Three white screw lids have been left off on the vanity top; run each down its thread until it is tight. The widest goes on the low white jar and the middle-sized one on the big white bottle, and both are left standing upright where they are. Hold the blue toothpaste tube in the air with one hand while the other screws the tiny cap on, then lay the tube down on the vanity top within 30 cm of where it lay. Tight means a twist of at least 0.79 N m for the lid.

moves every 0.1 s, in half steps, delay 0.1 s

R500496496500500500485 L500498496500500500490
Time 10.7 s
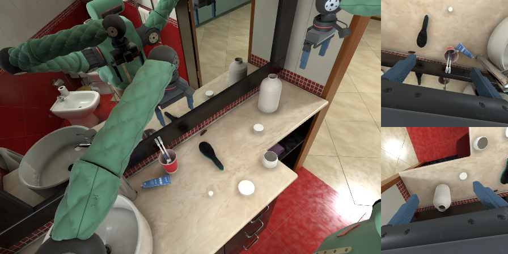C547 R602629437500600500420500441110e718583385 L470634385500600500420500441110e436599264

R509502491498504505500 L503500497504492495500
R523512484494508513500 L510504498509480489500
R543526477491514520500 L518508499513466480500
R557536471485520528500 L523512502516454470500e479528478
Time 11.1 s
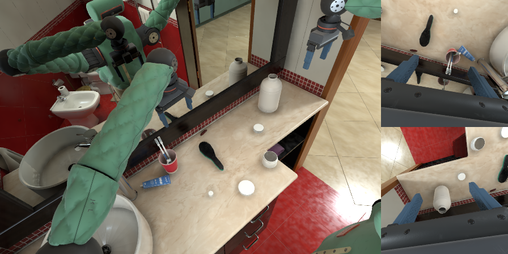C547 R607632435492600496417491446095e727591385 L472635385507600506429510430100e434601261

R563540467484522532500 L525516502517448466500e476532470
R550534472484518526500 L523512503514456469500e478530475
R537528477487514518500 L515510500510466474500e481526483
R529524478489512515500 L509510500507472475500e485524485
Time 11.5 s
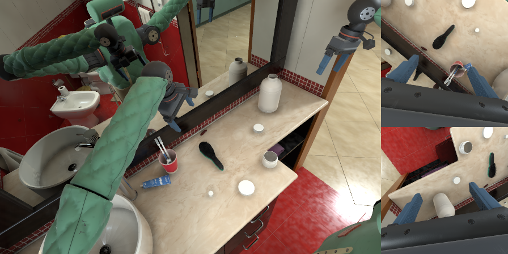C547 R618641429471595488414468460095e746618386 L477638386525595521460530414100e430607254

R527524479489512515500 L509508500506474476500
R531524479486512516500 L513506499506472476500
R530522483490508513500 L515502500505476478500
R520520485493504510500 L512502499504482482500
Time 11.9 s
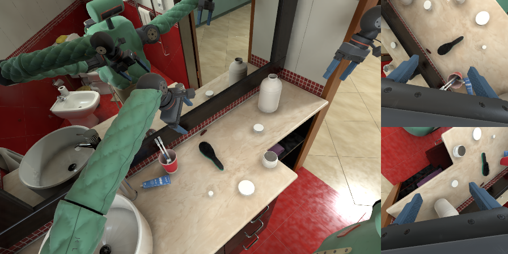C547 R624646426459590483416456470095e753649391 L480640387535588531483539409100e427611249

R511518485493502506500 L505502498502486486500
R509518484494502504500e470620548 L504504495500486485500
R509516484496502505500e465624544 L506504496501486483500
R511520485496502505500e470604528 L508502497501486483500
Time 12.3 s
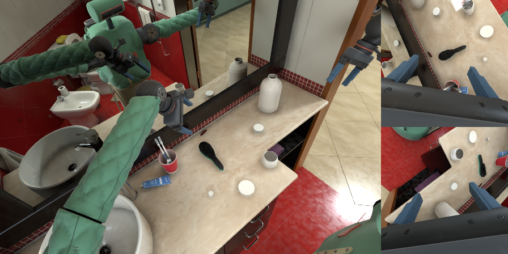C547 R626650424454587480417450474095e746678402 L481642387542584536498540409100e426614246

R513518486496502505500e478582514 L510500498502486486500
R513516486496502505500e484564506 L510500498502486486500
R511516485493502506500e493548497 L508502497502486486500
R503526484496498505500e494544495 L510504498500482476500
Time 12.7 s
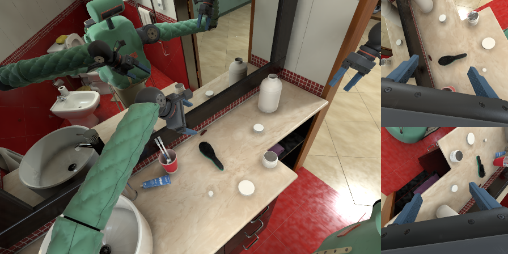C547 R629655422450584478419446477095e742696404 L483642387546578542512541410100e424616243

R479552478504486500500e486540502 L520508500497466453500
R460568476513478495500e483528510 L523514502496458439500
R462546483511480494500e491496511 L516510498497470453500
R474518490509486495500e500466509 L510502498499484473500
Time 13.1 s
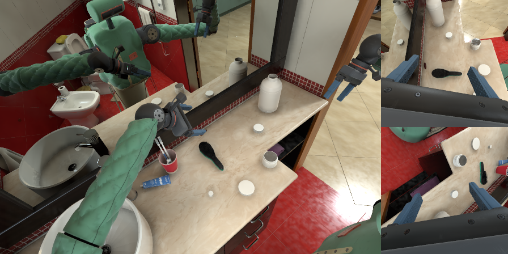C547 R622667418454586477422449465095e739702405 L487645388559561553546528416100e421624237

R483506495509488495500e508452506 L510498498498492484500
R485508495509488495500e509446504 L511500496498494486500
R480508496509490495500 L508500497498492484500
R478506495509490495500 L503500497498492484500
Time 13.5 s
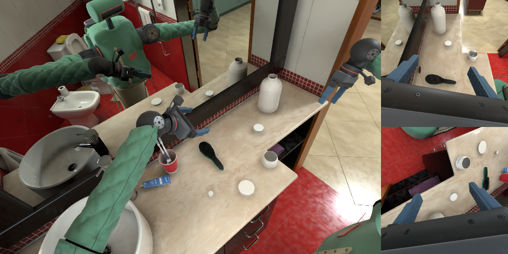C547 R618669418460589478423454455095e741691406 L489645388563554556554521419100e420626236

R478506495508488497500e504448506 L503502497498492484500
R480506496508490497500e499456508 L503500497498492484500
R483508495508490497500e479496522 L505500498498492484500
R483508495509488495500e451534542 L506500496498494484500
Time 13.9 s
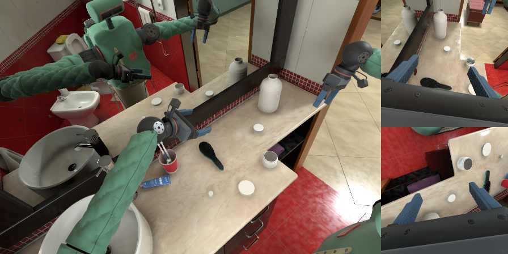C547 R614671417464591480426460446095e741682407 L490646388565547559561513422100e419629235

R469512495512482492500 L505500498498494484500
R454514495516474489500 L504502500498494486500
R444514493516468488500 L504502500498494484500e492528508
R444512493517468486500 L503500497498494484500e489538506
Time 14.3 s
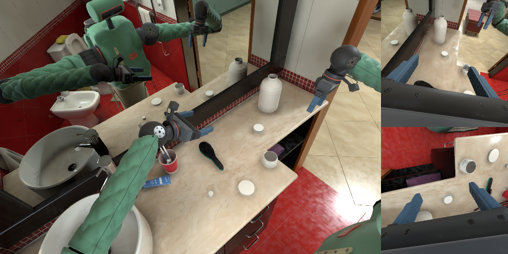C547 R605674417474595484435471430095e721695421 L491647389568541561565504424100e418633234

R443512490519466487500e392522561 L503498493499494488500
R444512488517462486500e422486548
R445514486515460485500e436458541 L505494494501500498500
R441514489515458485500e436444540 L503496497
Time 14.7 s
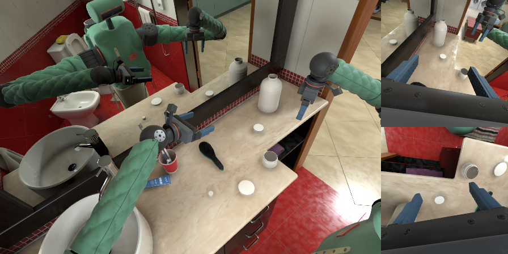C547 R592678415489599492455488411095e703692432 L492647389568538563567500426100e417636233

R437516489515452485500e428442538
R431518487514446484500e422442538 L498498499
R425518482512442483500e416438537
R417522474509432480500e394436536 L500496496
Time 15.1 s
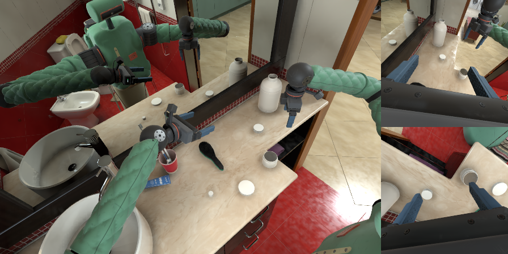C547 R578682412503600500492501400095e687678440 L491647389569537562567500426100e417636234

R404530466507414475500e367434537
R397536456502402475500e357444531 Le499500508
R401540447495400476500e361462521
R409546440488396477500e360494514
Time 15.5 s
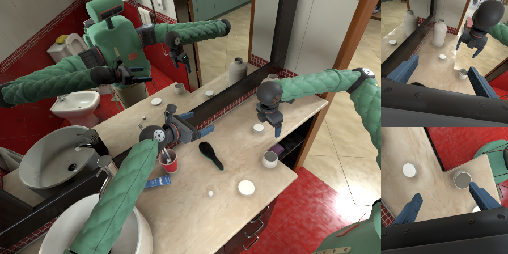C547 R556691404519598510558497419095e659666446 L491647389569537562567500426100e417636233

R419546436484398482500e372518507 L503496499e497510512
R428556426479396488500e386536500
R440560423475398493500
R449558414474398499500e425518495
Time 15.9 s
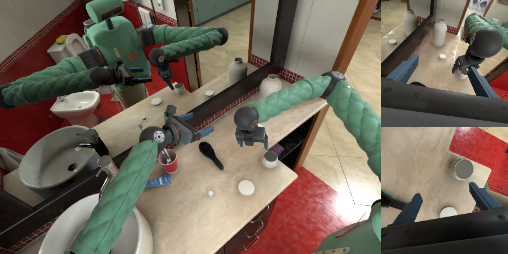C547 R540702388521597511597481484095e634671446 L491647389569537562567500426100e417636233

R456564406474398504500e446456493
R466564404475400511500e463440494 L505496498
R477566400477400518500e469496495
R485556415480418520500e482542501
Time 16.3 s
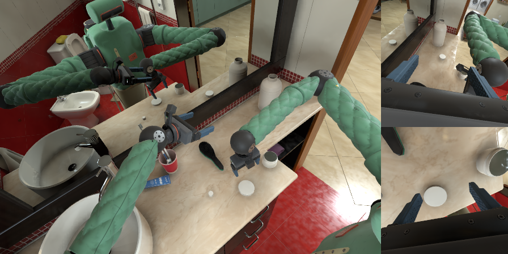C547 R532717367509599506581490558095e623664445 L491647388569537563567500426100e417636233

R493542442486446516500
R499520469491470511500
R502508486496488505500
hold
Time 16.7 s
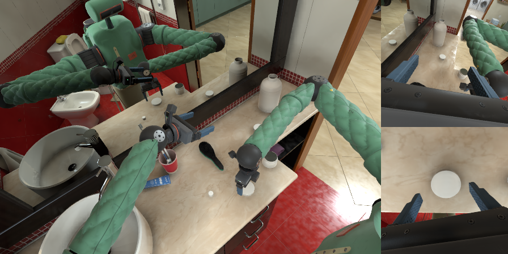C547 R531723359500600500562500578095e622671444 L491647389569537562567500426100e417635234

hold
R503498499
hold
hold
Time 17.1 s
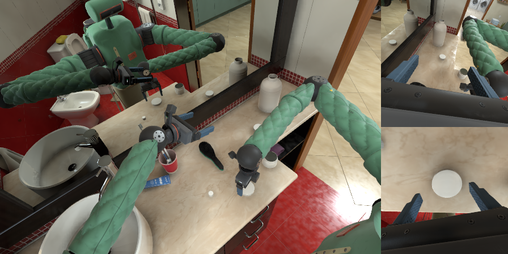C547 R530723359500600500562500578095e622671444 L491647388569537562567500426100e417635233

R506496501 L506494501
L509494500
hold
hold
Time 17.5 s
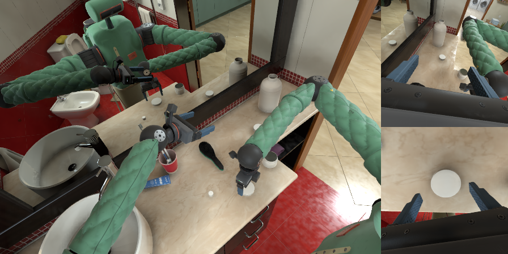C547 R531723359500600500562500578095e622671445 L492647389569537562567500426100e417635234

hold
R504510502
R503522503
R505534504
R505542502
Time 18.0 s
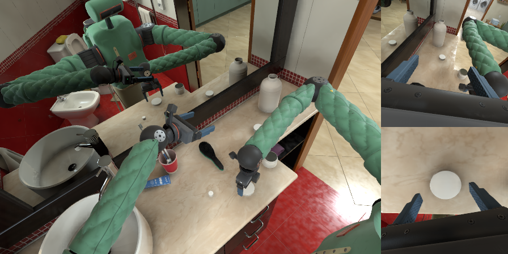C547 R531726360500600500562500578095e623674445 L492647389569537562567500426100e417635234

R504534500
R502520501
hold
R503500499
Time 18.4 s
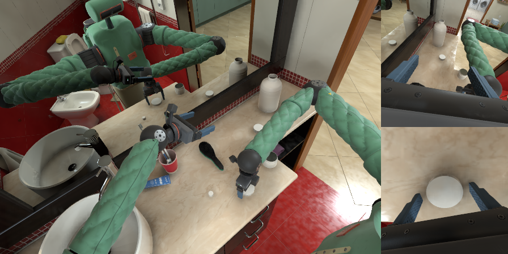C547 R531733360500600500562500578095e624677445 L492647389569537562567500426100e417635234

R503498499499500502460
R503498499499500502460
R503498499500500500460
R503498499500500500460
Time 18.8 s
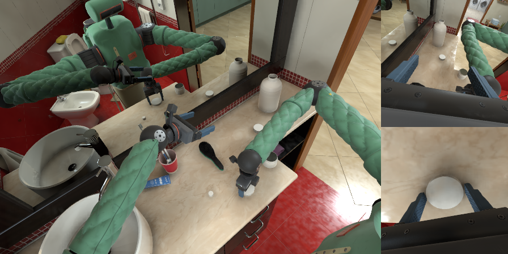C547 R531733360500600500562500578070e624678445 L492647389569537562567500426100e417635234

R503496499500500500490
R503496499500500500490
R503498499502500501490
hold
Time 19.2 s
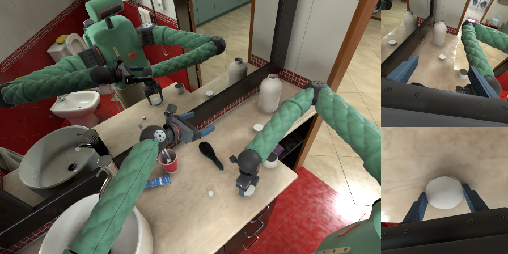C547 R531733360500600500562500578070e624677445 L492647389569537562567500426100e417635234

hold
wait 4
R501496498
hold
hold
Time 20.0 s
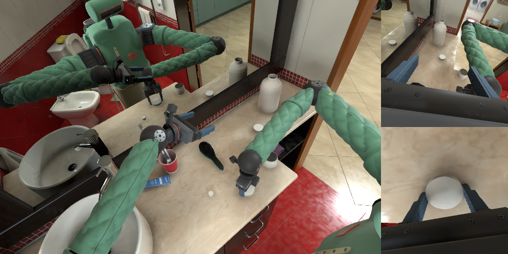C547 R531733360500600500562500578070e623677444 L492647389569537562567500426100e417635234

hold
R504486502 L516508498e495522517
R505472502500498500500 L531524499e490536522
R515448511500490500500 L551548499e489546530
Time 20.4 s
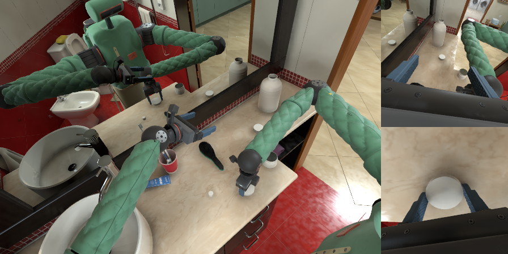C547 R531731360500600500562500578070e624676445 L495649389569537562567500426100e417638235

R529428524500482500500 L569564498e491540535
R546414540500474500500 L583576495e496524540
R559414550498466499500 L588578495
R569420561498464499500 L589582496
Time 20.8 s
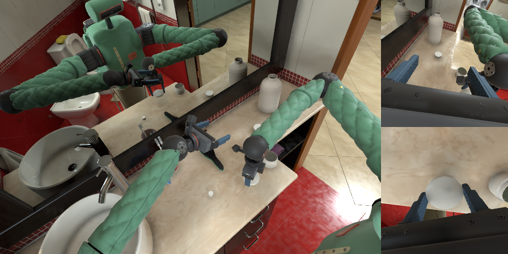C547 R540714368500600500546500589069e638666446 L510665388569537563567500426100e416642242

R577436569500464500500 L585582496
R579464573500464500500e623494494 L582580497e512474567
R581488573501464498500e624506487 L582582497
R574514566501468498500e610520483 L587582497e524452589
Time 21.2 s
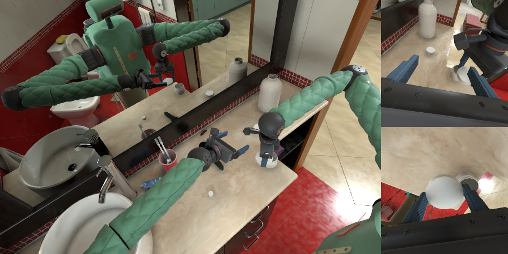C547 R556705384500600500520500598069e665664445 L528684388569537563567500426100e418634254

R558532552500476500500 L588584495
R533532528500486500500 L585586496
R512516512502494501500 L583580495e552450624
R500508500 L578578493e558458626
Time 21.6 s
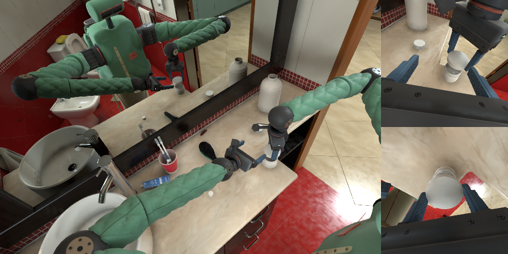C547 R564711392500600500508500600070e678668443 L547702388569537563567500426100e428622278

R500502496 L571570492e555482617
L555552494e540502588
L536532494e523512556
L516514494e507514527
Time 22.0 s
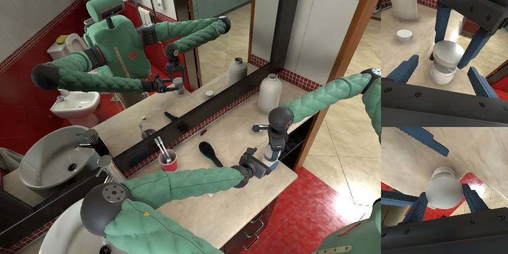C547 R564712392499600500508500600070e678668443 L559715387569537562567500426100e438617298

Le498516510
Le493516501
R499496497 L501496498e493516501
Le493518501
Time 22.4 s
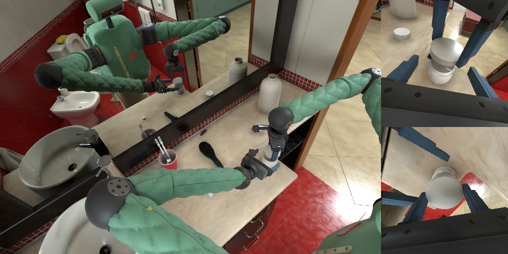C547 R564712392500600500508500600070e678668443 L559715387569537562567500426100e439617299

hold
hold
R495496496
hold
hold
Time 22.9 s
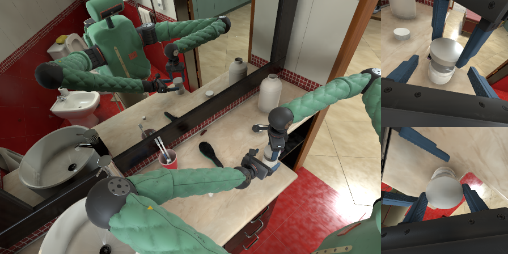C547 R564712392499600500508500600070e677668443 L559715387569537562567500426100e438617299

hold
L505508502
L510522507
L517538512
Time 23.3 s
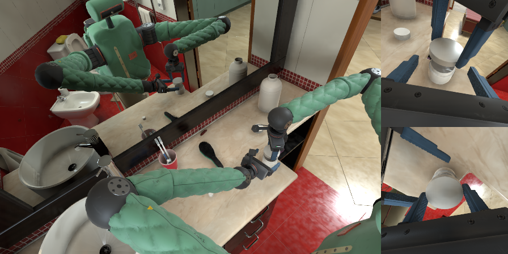C547 R564712392499600500508500600070e678668443 L560717388569537562567500426100e439619302

L519548515
L519548515
L517540512
L513528506e512528527
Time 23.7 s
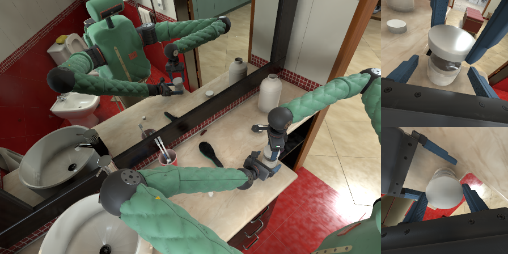C547 R564712392500600500508500600070e677668443 L564727392569537562567500426100e442627311

L508516501e510518517
Le503516508
L501498498e495514502
Le494516499
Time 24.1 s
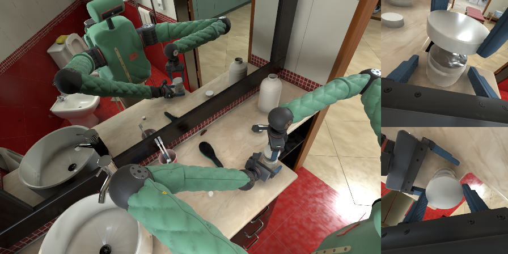C547 R564712392499600500508500600070e677668443 L565730393569537562567500426100e444627314

L501498498500500500460e492516499
L501496498500500500460e494516499
L501496498500500500460e494514499
L499498497500500500460e494514499
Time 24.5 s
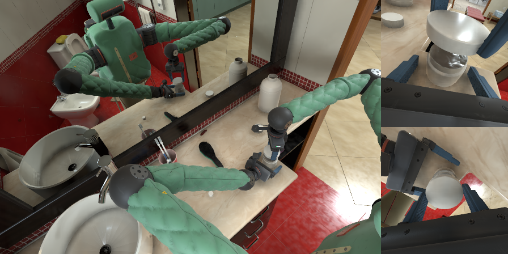C547 R564712392499600500508500600070e677669443 L565731393569537562567500426083e444627314

L499498497502500501460e492516499
L499496497502500501490e494516499
L501498498500500500490e494516499
L501498498500500500490e494514499
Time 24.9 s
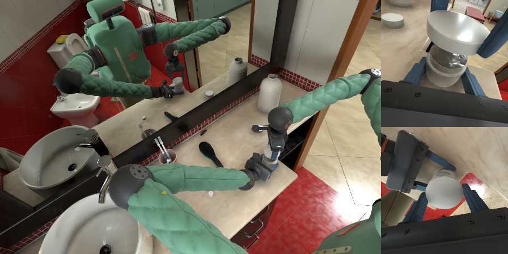C547 R564712392499600500508500600070e677669443 L565731393568537563567500426065e444627314

Le494514499
hold
hold
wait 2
R500510496
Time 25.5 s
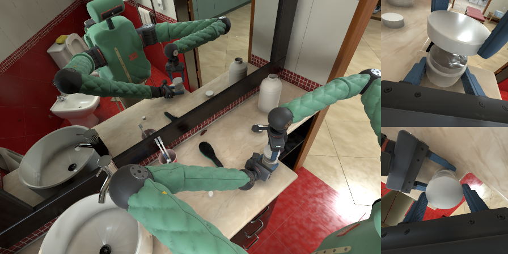C547 R564712392499600500508500600070e677669443 L565731393569537562567500426065e444627314

R501522498
R501528498
R499526497
R499520497
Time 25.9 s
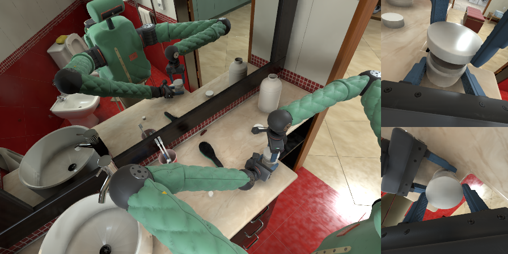C547 R564717392500600500508500600070e678672443 L565731393569537562567500426065e444627314

R499514497
R500508496
R500504496
R502502496
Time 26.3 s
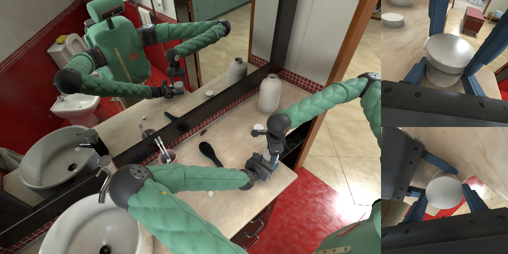C547 R564720392500600500508500600070e678673443 L565731393569537562567500426065e444627314

R501500498
R500500500
R498500499
R497502497
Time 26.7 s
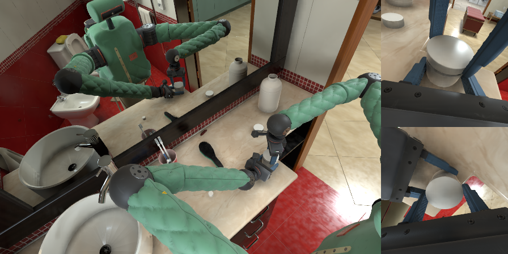C547 R564721392499600500508500600070e678674443 L565731393569537562567500426065e444627314

hold
R500502496
hold
R500502496
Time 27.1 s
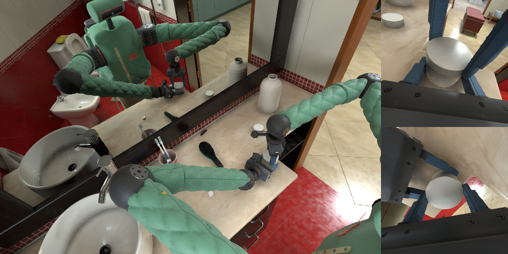C547 R564722392500600500508500600069e678674443 L565731393569537563567500426065e444627314

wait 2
R499502497500546500500
R501502498500592500500e498502499
R501502498500610500500
R502502496501610498500
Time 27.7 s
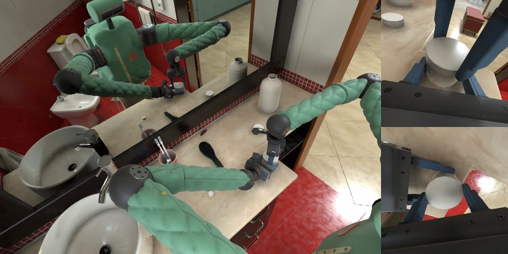C547 R564722392499600500549501587070e678674443 L565731393569537562567500426065e444627314

R502502496501612498500e497504501
R500504496501612498500 Le494512499
R502504496501612498500e499504502
R500504496498612499500 Le495512496
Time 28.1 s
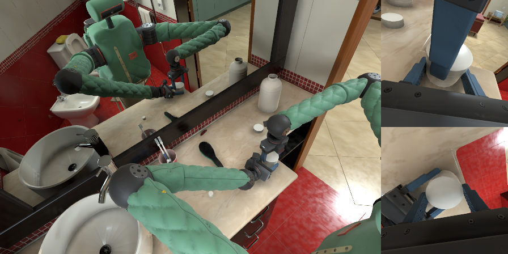C547 R564722392500600500597500523070e678674443 L565731393569537562567500426065e443628314

R500504496500612500500e497500501
R500504496499612497500
R500504496498612499500
R502504496500612500500e500506500
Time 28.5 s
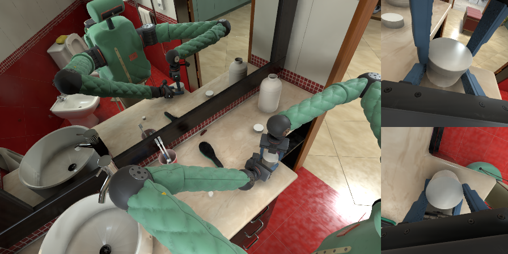C547 R564722392500600500583500444070e678674443 L565731393569537562567500426065e444628314

R502504496500612500500
R500504496498614499500e496502500
R500504496498610499500
R500504496498612499500
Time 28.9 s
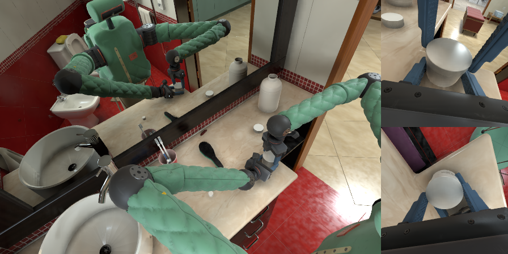C547 R564722392500600500514500401070e678673443 L565731393569537562567500426065e444628313

R500504496498612499500
R500504496500610500500e496502500
R500504496500612500500
R500504496498612499500
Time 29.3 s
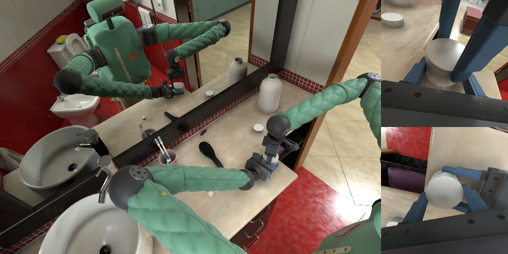C547 R564722392500600501437501422070e678673443 L565731393569537562567500426065e444628314

R500504496497614501500e503506499
R500504496499610502500
R500504496500610500500
R499504497500598500500
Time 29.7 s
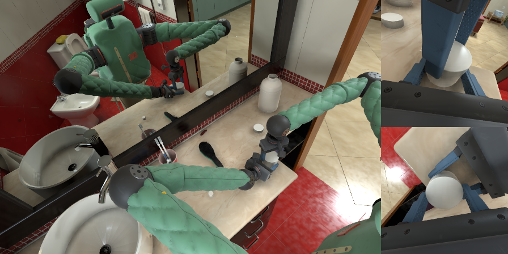C547 R564723392500600500400500492070e678673443 L565731393570537561566500425065e442629313

R497504497500582500500e497504501
R497504497499564502500
R499502497500546500490
R498502499500530500490
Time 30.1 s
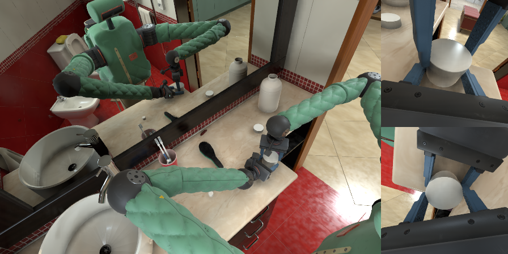C547 R564723391500600500409500541067e678673443 L565731393571537560564500423065e441631312

R498502499500518500490 L498496499
hold
hold
hold
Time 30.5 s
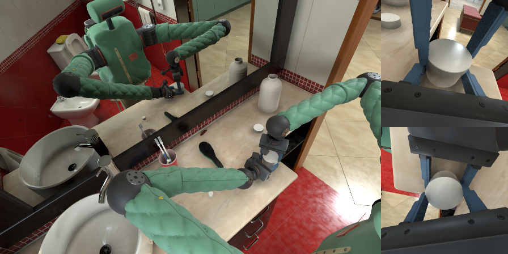C547 R564723391500600500411500546067e678673443 L565731393571538560564500423065e441630312

hold
R501502498502510501520 L498496499500490500534
hold
hold
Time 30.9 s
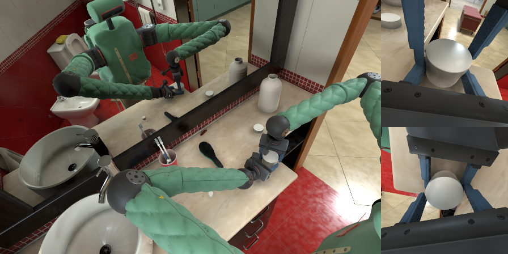C547 R564724392500600500412500548087e678673443 L565731393570538561566500425078e443628313

R499496497500504500500
hold
hold
R499492497 L498494495
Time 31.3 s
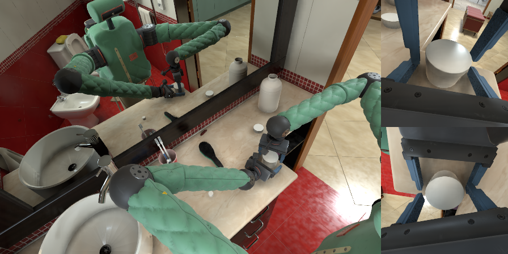C547 R564723392500600500413500550087e678673443 L565731393568538562567500426099e444627313

R501482498 L492488488
R500466504500492500489 L482478481
R499446522500476500500 L469466471
R498436545500458500500 L467452472503496499510
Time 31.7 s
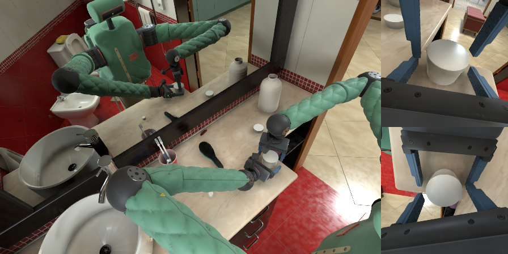C547 R564719393500600500411500546087e679670443 L562728391568538563568500426099e440625306

R498440569500438500500 L474438484506490496500
R500454590500424500500e525486494 L487428505510484493500e497468472
R498470602500418500500 L497426531514478489500e514468502
R497488604500418500500 L507438549515474487500
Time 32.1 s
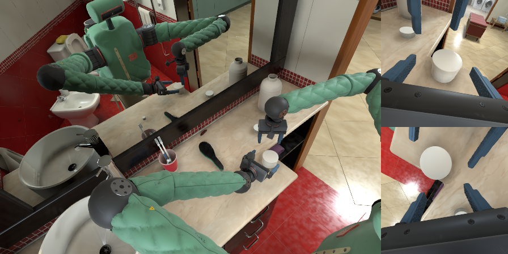C547 R563707410500600500400500499076e685667441 L557714389563532571574501433109e441615301

R498510602502418501500 L508472556515472487500
R495528599503416499500 L509502554516474488500
R495542590503418499500 L504520539513480490500
R494552583502422501500e497524501 L501522522510486493500e506554544
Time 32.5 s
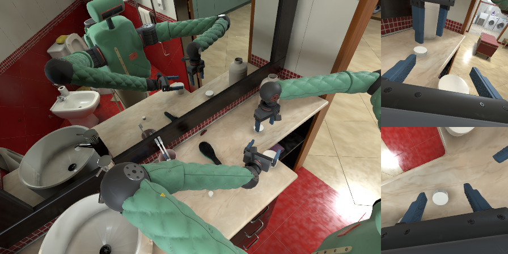C547 R563711432500600499419500441076e687671440 L559710402551518584585501448109e446620312

R497546560502438501500e497518501 L501514507506492496500e505536528
R501532538502456501500 Le501520513
R502514516502478501500
R500504504
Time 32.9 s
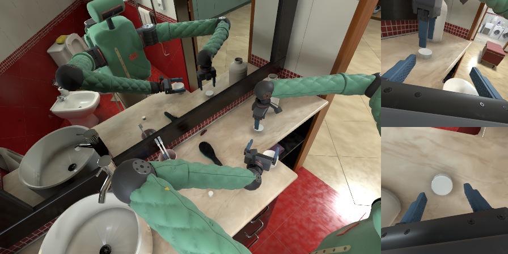C547 R562720444500600499449499414076e688673440 L559713404547514587588500452109e446624315

hold
hold
L501498498
hold
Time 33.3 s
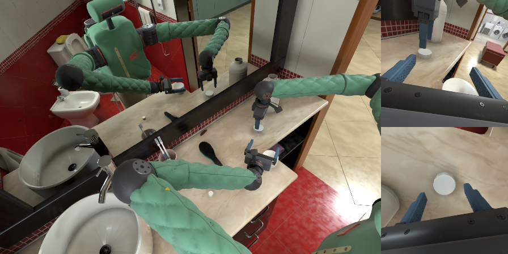C547 R562720445500600500450500414076e688674440 L559713404547514587588500452109e447624315

R500496496
hold
R500496496
hold
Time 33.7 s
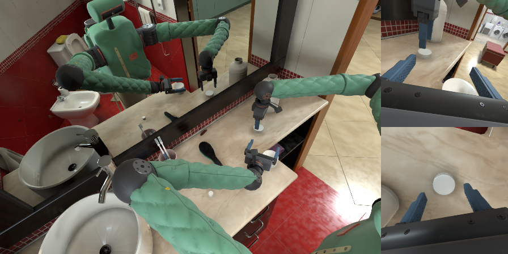C547 R562720444500600500450500414076e688674440 L559713404547514587588500452109e447624315

L499498497
hold
R499500497
R499510497
R499522497
R498534499
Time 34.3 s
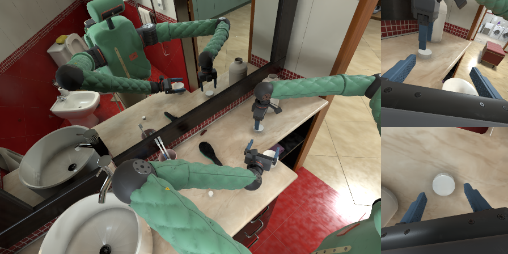C547 R562723444500600500450500414076e688675440 L559713404547514587588500452109e447624315

R498538499
R501536498
R501530498
R499518497
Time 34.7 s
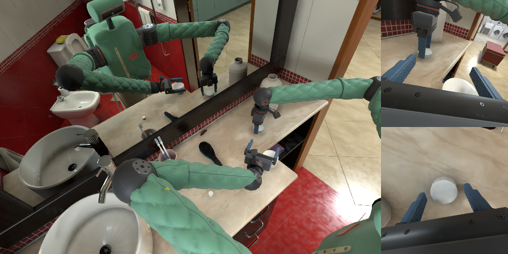C547 R562732445500600500450500414076e688678440 L559713404547514587588500452109e447624315

R499508497
hold
hold
R499496497501500498460
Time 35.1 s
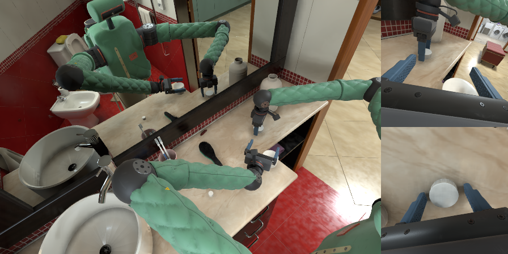C547 R562733445500600500450500414076e688679440 L559713404547514587588500452109e447624315

R499496497501500498460
R499496497500500500460
R500496496500500500460
R502496496500500500490
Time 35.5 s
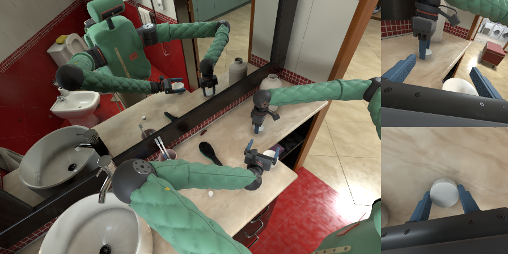C547 R562733445500600500450500414052e688679440 L559713404547514587588500452109e447624315

R499496497500500500490
R499496497500500500490
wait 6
R501498498
R503498499
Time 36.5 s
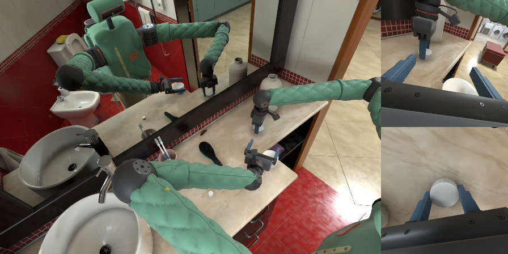C547 R562733445500600500450500414052e688679440 L559713404547514587588500452109e447624315

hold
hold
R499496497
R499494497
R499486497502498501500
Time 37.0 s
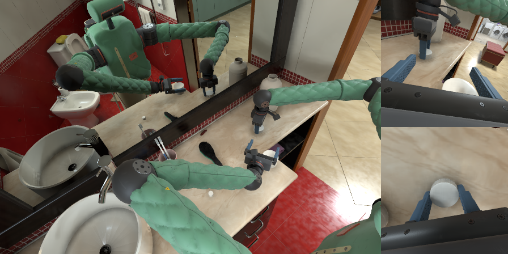C547 R562733445500600500450500414052e688679440 L559713404547514587588500452109e447624315

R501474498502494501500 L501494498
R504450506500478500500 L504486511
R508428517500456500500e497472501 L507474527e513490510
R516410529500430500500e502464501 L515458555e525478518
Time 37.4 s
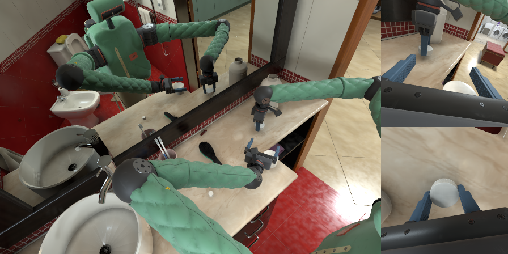C547 R563724447500600500466500406053e689675440 L560711407547514587588500452109e448622316

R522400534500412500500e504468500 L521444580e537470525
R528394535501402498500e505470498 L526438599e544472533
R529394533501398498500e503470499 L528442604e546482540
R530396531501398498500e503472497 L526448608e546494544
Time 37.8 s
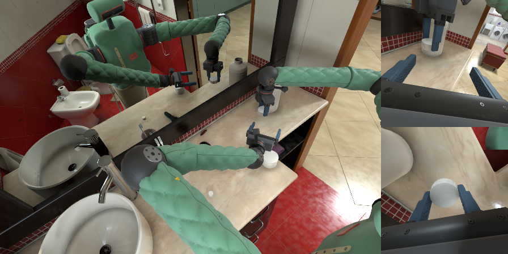C547 R569702455500600500534500406053e692667438 L566700427547514587588500452109e457614322

R533396530500398500500e503474497 L527454611e548502550
R535400529500400500500e503478497 L527460611e549510552
R536402531500402500500e501478498 L528462609e550518555
R536412538500404500500e498482499 L527466602e546524553
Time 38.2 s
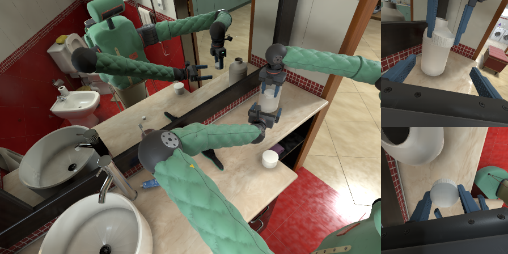C547 R576681462500600500589500455052e695661437 L572691452547514587588500452109e468613332

R536420547500408500500e496484500 L525466596e545524551
R531436558503408499500e490488502 L520470579e540524544
R526456569503408499500e484496506 L513476554e529522533
R518478572501416498500e482494505 L507484529e518520523
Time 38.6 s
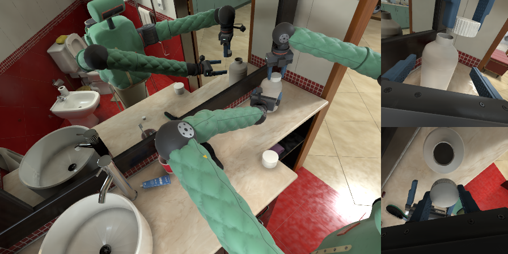C547 R583668475500600500598500522052e694658437 L576686470547514587588500452109e476615339

R511502568500428500500e487486505 L501490512e508520517
R505518553502444501500e489494504 Le503520512
R501520527502468501500
R499514508502488501500
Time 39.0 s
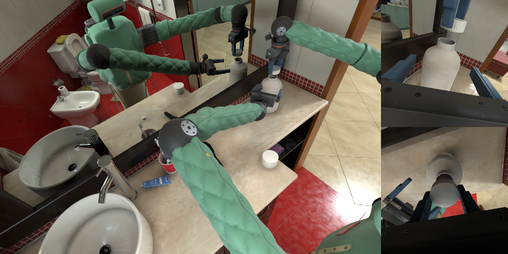C547 R585671487500600499581500559052e693656437 L576685472547514587588500452109e477615340

R500506500
hold
hold
L499496497
hold
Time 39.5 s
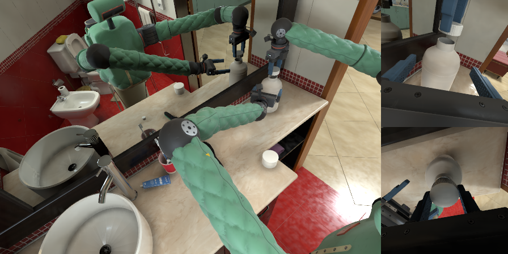C547 R585672487500600500580500560052e694657437 L576685472547514587588500452109e477615340

hold
L498496495
R500496496 L496496494
hold
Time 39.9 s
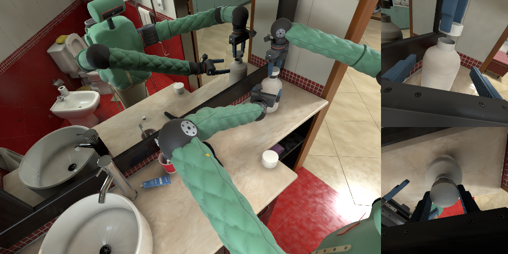C547 R585672487500600500580500560052e694657437 L576685471547514587588500452109e477615339

hold
hold
L504496506
L510498517
R499496497 L518500532e524536535
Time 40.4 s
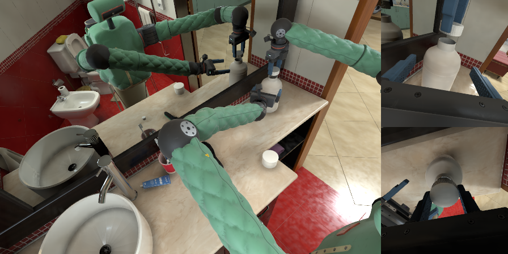C547 R585672487500600500580500560052e694657437 L576685473547514587588500452109e478616341

L526502544501500498500e534538541
L530504551
L528506550
L523506541
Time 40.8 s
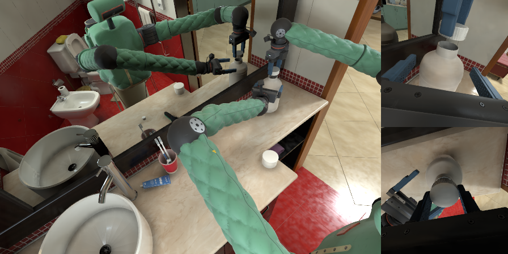C547 R585672488500600500580500560052e693656437 L582686483547514587588500452109e485621348

R498494495 L520506529
L512504518
L506504507
hold
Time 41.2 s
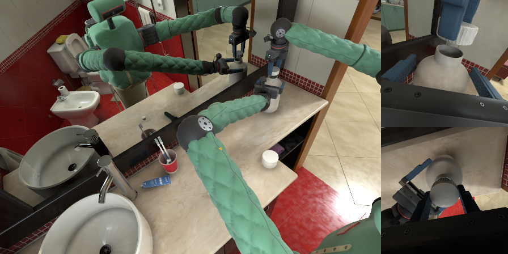C547 R584672487500600500580500560052e693656437 L585688490547514587588500452109e488625352

hold
L499496497500500500460
L499496497500500500460
L500496496500500500460
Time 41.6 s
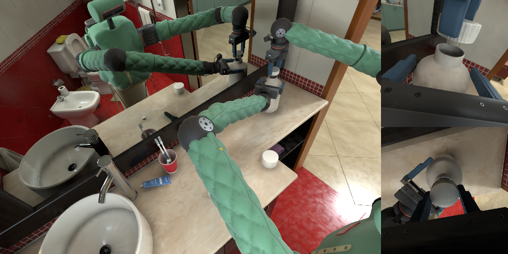C547 R585672487500600500580500560052e693656437 L585689490547514587588500452102e488625352

L499496497500500500490
L499496497500500500490
L499496497500500500490
hold
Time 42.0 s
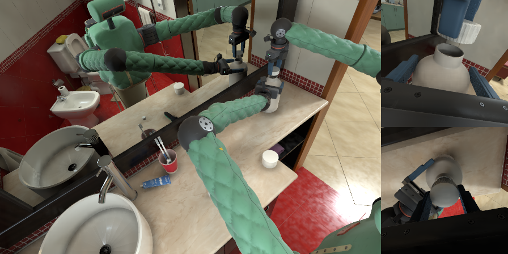C547 R584672487500600500580500560052e693656437 L585689490547514587588500452101e488625352

hold
hold
hold
R499504497
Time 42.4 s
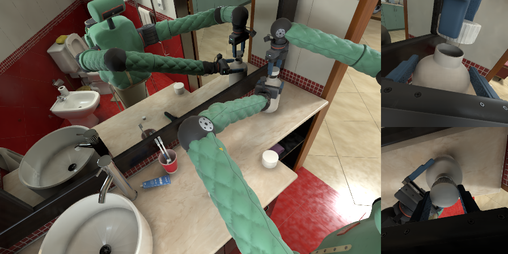C547 R584672487500600500580500560052e693656437 L585689490547514587588500452101e488625352

R499514497
R497518497
R497516497
R497512497
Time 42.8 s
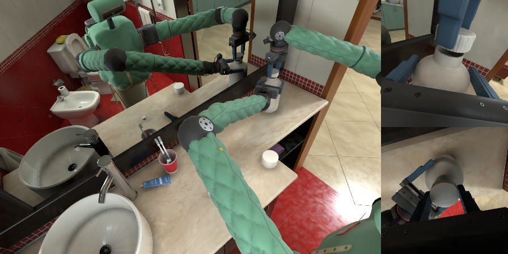C547 R584676487500600500580500560052e694658437 L585689490547514587588500452101e488625352

R499510497
R500512496
R500516496
R499514497
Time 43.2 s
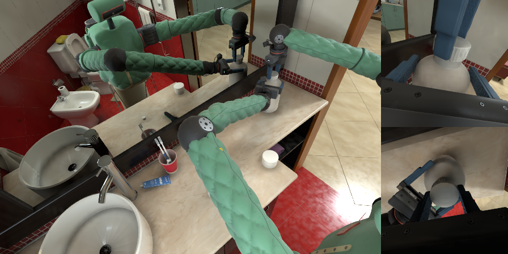C547 R584680487500600500580500560052e695660437 L585689490547514587588500452101e488625352

R499512497
hold
hold
hold
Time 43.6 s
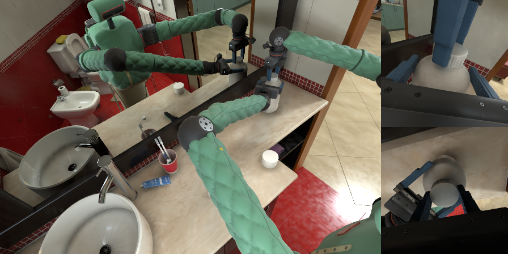C547 R584681487500600500580500560052e695660437 L585689490547514587588500452101e488625352

R497500497500546500500e492500503
R497500497500592500500
R498500495500608500500
R497500497500610500500e492502503
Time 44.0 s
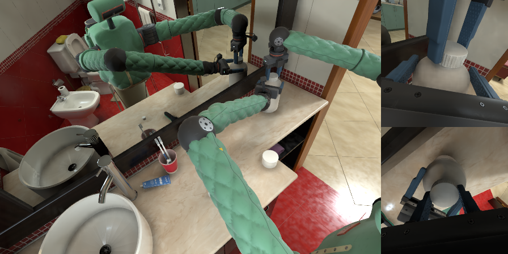C547 R584681487500600500599500511052e695660437 L585689490547514587588500452101e488626352

R497500497500612500500
R497500497500612500500
R497500497500614500500e492500503
R497500497500614500500
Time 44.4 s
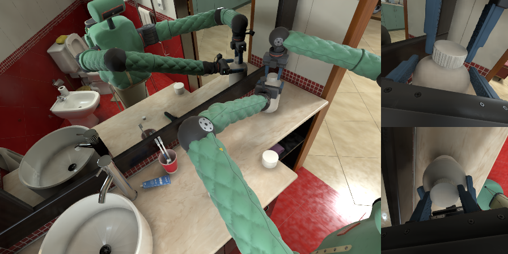C547 R584681488500600500575500434052e695659437 L585689490547514587588500452101e488626352

R497500497500612500500
R497500497500614500500e492502503
R499500497500614500500
R499500497500614500500
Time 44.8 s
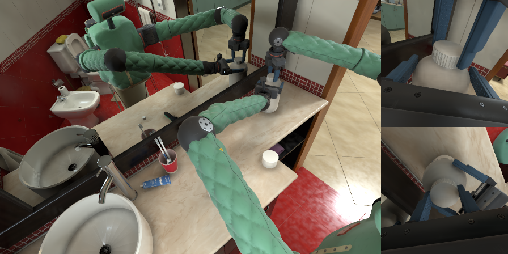C547 R584682488501600500501500400052e695658437 L585689490547514587588500452101e488626352

R497500497500610500500e492502503 Le509514510
R497500497500612500500
R499500497502612501500
R499500497502612501500e495500502
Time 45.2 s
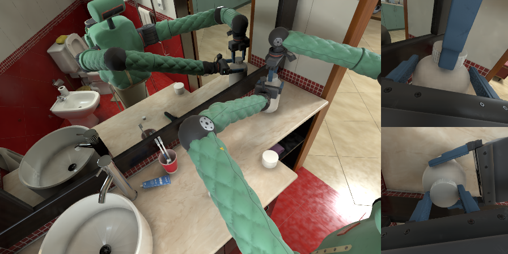C547 R584682488501600500427500431052e695658437 L585689490547514587588500452101e488625352

R499500497500612500500
R499500497500612500500
R499500497502610501500e492500503
R499500497502612501500
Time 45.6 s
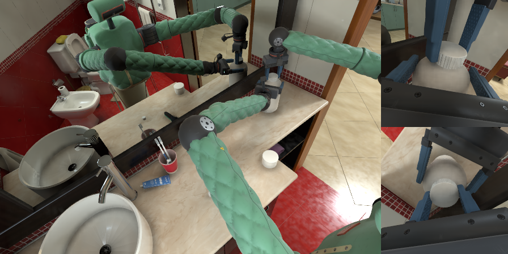C547 R584682488500600500400500506052e695657436 L585689490547514587588500452101e489625352

R499500497502614501500
R499500497500610500500e492500503
R499500497500592500500
R500500496500576500500 L500498496500500500490
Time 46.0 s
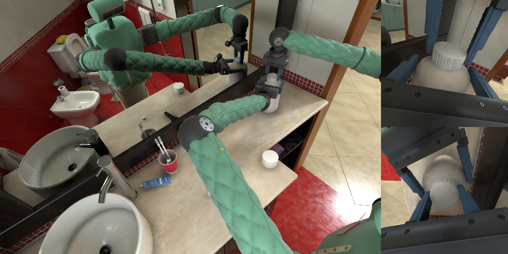C547 R584682488500600500433500574052e696656436 L585688490548514587588500452098e488625352

R499500497502558501500 L499500497500498500490
R499500497500546500500 L498502499500496500490
R499500497500530500500 L498502499500496500490
hold
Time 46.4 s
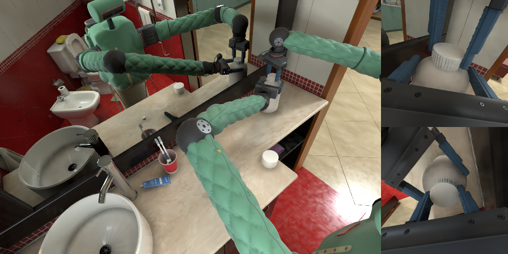C547 R584682487500600500455500589052e696656436 L586688490551513585586500449097e485629351

L498502499
hold
hold
hold
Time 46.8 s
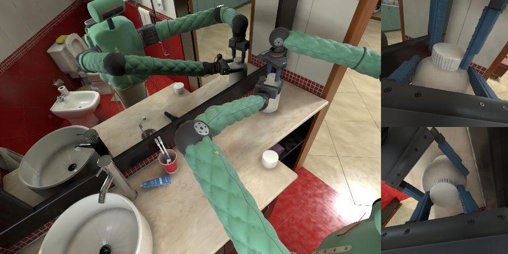C547 R584682487500600500455500590052e696656436 L586688490551513585586500448097e485630351

R499500497500510500518 L498502499497490501513
hold
hold
hold
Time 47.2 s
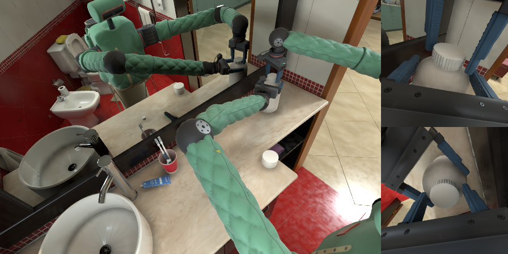C547 R584683488500600500458500591070e696656436 L585689490549514586587500451110e487627352

hold
R500494496
L496494489
L489490480
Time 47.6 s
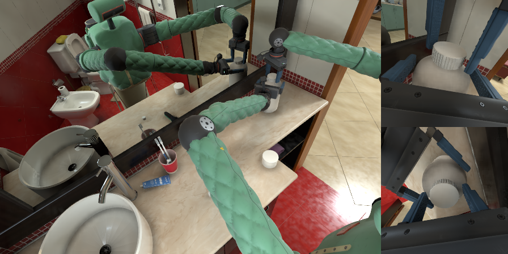C547 R584682488500600500459500591070e696656436 L585689489548514587588500452110e488624351

L479484464
L470476445e466490478
L462466433503502503460e459472464
L451458428505506513460
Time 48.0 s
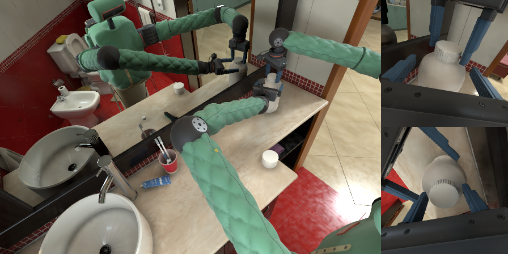C547 R584682488500600500459500591070e696656436 L579684479547514587588501452101e481617344

R500490496 L441448430507510527465
R499478497 L432436432510516542500
R491464485500488500474 L423428433514522552500e451442419
R478450466500470500500 L417428430516526557500
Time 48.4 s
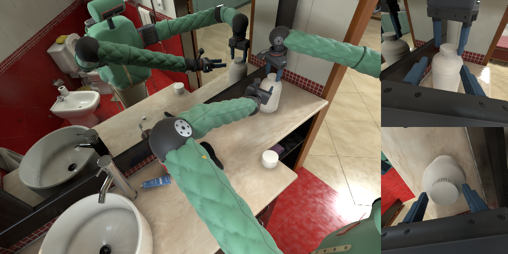C547 R584679487500600499456500590070e695655436 L565672465552521583578529444066e472601326

R460448443502450501500e466484511 L414434429517526560500
R442458419502428501500e459480513 L407440428518528563500
R431476404501414498500 L407448428518532563500
R427490398499408497500 L404456426519534565500
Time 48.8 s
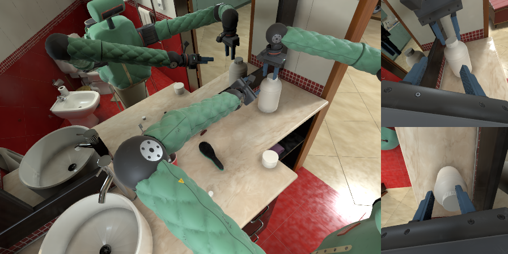C547 R573671471500600501419500558044e689651438 L547660450555536575544565437066e454600305

R425500399498406499500 L395460427519534565500e380622429
R427510398497406501500 L395468425519538565500e402612435
R432518397499408502500 L399476422519542565500e422596439
R434526398500408500500 L397484421518544567500e441574441
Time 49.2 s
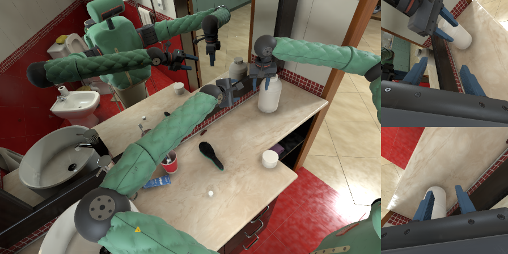C547 R557673450500600500400500493044e679652441 L525654434553552567491582443066e433618287

R432532397500406500500 L392492419516546568500e452560441
R430538401498408499500 L390502423515548566500e463548446
R429544403498406499500 L387512424512550567500e469538447
R433548405498408499500 L387520425508552565500e475532452
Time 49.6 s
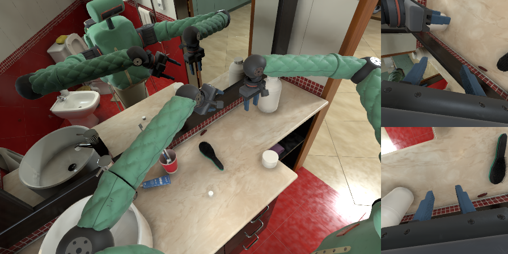C547 R542682429501600501428501430044e664655444 L502654418544570557436569465066e425626272

R434550403499406502500 L387528425506554564500e479528453
R435550405499408502500 L389536429504556561500e482524457
R436550408500408500500 L391544430500556559500e485522460
R436552408500408500500 L392550432498556558500e487524466
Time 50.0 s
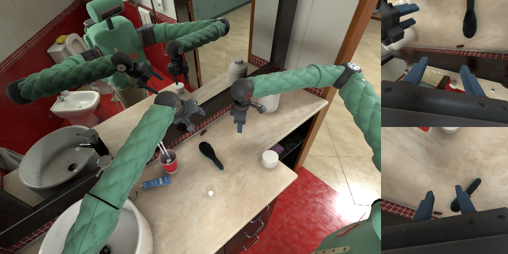C547 R528693408500600500491500400044e645660446 L478662402530585544405533501066e420630259

R438554409500408500500 L395558436494556557500e489524471
R438554409498408499500 L396564438489558554500e491520476
R437552406498406499500 L398570439485558553500e492520479
R437550406499406502500 L402576441483558549500e493522486
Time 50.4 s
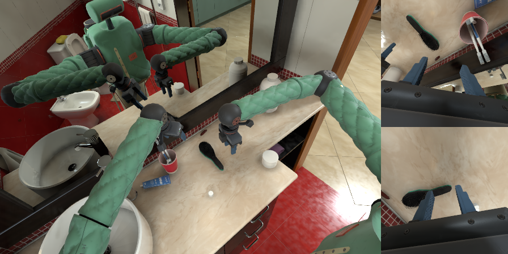C547 R514705388501600500556499417044e624667445 L456675389510595530409497541066e418634250

R437548406499406502500 L406582445477558547500e492524492
R436546408499408502500 L414584448474556543500e494522499
R438542409499410502500 L416590452471554540500e494524504
R438536409500412500500 L420596453469552536500e495524511
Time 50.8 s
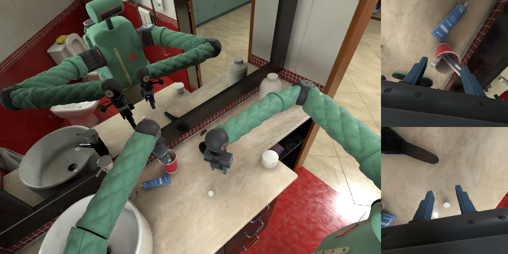C547 R499716368500600500596500473044e602673439 L437694377489599513437483576066e417638246

R447528422500426500500 L429598458466550533500e496520518
R464516443499446502500 L436598463465548530500
R483506469499468502500 L449584471468540523500
R495500487 L465560480476528515500
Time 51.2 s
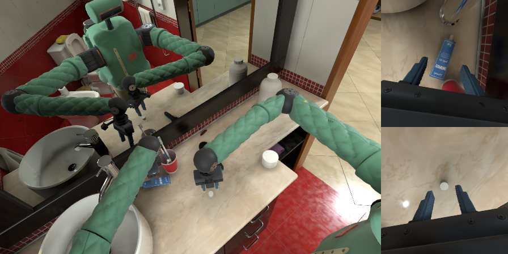C547 R491721355501600500599499515044e588676434 L423715369471596496470495595066e416642248

L482532487484516511500
L494512493
hold
hold
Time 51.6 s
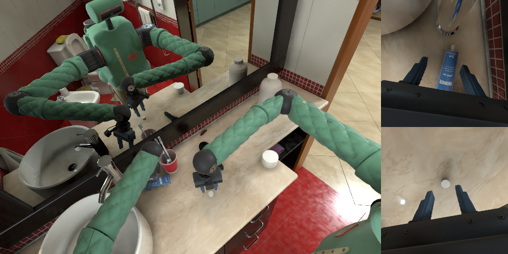C547 R491721355501600500599499516044e588676433 L420719368467594492477500597066e416643249

hold
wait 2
R505498502 L505496502
R507498503 L507496503
L507498503
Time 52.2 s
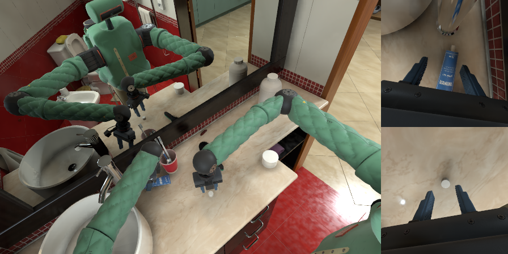C547 R491721356501600500599499515044e589676434 L420719368467594492477500597066e416643250

hold
L503496499
hold
R504500500 L502498501
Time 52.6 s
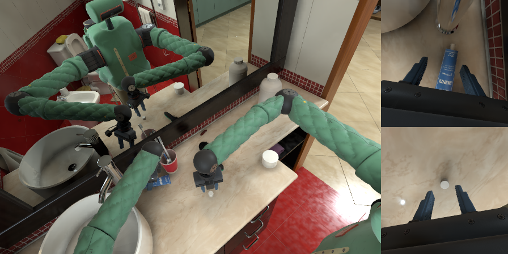C547 R491721356500600500599499515044e589676434 L421719368467594492477500597066e416643250

R504508500 L499508506500498500500
R504518500 L495518511500496500500e501508527
R503532499 L493532516500496500500
R503540499 L493540516500496500500
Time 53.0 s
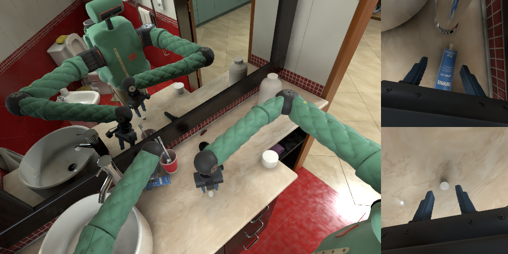C547 R491724356500600500599500515044e589679434 L419723370467594491475500597066e416644253

R503540499 L496542509
R503530499 L500534504
R505520498e499514497 L502522501
R505510498e502506501 L503512499
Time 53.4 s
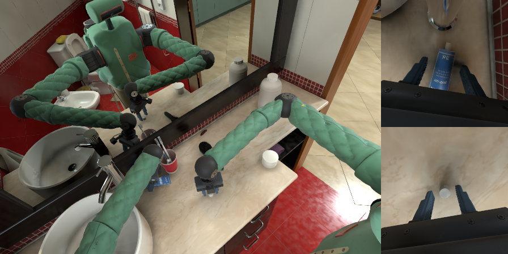C547 R491732356501600500599499515044e589683434 L418732372467594491474500596066e416648256

hold
L503498499
R502496501500498500460 L503496499500500500460
R503498499500498500460 L503498499500500500460
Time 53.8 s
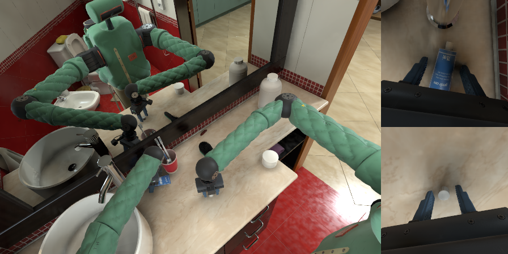C547 R491733356500600500599500515044e590682434 L418733372467594491474500596066e416649256

R503498499499500502460 L503496499502500501460
L503496499502500501460
L503496499500500500461
hold
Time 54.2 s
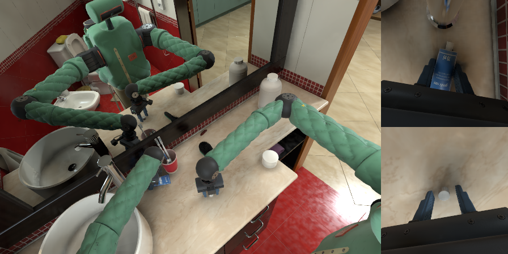C547 R491733356500600500599500516044e590683434 L418733372467594492474499596036e416649256

R503498499500500500460
R503498499500500500490
R503496499500500500490
R503496499500500500490
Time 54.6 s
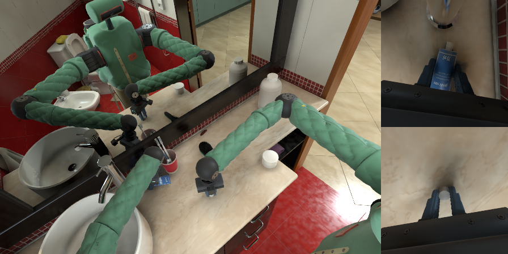C547 R491733356500600500599500516021e590683434 L418733372467594491474500596036e416649256

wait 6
R501496498 L503494499
hold
hold
R503498499
hold
hold
R503492499 L508490492
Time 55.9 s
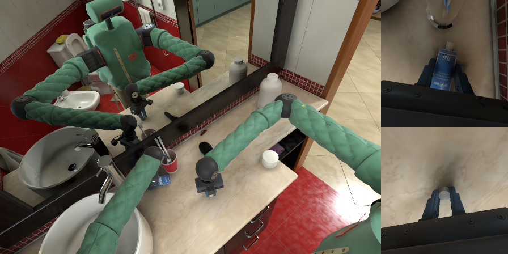C547 R491733355500600500599500516021e590683434 L418733372467594491474500596036e416649255

R504484500 L513480486
R505472504500494500500 L520462476e500488489
R509462510500488500500 L530446467502504501500e501478474
R512452518497480501500 L534430473509516504500
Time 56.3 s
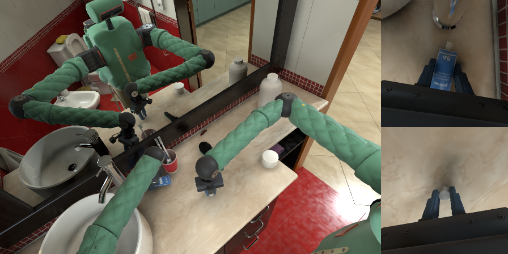C547 R491729356500600500598500519021e590680434 L421728368467594492474499597036e416645250

R515444526496472500500 L534420489517530505500
R514436537496464500500 L532410508525542507500
R515434544494456499500 L532406521530552511500e501492444
R516430549493450501500 L538400528534556517500e503490444
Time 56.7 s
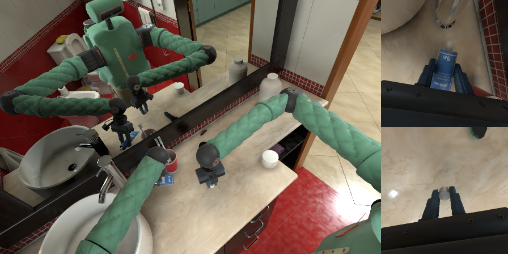C547 R494718363500600497591501541021e597675437 L428711367463592514499484599036e416642236

R515428550493450501500 L544400528536558523500
R511428549492450503500 L551404527534556526500
R507426549492450503500 L558408526535554531500
R500426548494450504500 L571420527536550533500e501508474
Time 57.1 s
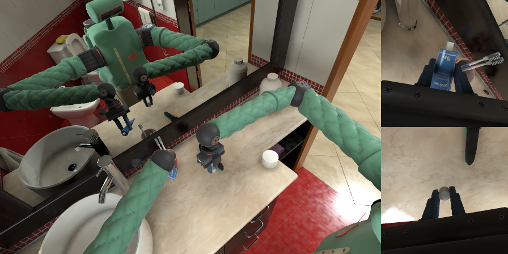C547 R496703373501600491570506571021e604670440 L437690373462577552543465583036e417642225

R495428546494450504500 L582436528537548536500e500508485
R491428544493450506500e503456499 L590458529537544540500
R485430544493450506500e497444497 L594482529536540542500
R475428541492452508500e482458492 L595504532537538545500
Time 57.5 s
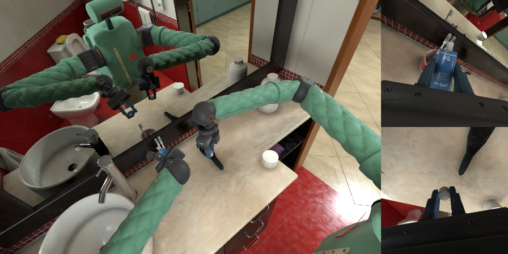C547 R494687384502599486538512592021e605661440 L454679380466549580577465553036e416644224

R466440533492454508500e466480487 L587522530538534543500
R462452527493458506500 L580536531538528543500
R463460519495462506500 L573538533537524545500
R468468514495468506500 L566536529534520541500
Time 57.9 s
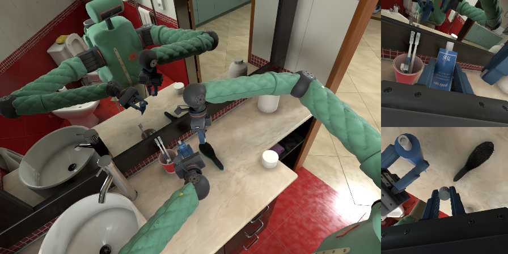C547 R486675390503598481506518598021e599657437 L472684386476516596595484526036e413658234

R476482509498476505500 L549528522526514529500
R483490503498484504500 L531518514517508516500
R494498499499492502500 L515506505508504508500
R500502496
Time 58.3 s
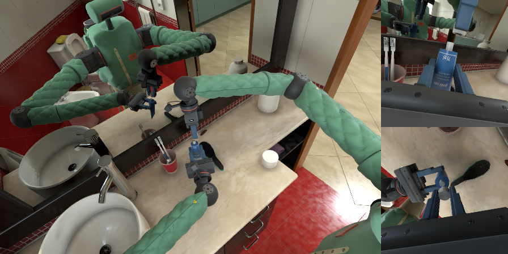C547 R481673392504598480489521597021e594657436 L480690391484496599599499516036e413667240

hold
R503498499
hold
hold
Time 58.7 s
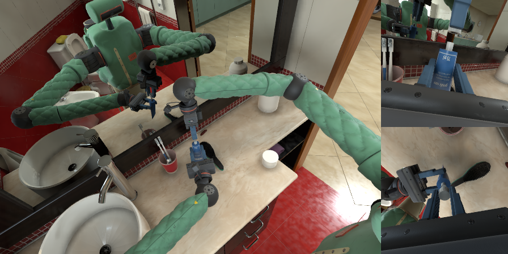C547 R480673392503598480489521597021e594658436 L480690391484496599599500516036e413667240

L504496500
L504496500
R502504495
R500514491
R500516491
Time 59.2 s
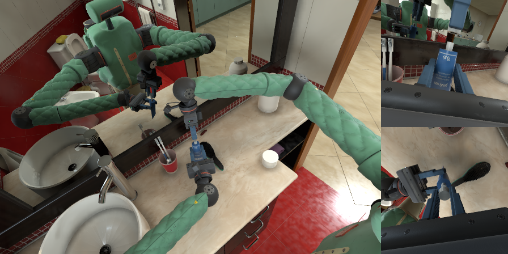C547 R480674391504598480489521597021e594659436 L480690391484496599599500516036e413667240

R502512495
R503508497501498503500
R503504497e498502499
R505500498500500500500e496500498
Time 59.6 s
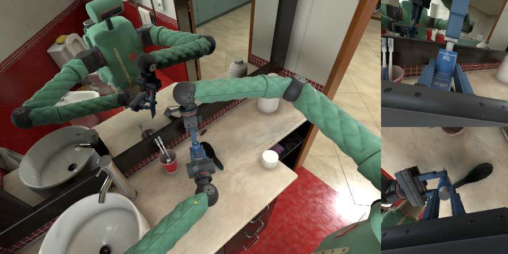C547 R480677390503598480488520597021e594659436 L480690391484496599599500516036e413667240

R505500498
R504504500
R502506501
R503506499
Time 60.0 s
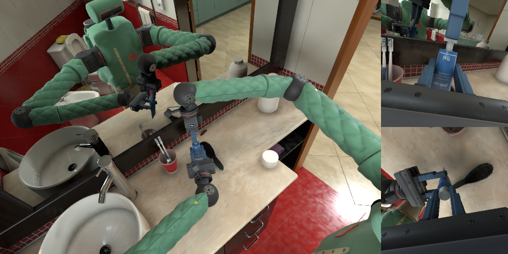C547 R480678390503598480488520597021e594659436 L480690391484496599599500516036e413667240

R502506496
R502510495
R504514495
R504514495
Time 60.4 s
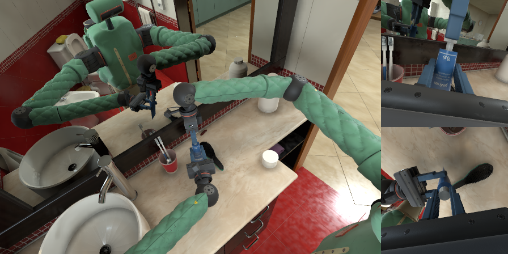C547 R480678390503598480488520597021e594660436 L480691390484497599599500516036e413667240

hold
hold
R503500499
R504488502
R504488502
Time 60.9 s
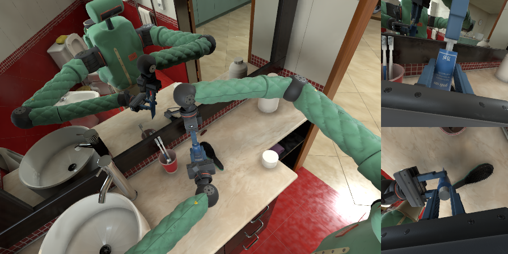C547 R480678390503598480488520597021e594659436 L480690391484496599599500516036e413667240

R505492504
hold
hold
hold
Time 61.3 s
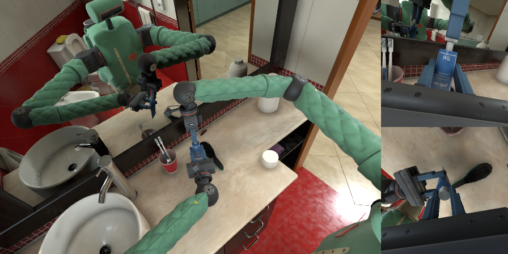C547 R480677391503598480488520597021e594659436 L480690391484496599599500516036e413667240

R503496497
R504496495
R504498495
R503500497
R503500499
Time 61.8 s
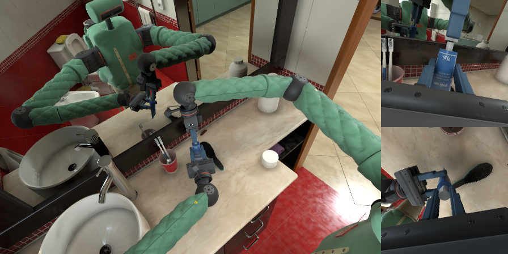C547 R480677390503598480488520597021e594660436 L480690391484496599599500516036e413667240

R503500497
hold
R504498500
R504498502
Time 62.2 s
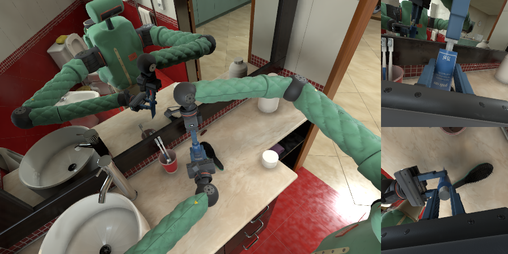C547 R480677390503598480488520597021e594660436 L480690391484496599599500516036e413667240

R502500501
hold
R501500498
R503506497
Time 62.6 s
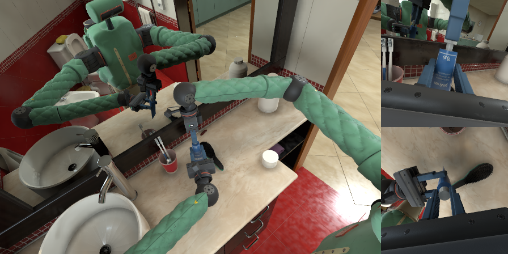C547 R480678391503598480488520597021e594660436 L480690391484496599599500516036e413667240

R504514495
R504510495
hold
hold
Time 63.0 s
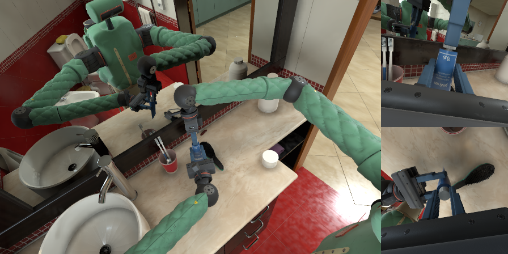C547 R480680390503598480488520597021e594661436 L480690391484496599599500516036e413667240

R503498499501544492500e496494498
R503498499504590482500e503480499
R504498500504606480500
R503500497503606479500e499480497
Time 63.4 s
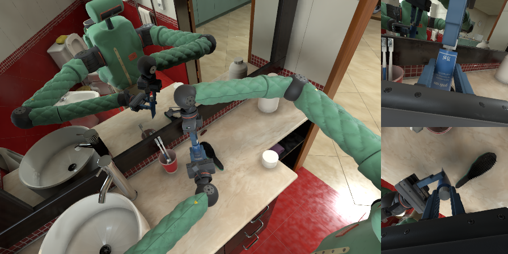C547 R480680390503598480532518593021e596657436 L480690391484496599599500516036e413667240

R503498499503606479500
R503498499503608477500e502470496
R503500499503608477500
R503498499503610477500
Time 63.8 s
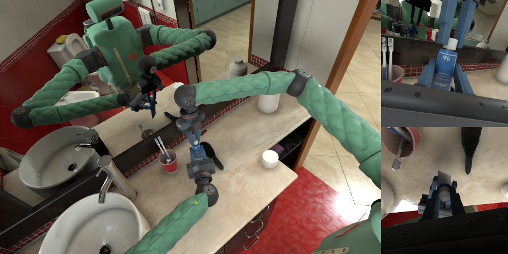C547 R480680390503598480591506542021e598650436 L480690391484496599599500516036e413667240

R503498497503610477500e498474495
R503498497503610477500
R503498497503612477500e497468492
R503500499503612477500e498464490
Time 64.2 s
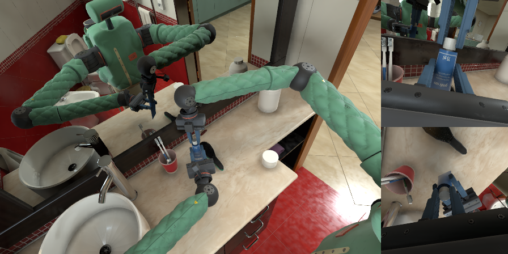C547 R480680390503598480592489462021e599642435 L480690391484496599599499516036e413667240

R503498499503614477500
R503498497502614477500e496468489
R503498497502614477500
R503498499503614477500e493462486
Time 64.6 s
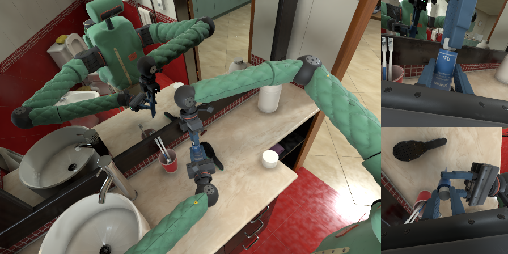C547 R480680390503598480529480406021e601633433 L480690391484496599599500516036e413667240

R503498499503612477500
R503498499502614477500e492460483
R503498499501612478500
R503498499503612477500e492458479
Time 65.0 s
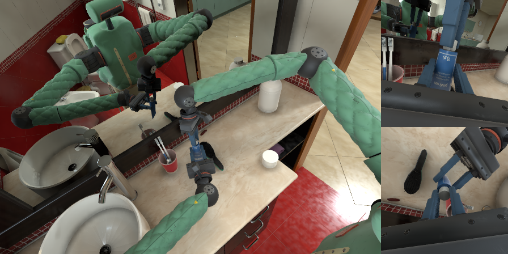C547 R480681390503598480447485417021e602622430 L480690391484496599599500516036e413667240

R503498499503614477500
R501498498503616477500e487454475
R503498499503612477500
R503498499503614477500e485452469
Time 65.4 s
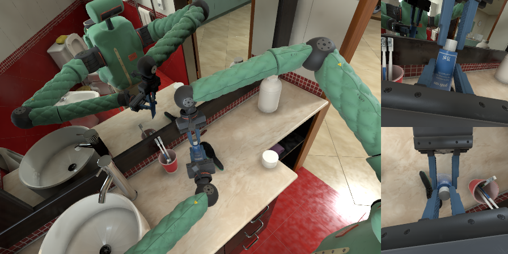C547 R480681390504598480401500485021e602610424 L480690391485496599599499515036e413667240

R503500499503616477500
R503498499503614477500e482450461
R503498499503586484500
R503496499503540493500
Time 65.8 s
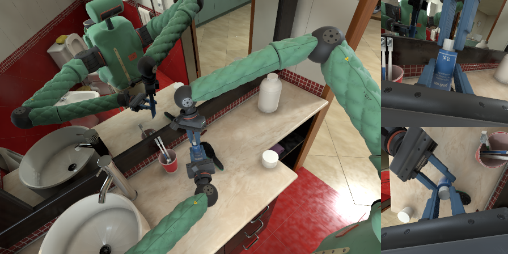C547 R480681390503598480423515562021e602599417 L480690391485496599599499515036e413667240

R502498501501512498500
R502498501
hold
R503498499502518496500
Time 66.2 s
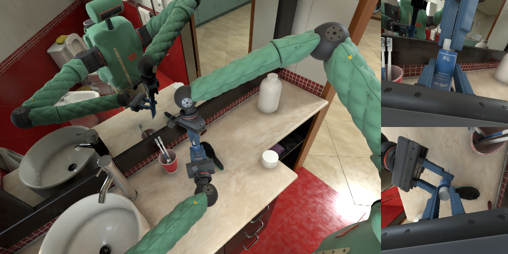C547 R480681390503598480429516568020e602598417 L480690391485496599599499514036e413667240

R503496499501540492500
R503496499501538494500
R503498499502520496500
hold
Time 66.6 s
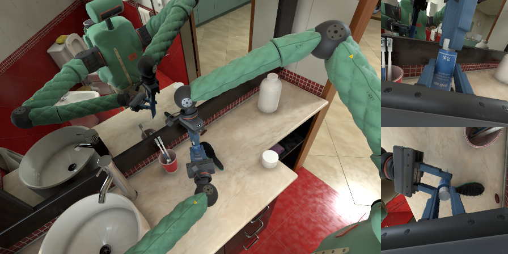C547 R480681390503598480444518581021e602595414 L480690391485496599599499515036e413667240

hold
R503498499500502500517
hold
hold
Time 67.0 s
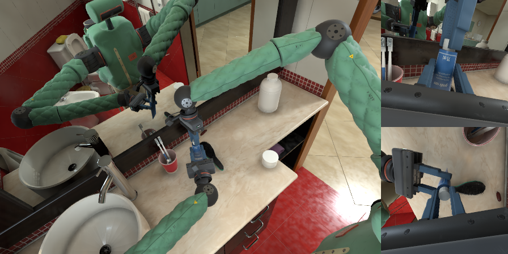C547 R480681390503598480445518582035e601595414 L480690391485496599599500515036e413667240

R504496500
R504494500
R504486502
R506474505e492502499
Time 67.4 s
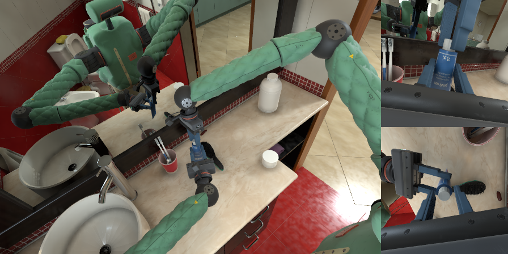C547 R480680390503598480446518582038e602595414 L480690391484496599599500516036e413667240

R520460513499496502500e510496502
R541452521499492502500e531496509 L503498499498500499500
R568454528498486504500e556502521 L500506500491498496500
R590460534498480504500e575508529 L498516499482496492500
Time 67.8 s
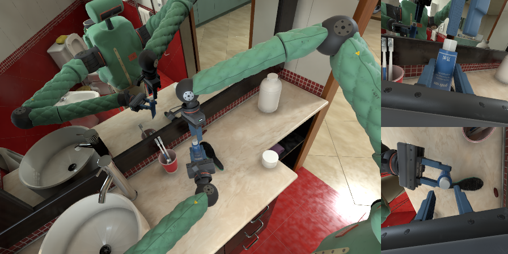C547 R486672393503598480442518580038e611592416 L480690391484497599599499516036e413666240

R603464539500476504500e586512532 L494532499468494488500
R606466538500476504500e590514529 L490546498455492482500
R605468536498476504500e590516525 L489552495450490480500
R602466537498476504500e589520522 L488552492448488479500
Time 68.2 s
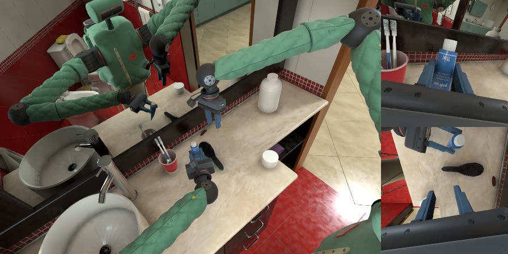C547 R507665402503598480429516568038e634593421 L478699390480524595597493522036e414656242

R600466536500476504500e588522519 L488554492445486480500
R590472534498478504500e576522516 L491554491445484480500
R570478525499484502500e552520512 L493554490445484482500
R544486515500490500500e527516508 L492554488445482482500
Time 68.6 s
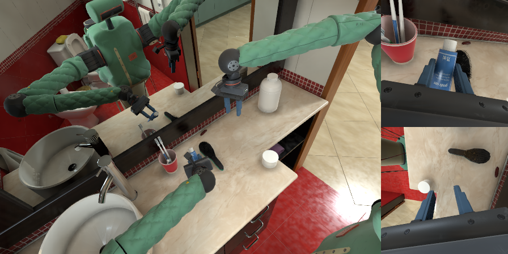C547 R527659409503598480418514555038e653596424 L475711389478561576593489535036e416642250

R520492504 L490550487446482483500
L491548485450482484500
L495546487454482486500e520474573
L499546488459484488500
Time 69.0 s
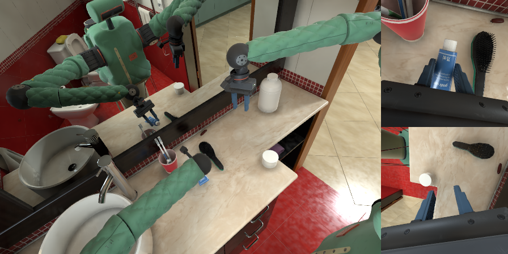C547 R530658411503598480416514553038e655597424 L473722386480587545586494550036e420634263

L500542491474490495500
R503498499 L501536494487496499500
L502524496
L501514498498500499500
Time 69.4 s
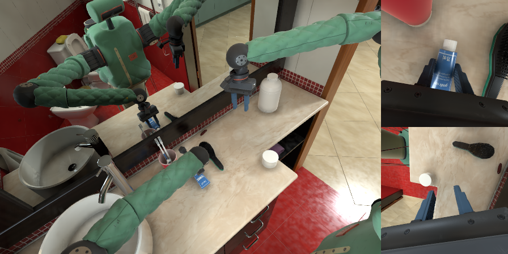C547 R530658411503598480416514553038e655597424 L473732385481594528583500556036e421635269

L501506498
hold
hold
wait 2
L501498498
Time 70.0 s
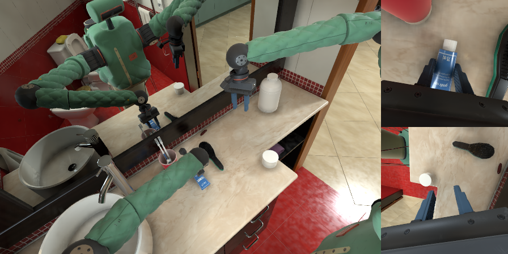C547 R530658411503598480416514553038e655597424 L472733385481594528583500556036e421636270

hold
hold
L501500498500500500530
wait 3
L501494498
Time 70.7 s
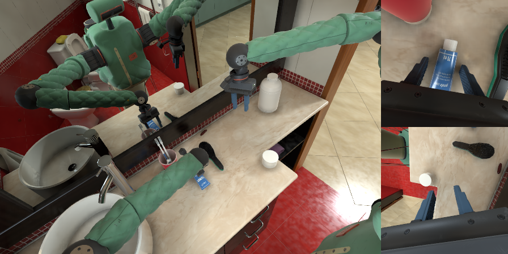C547 R530658411503598480416514553038e655597424 L472733385481594527583500556066e421636270

L501482498
L501466498
R503496497 L503440499e506474496
L503422499e507466490
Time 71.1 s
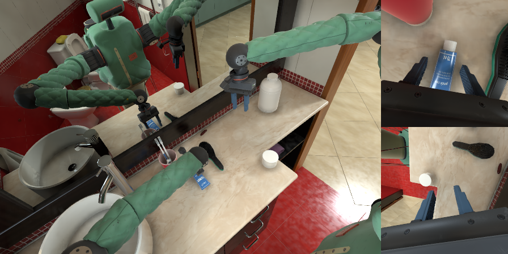C547 R530658411503598480416514553038e655596424 L472729385482594527583500556066e421632268

L503410499e509464489
R503498499 L501420498e509472491
L500438500
L503460499
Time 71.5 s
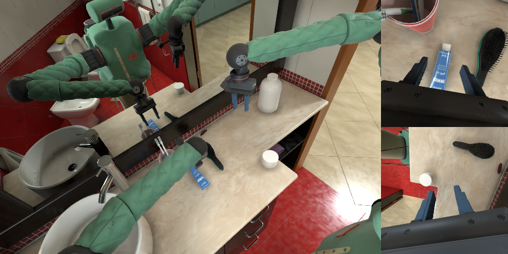C547 R531658411503598480416514553038e655597424 L472712385481594528583500556066e423625263

L501480498
hold
hold
hold
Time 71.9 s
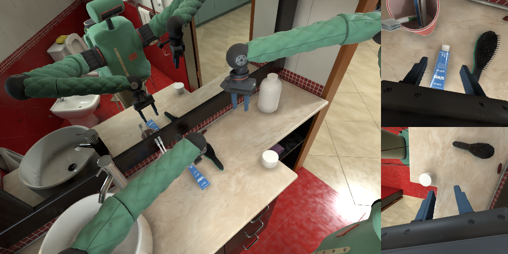C547 R530658411503598480416514553038e655597424 L472708385482594528583500556066e423624263

hold
hold
hold
hold
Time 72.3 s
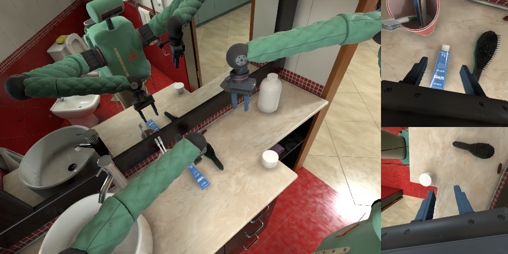C547 R530658411503598480416514553038e655597424 L472708385482594528583500556066e423624263

hold
hold
hold
hold
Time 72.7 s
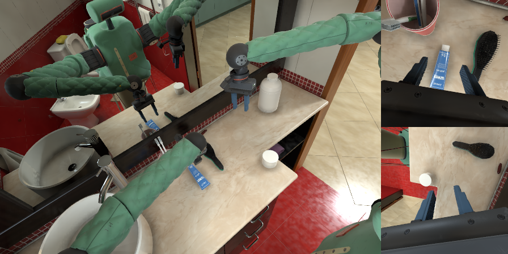C547 R530658411503598480416514553038e655597424 L472708385482594528583500556066e423624263

done
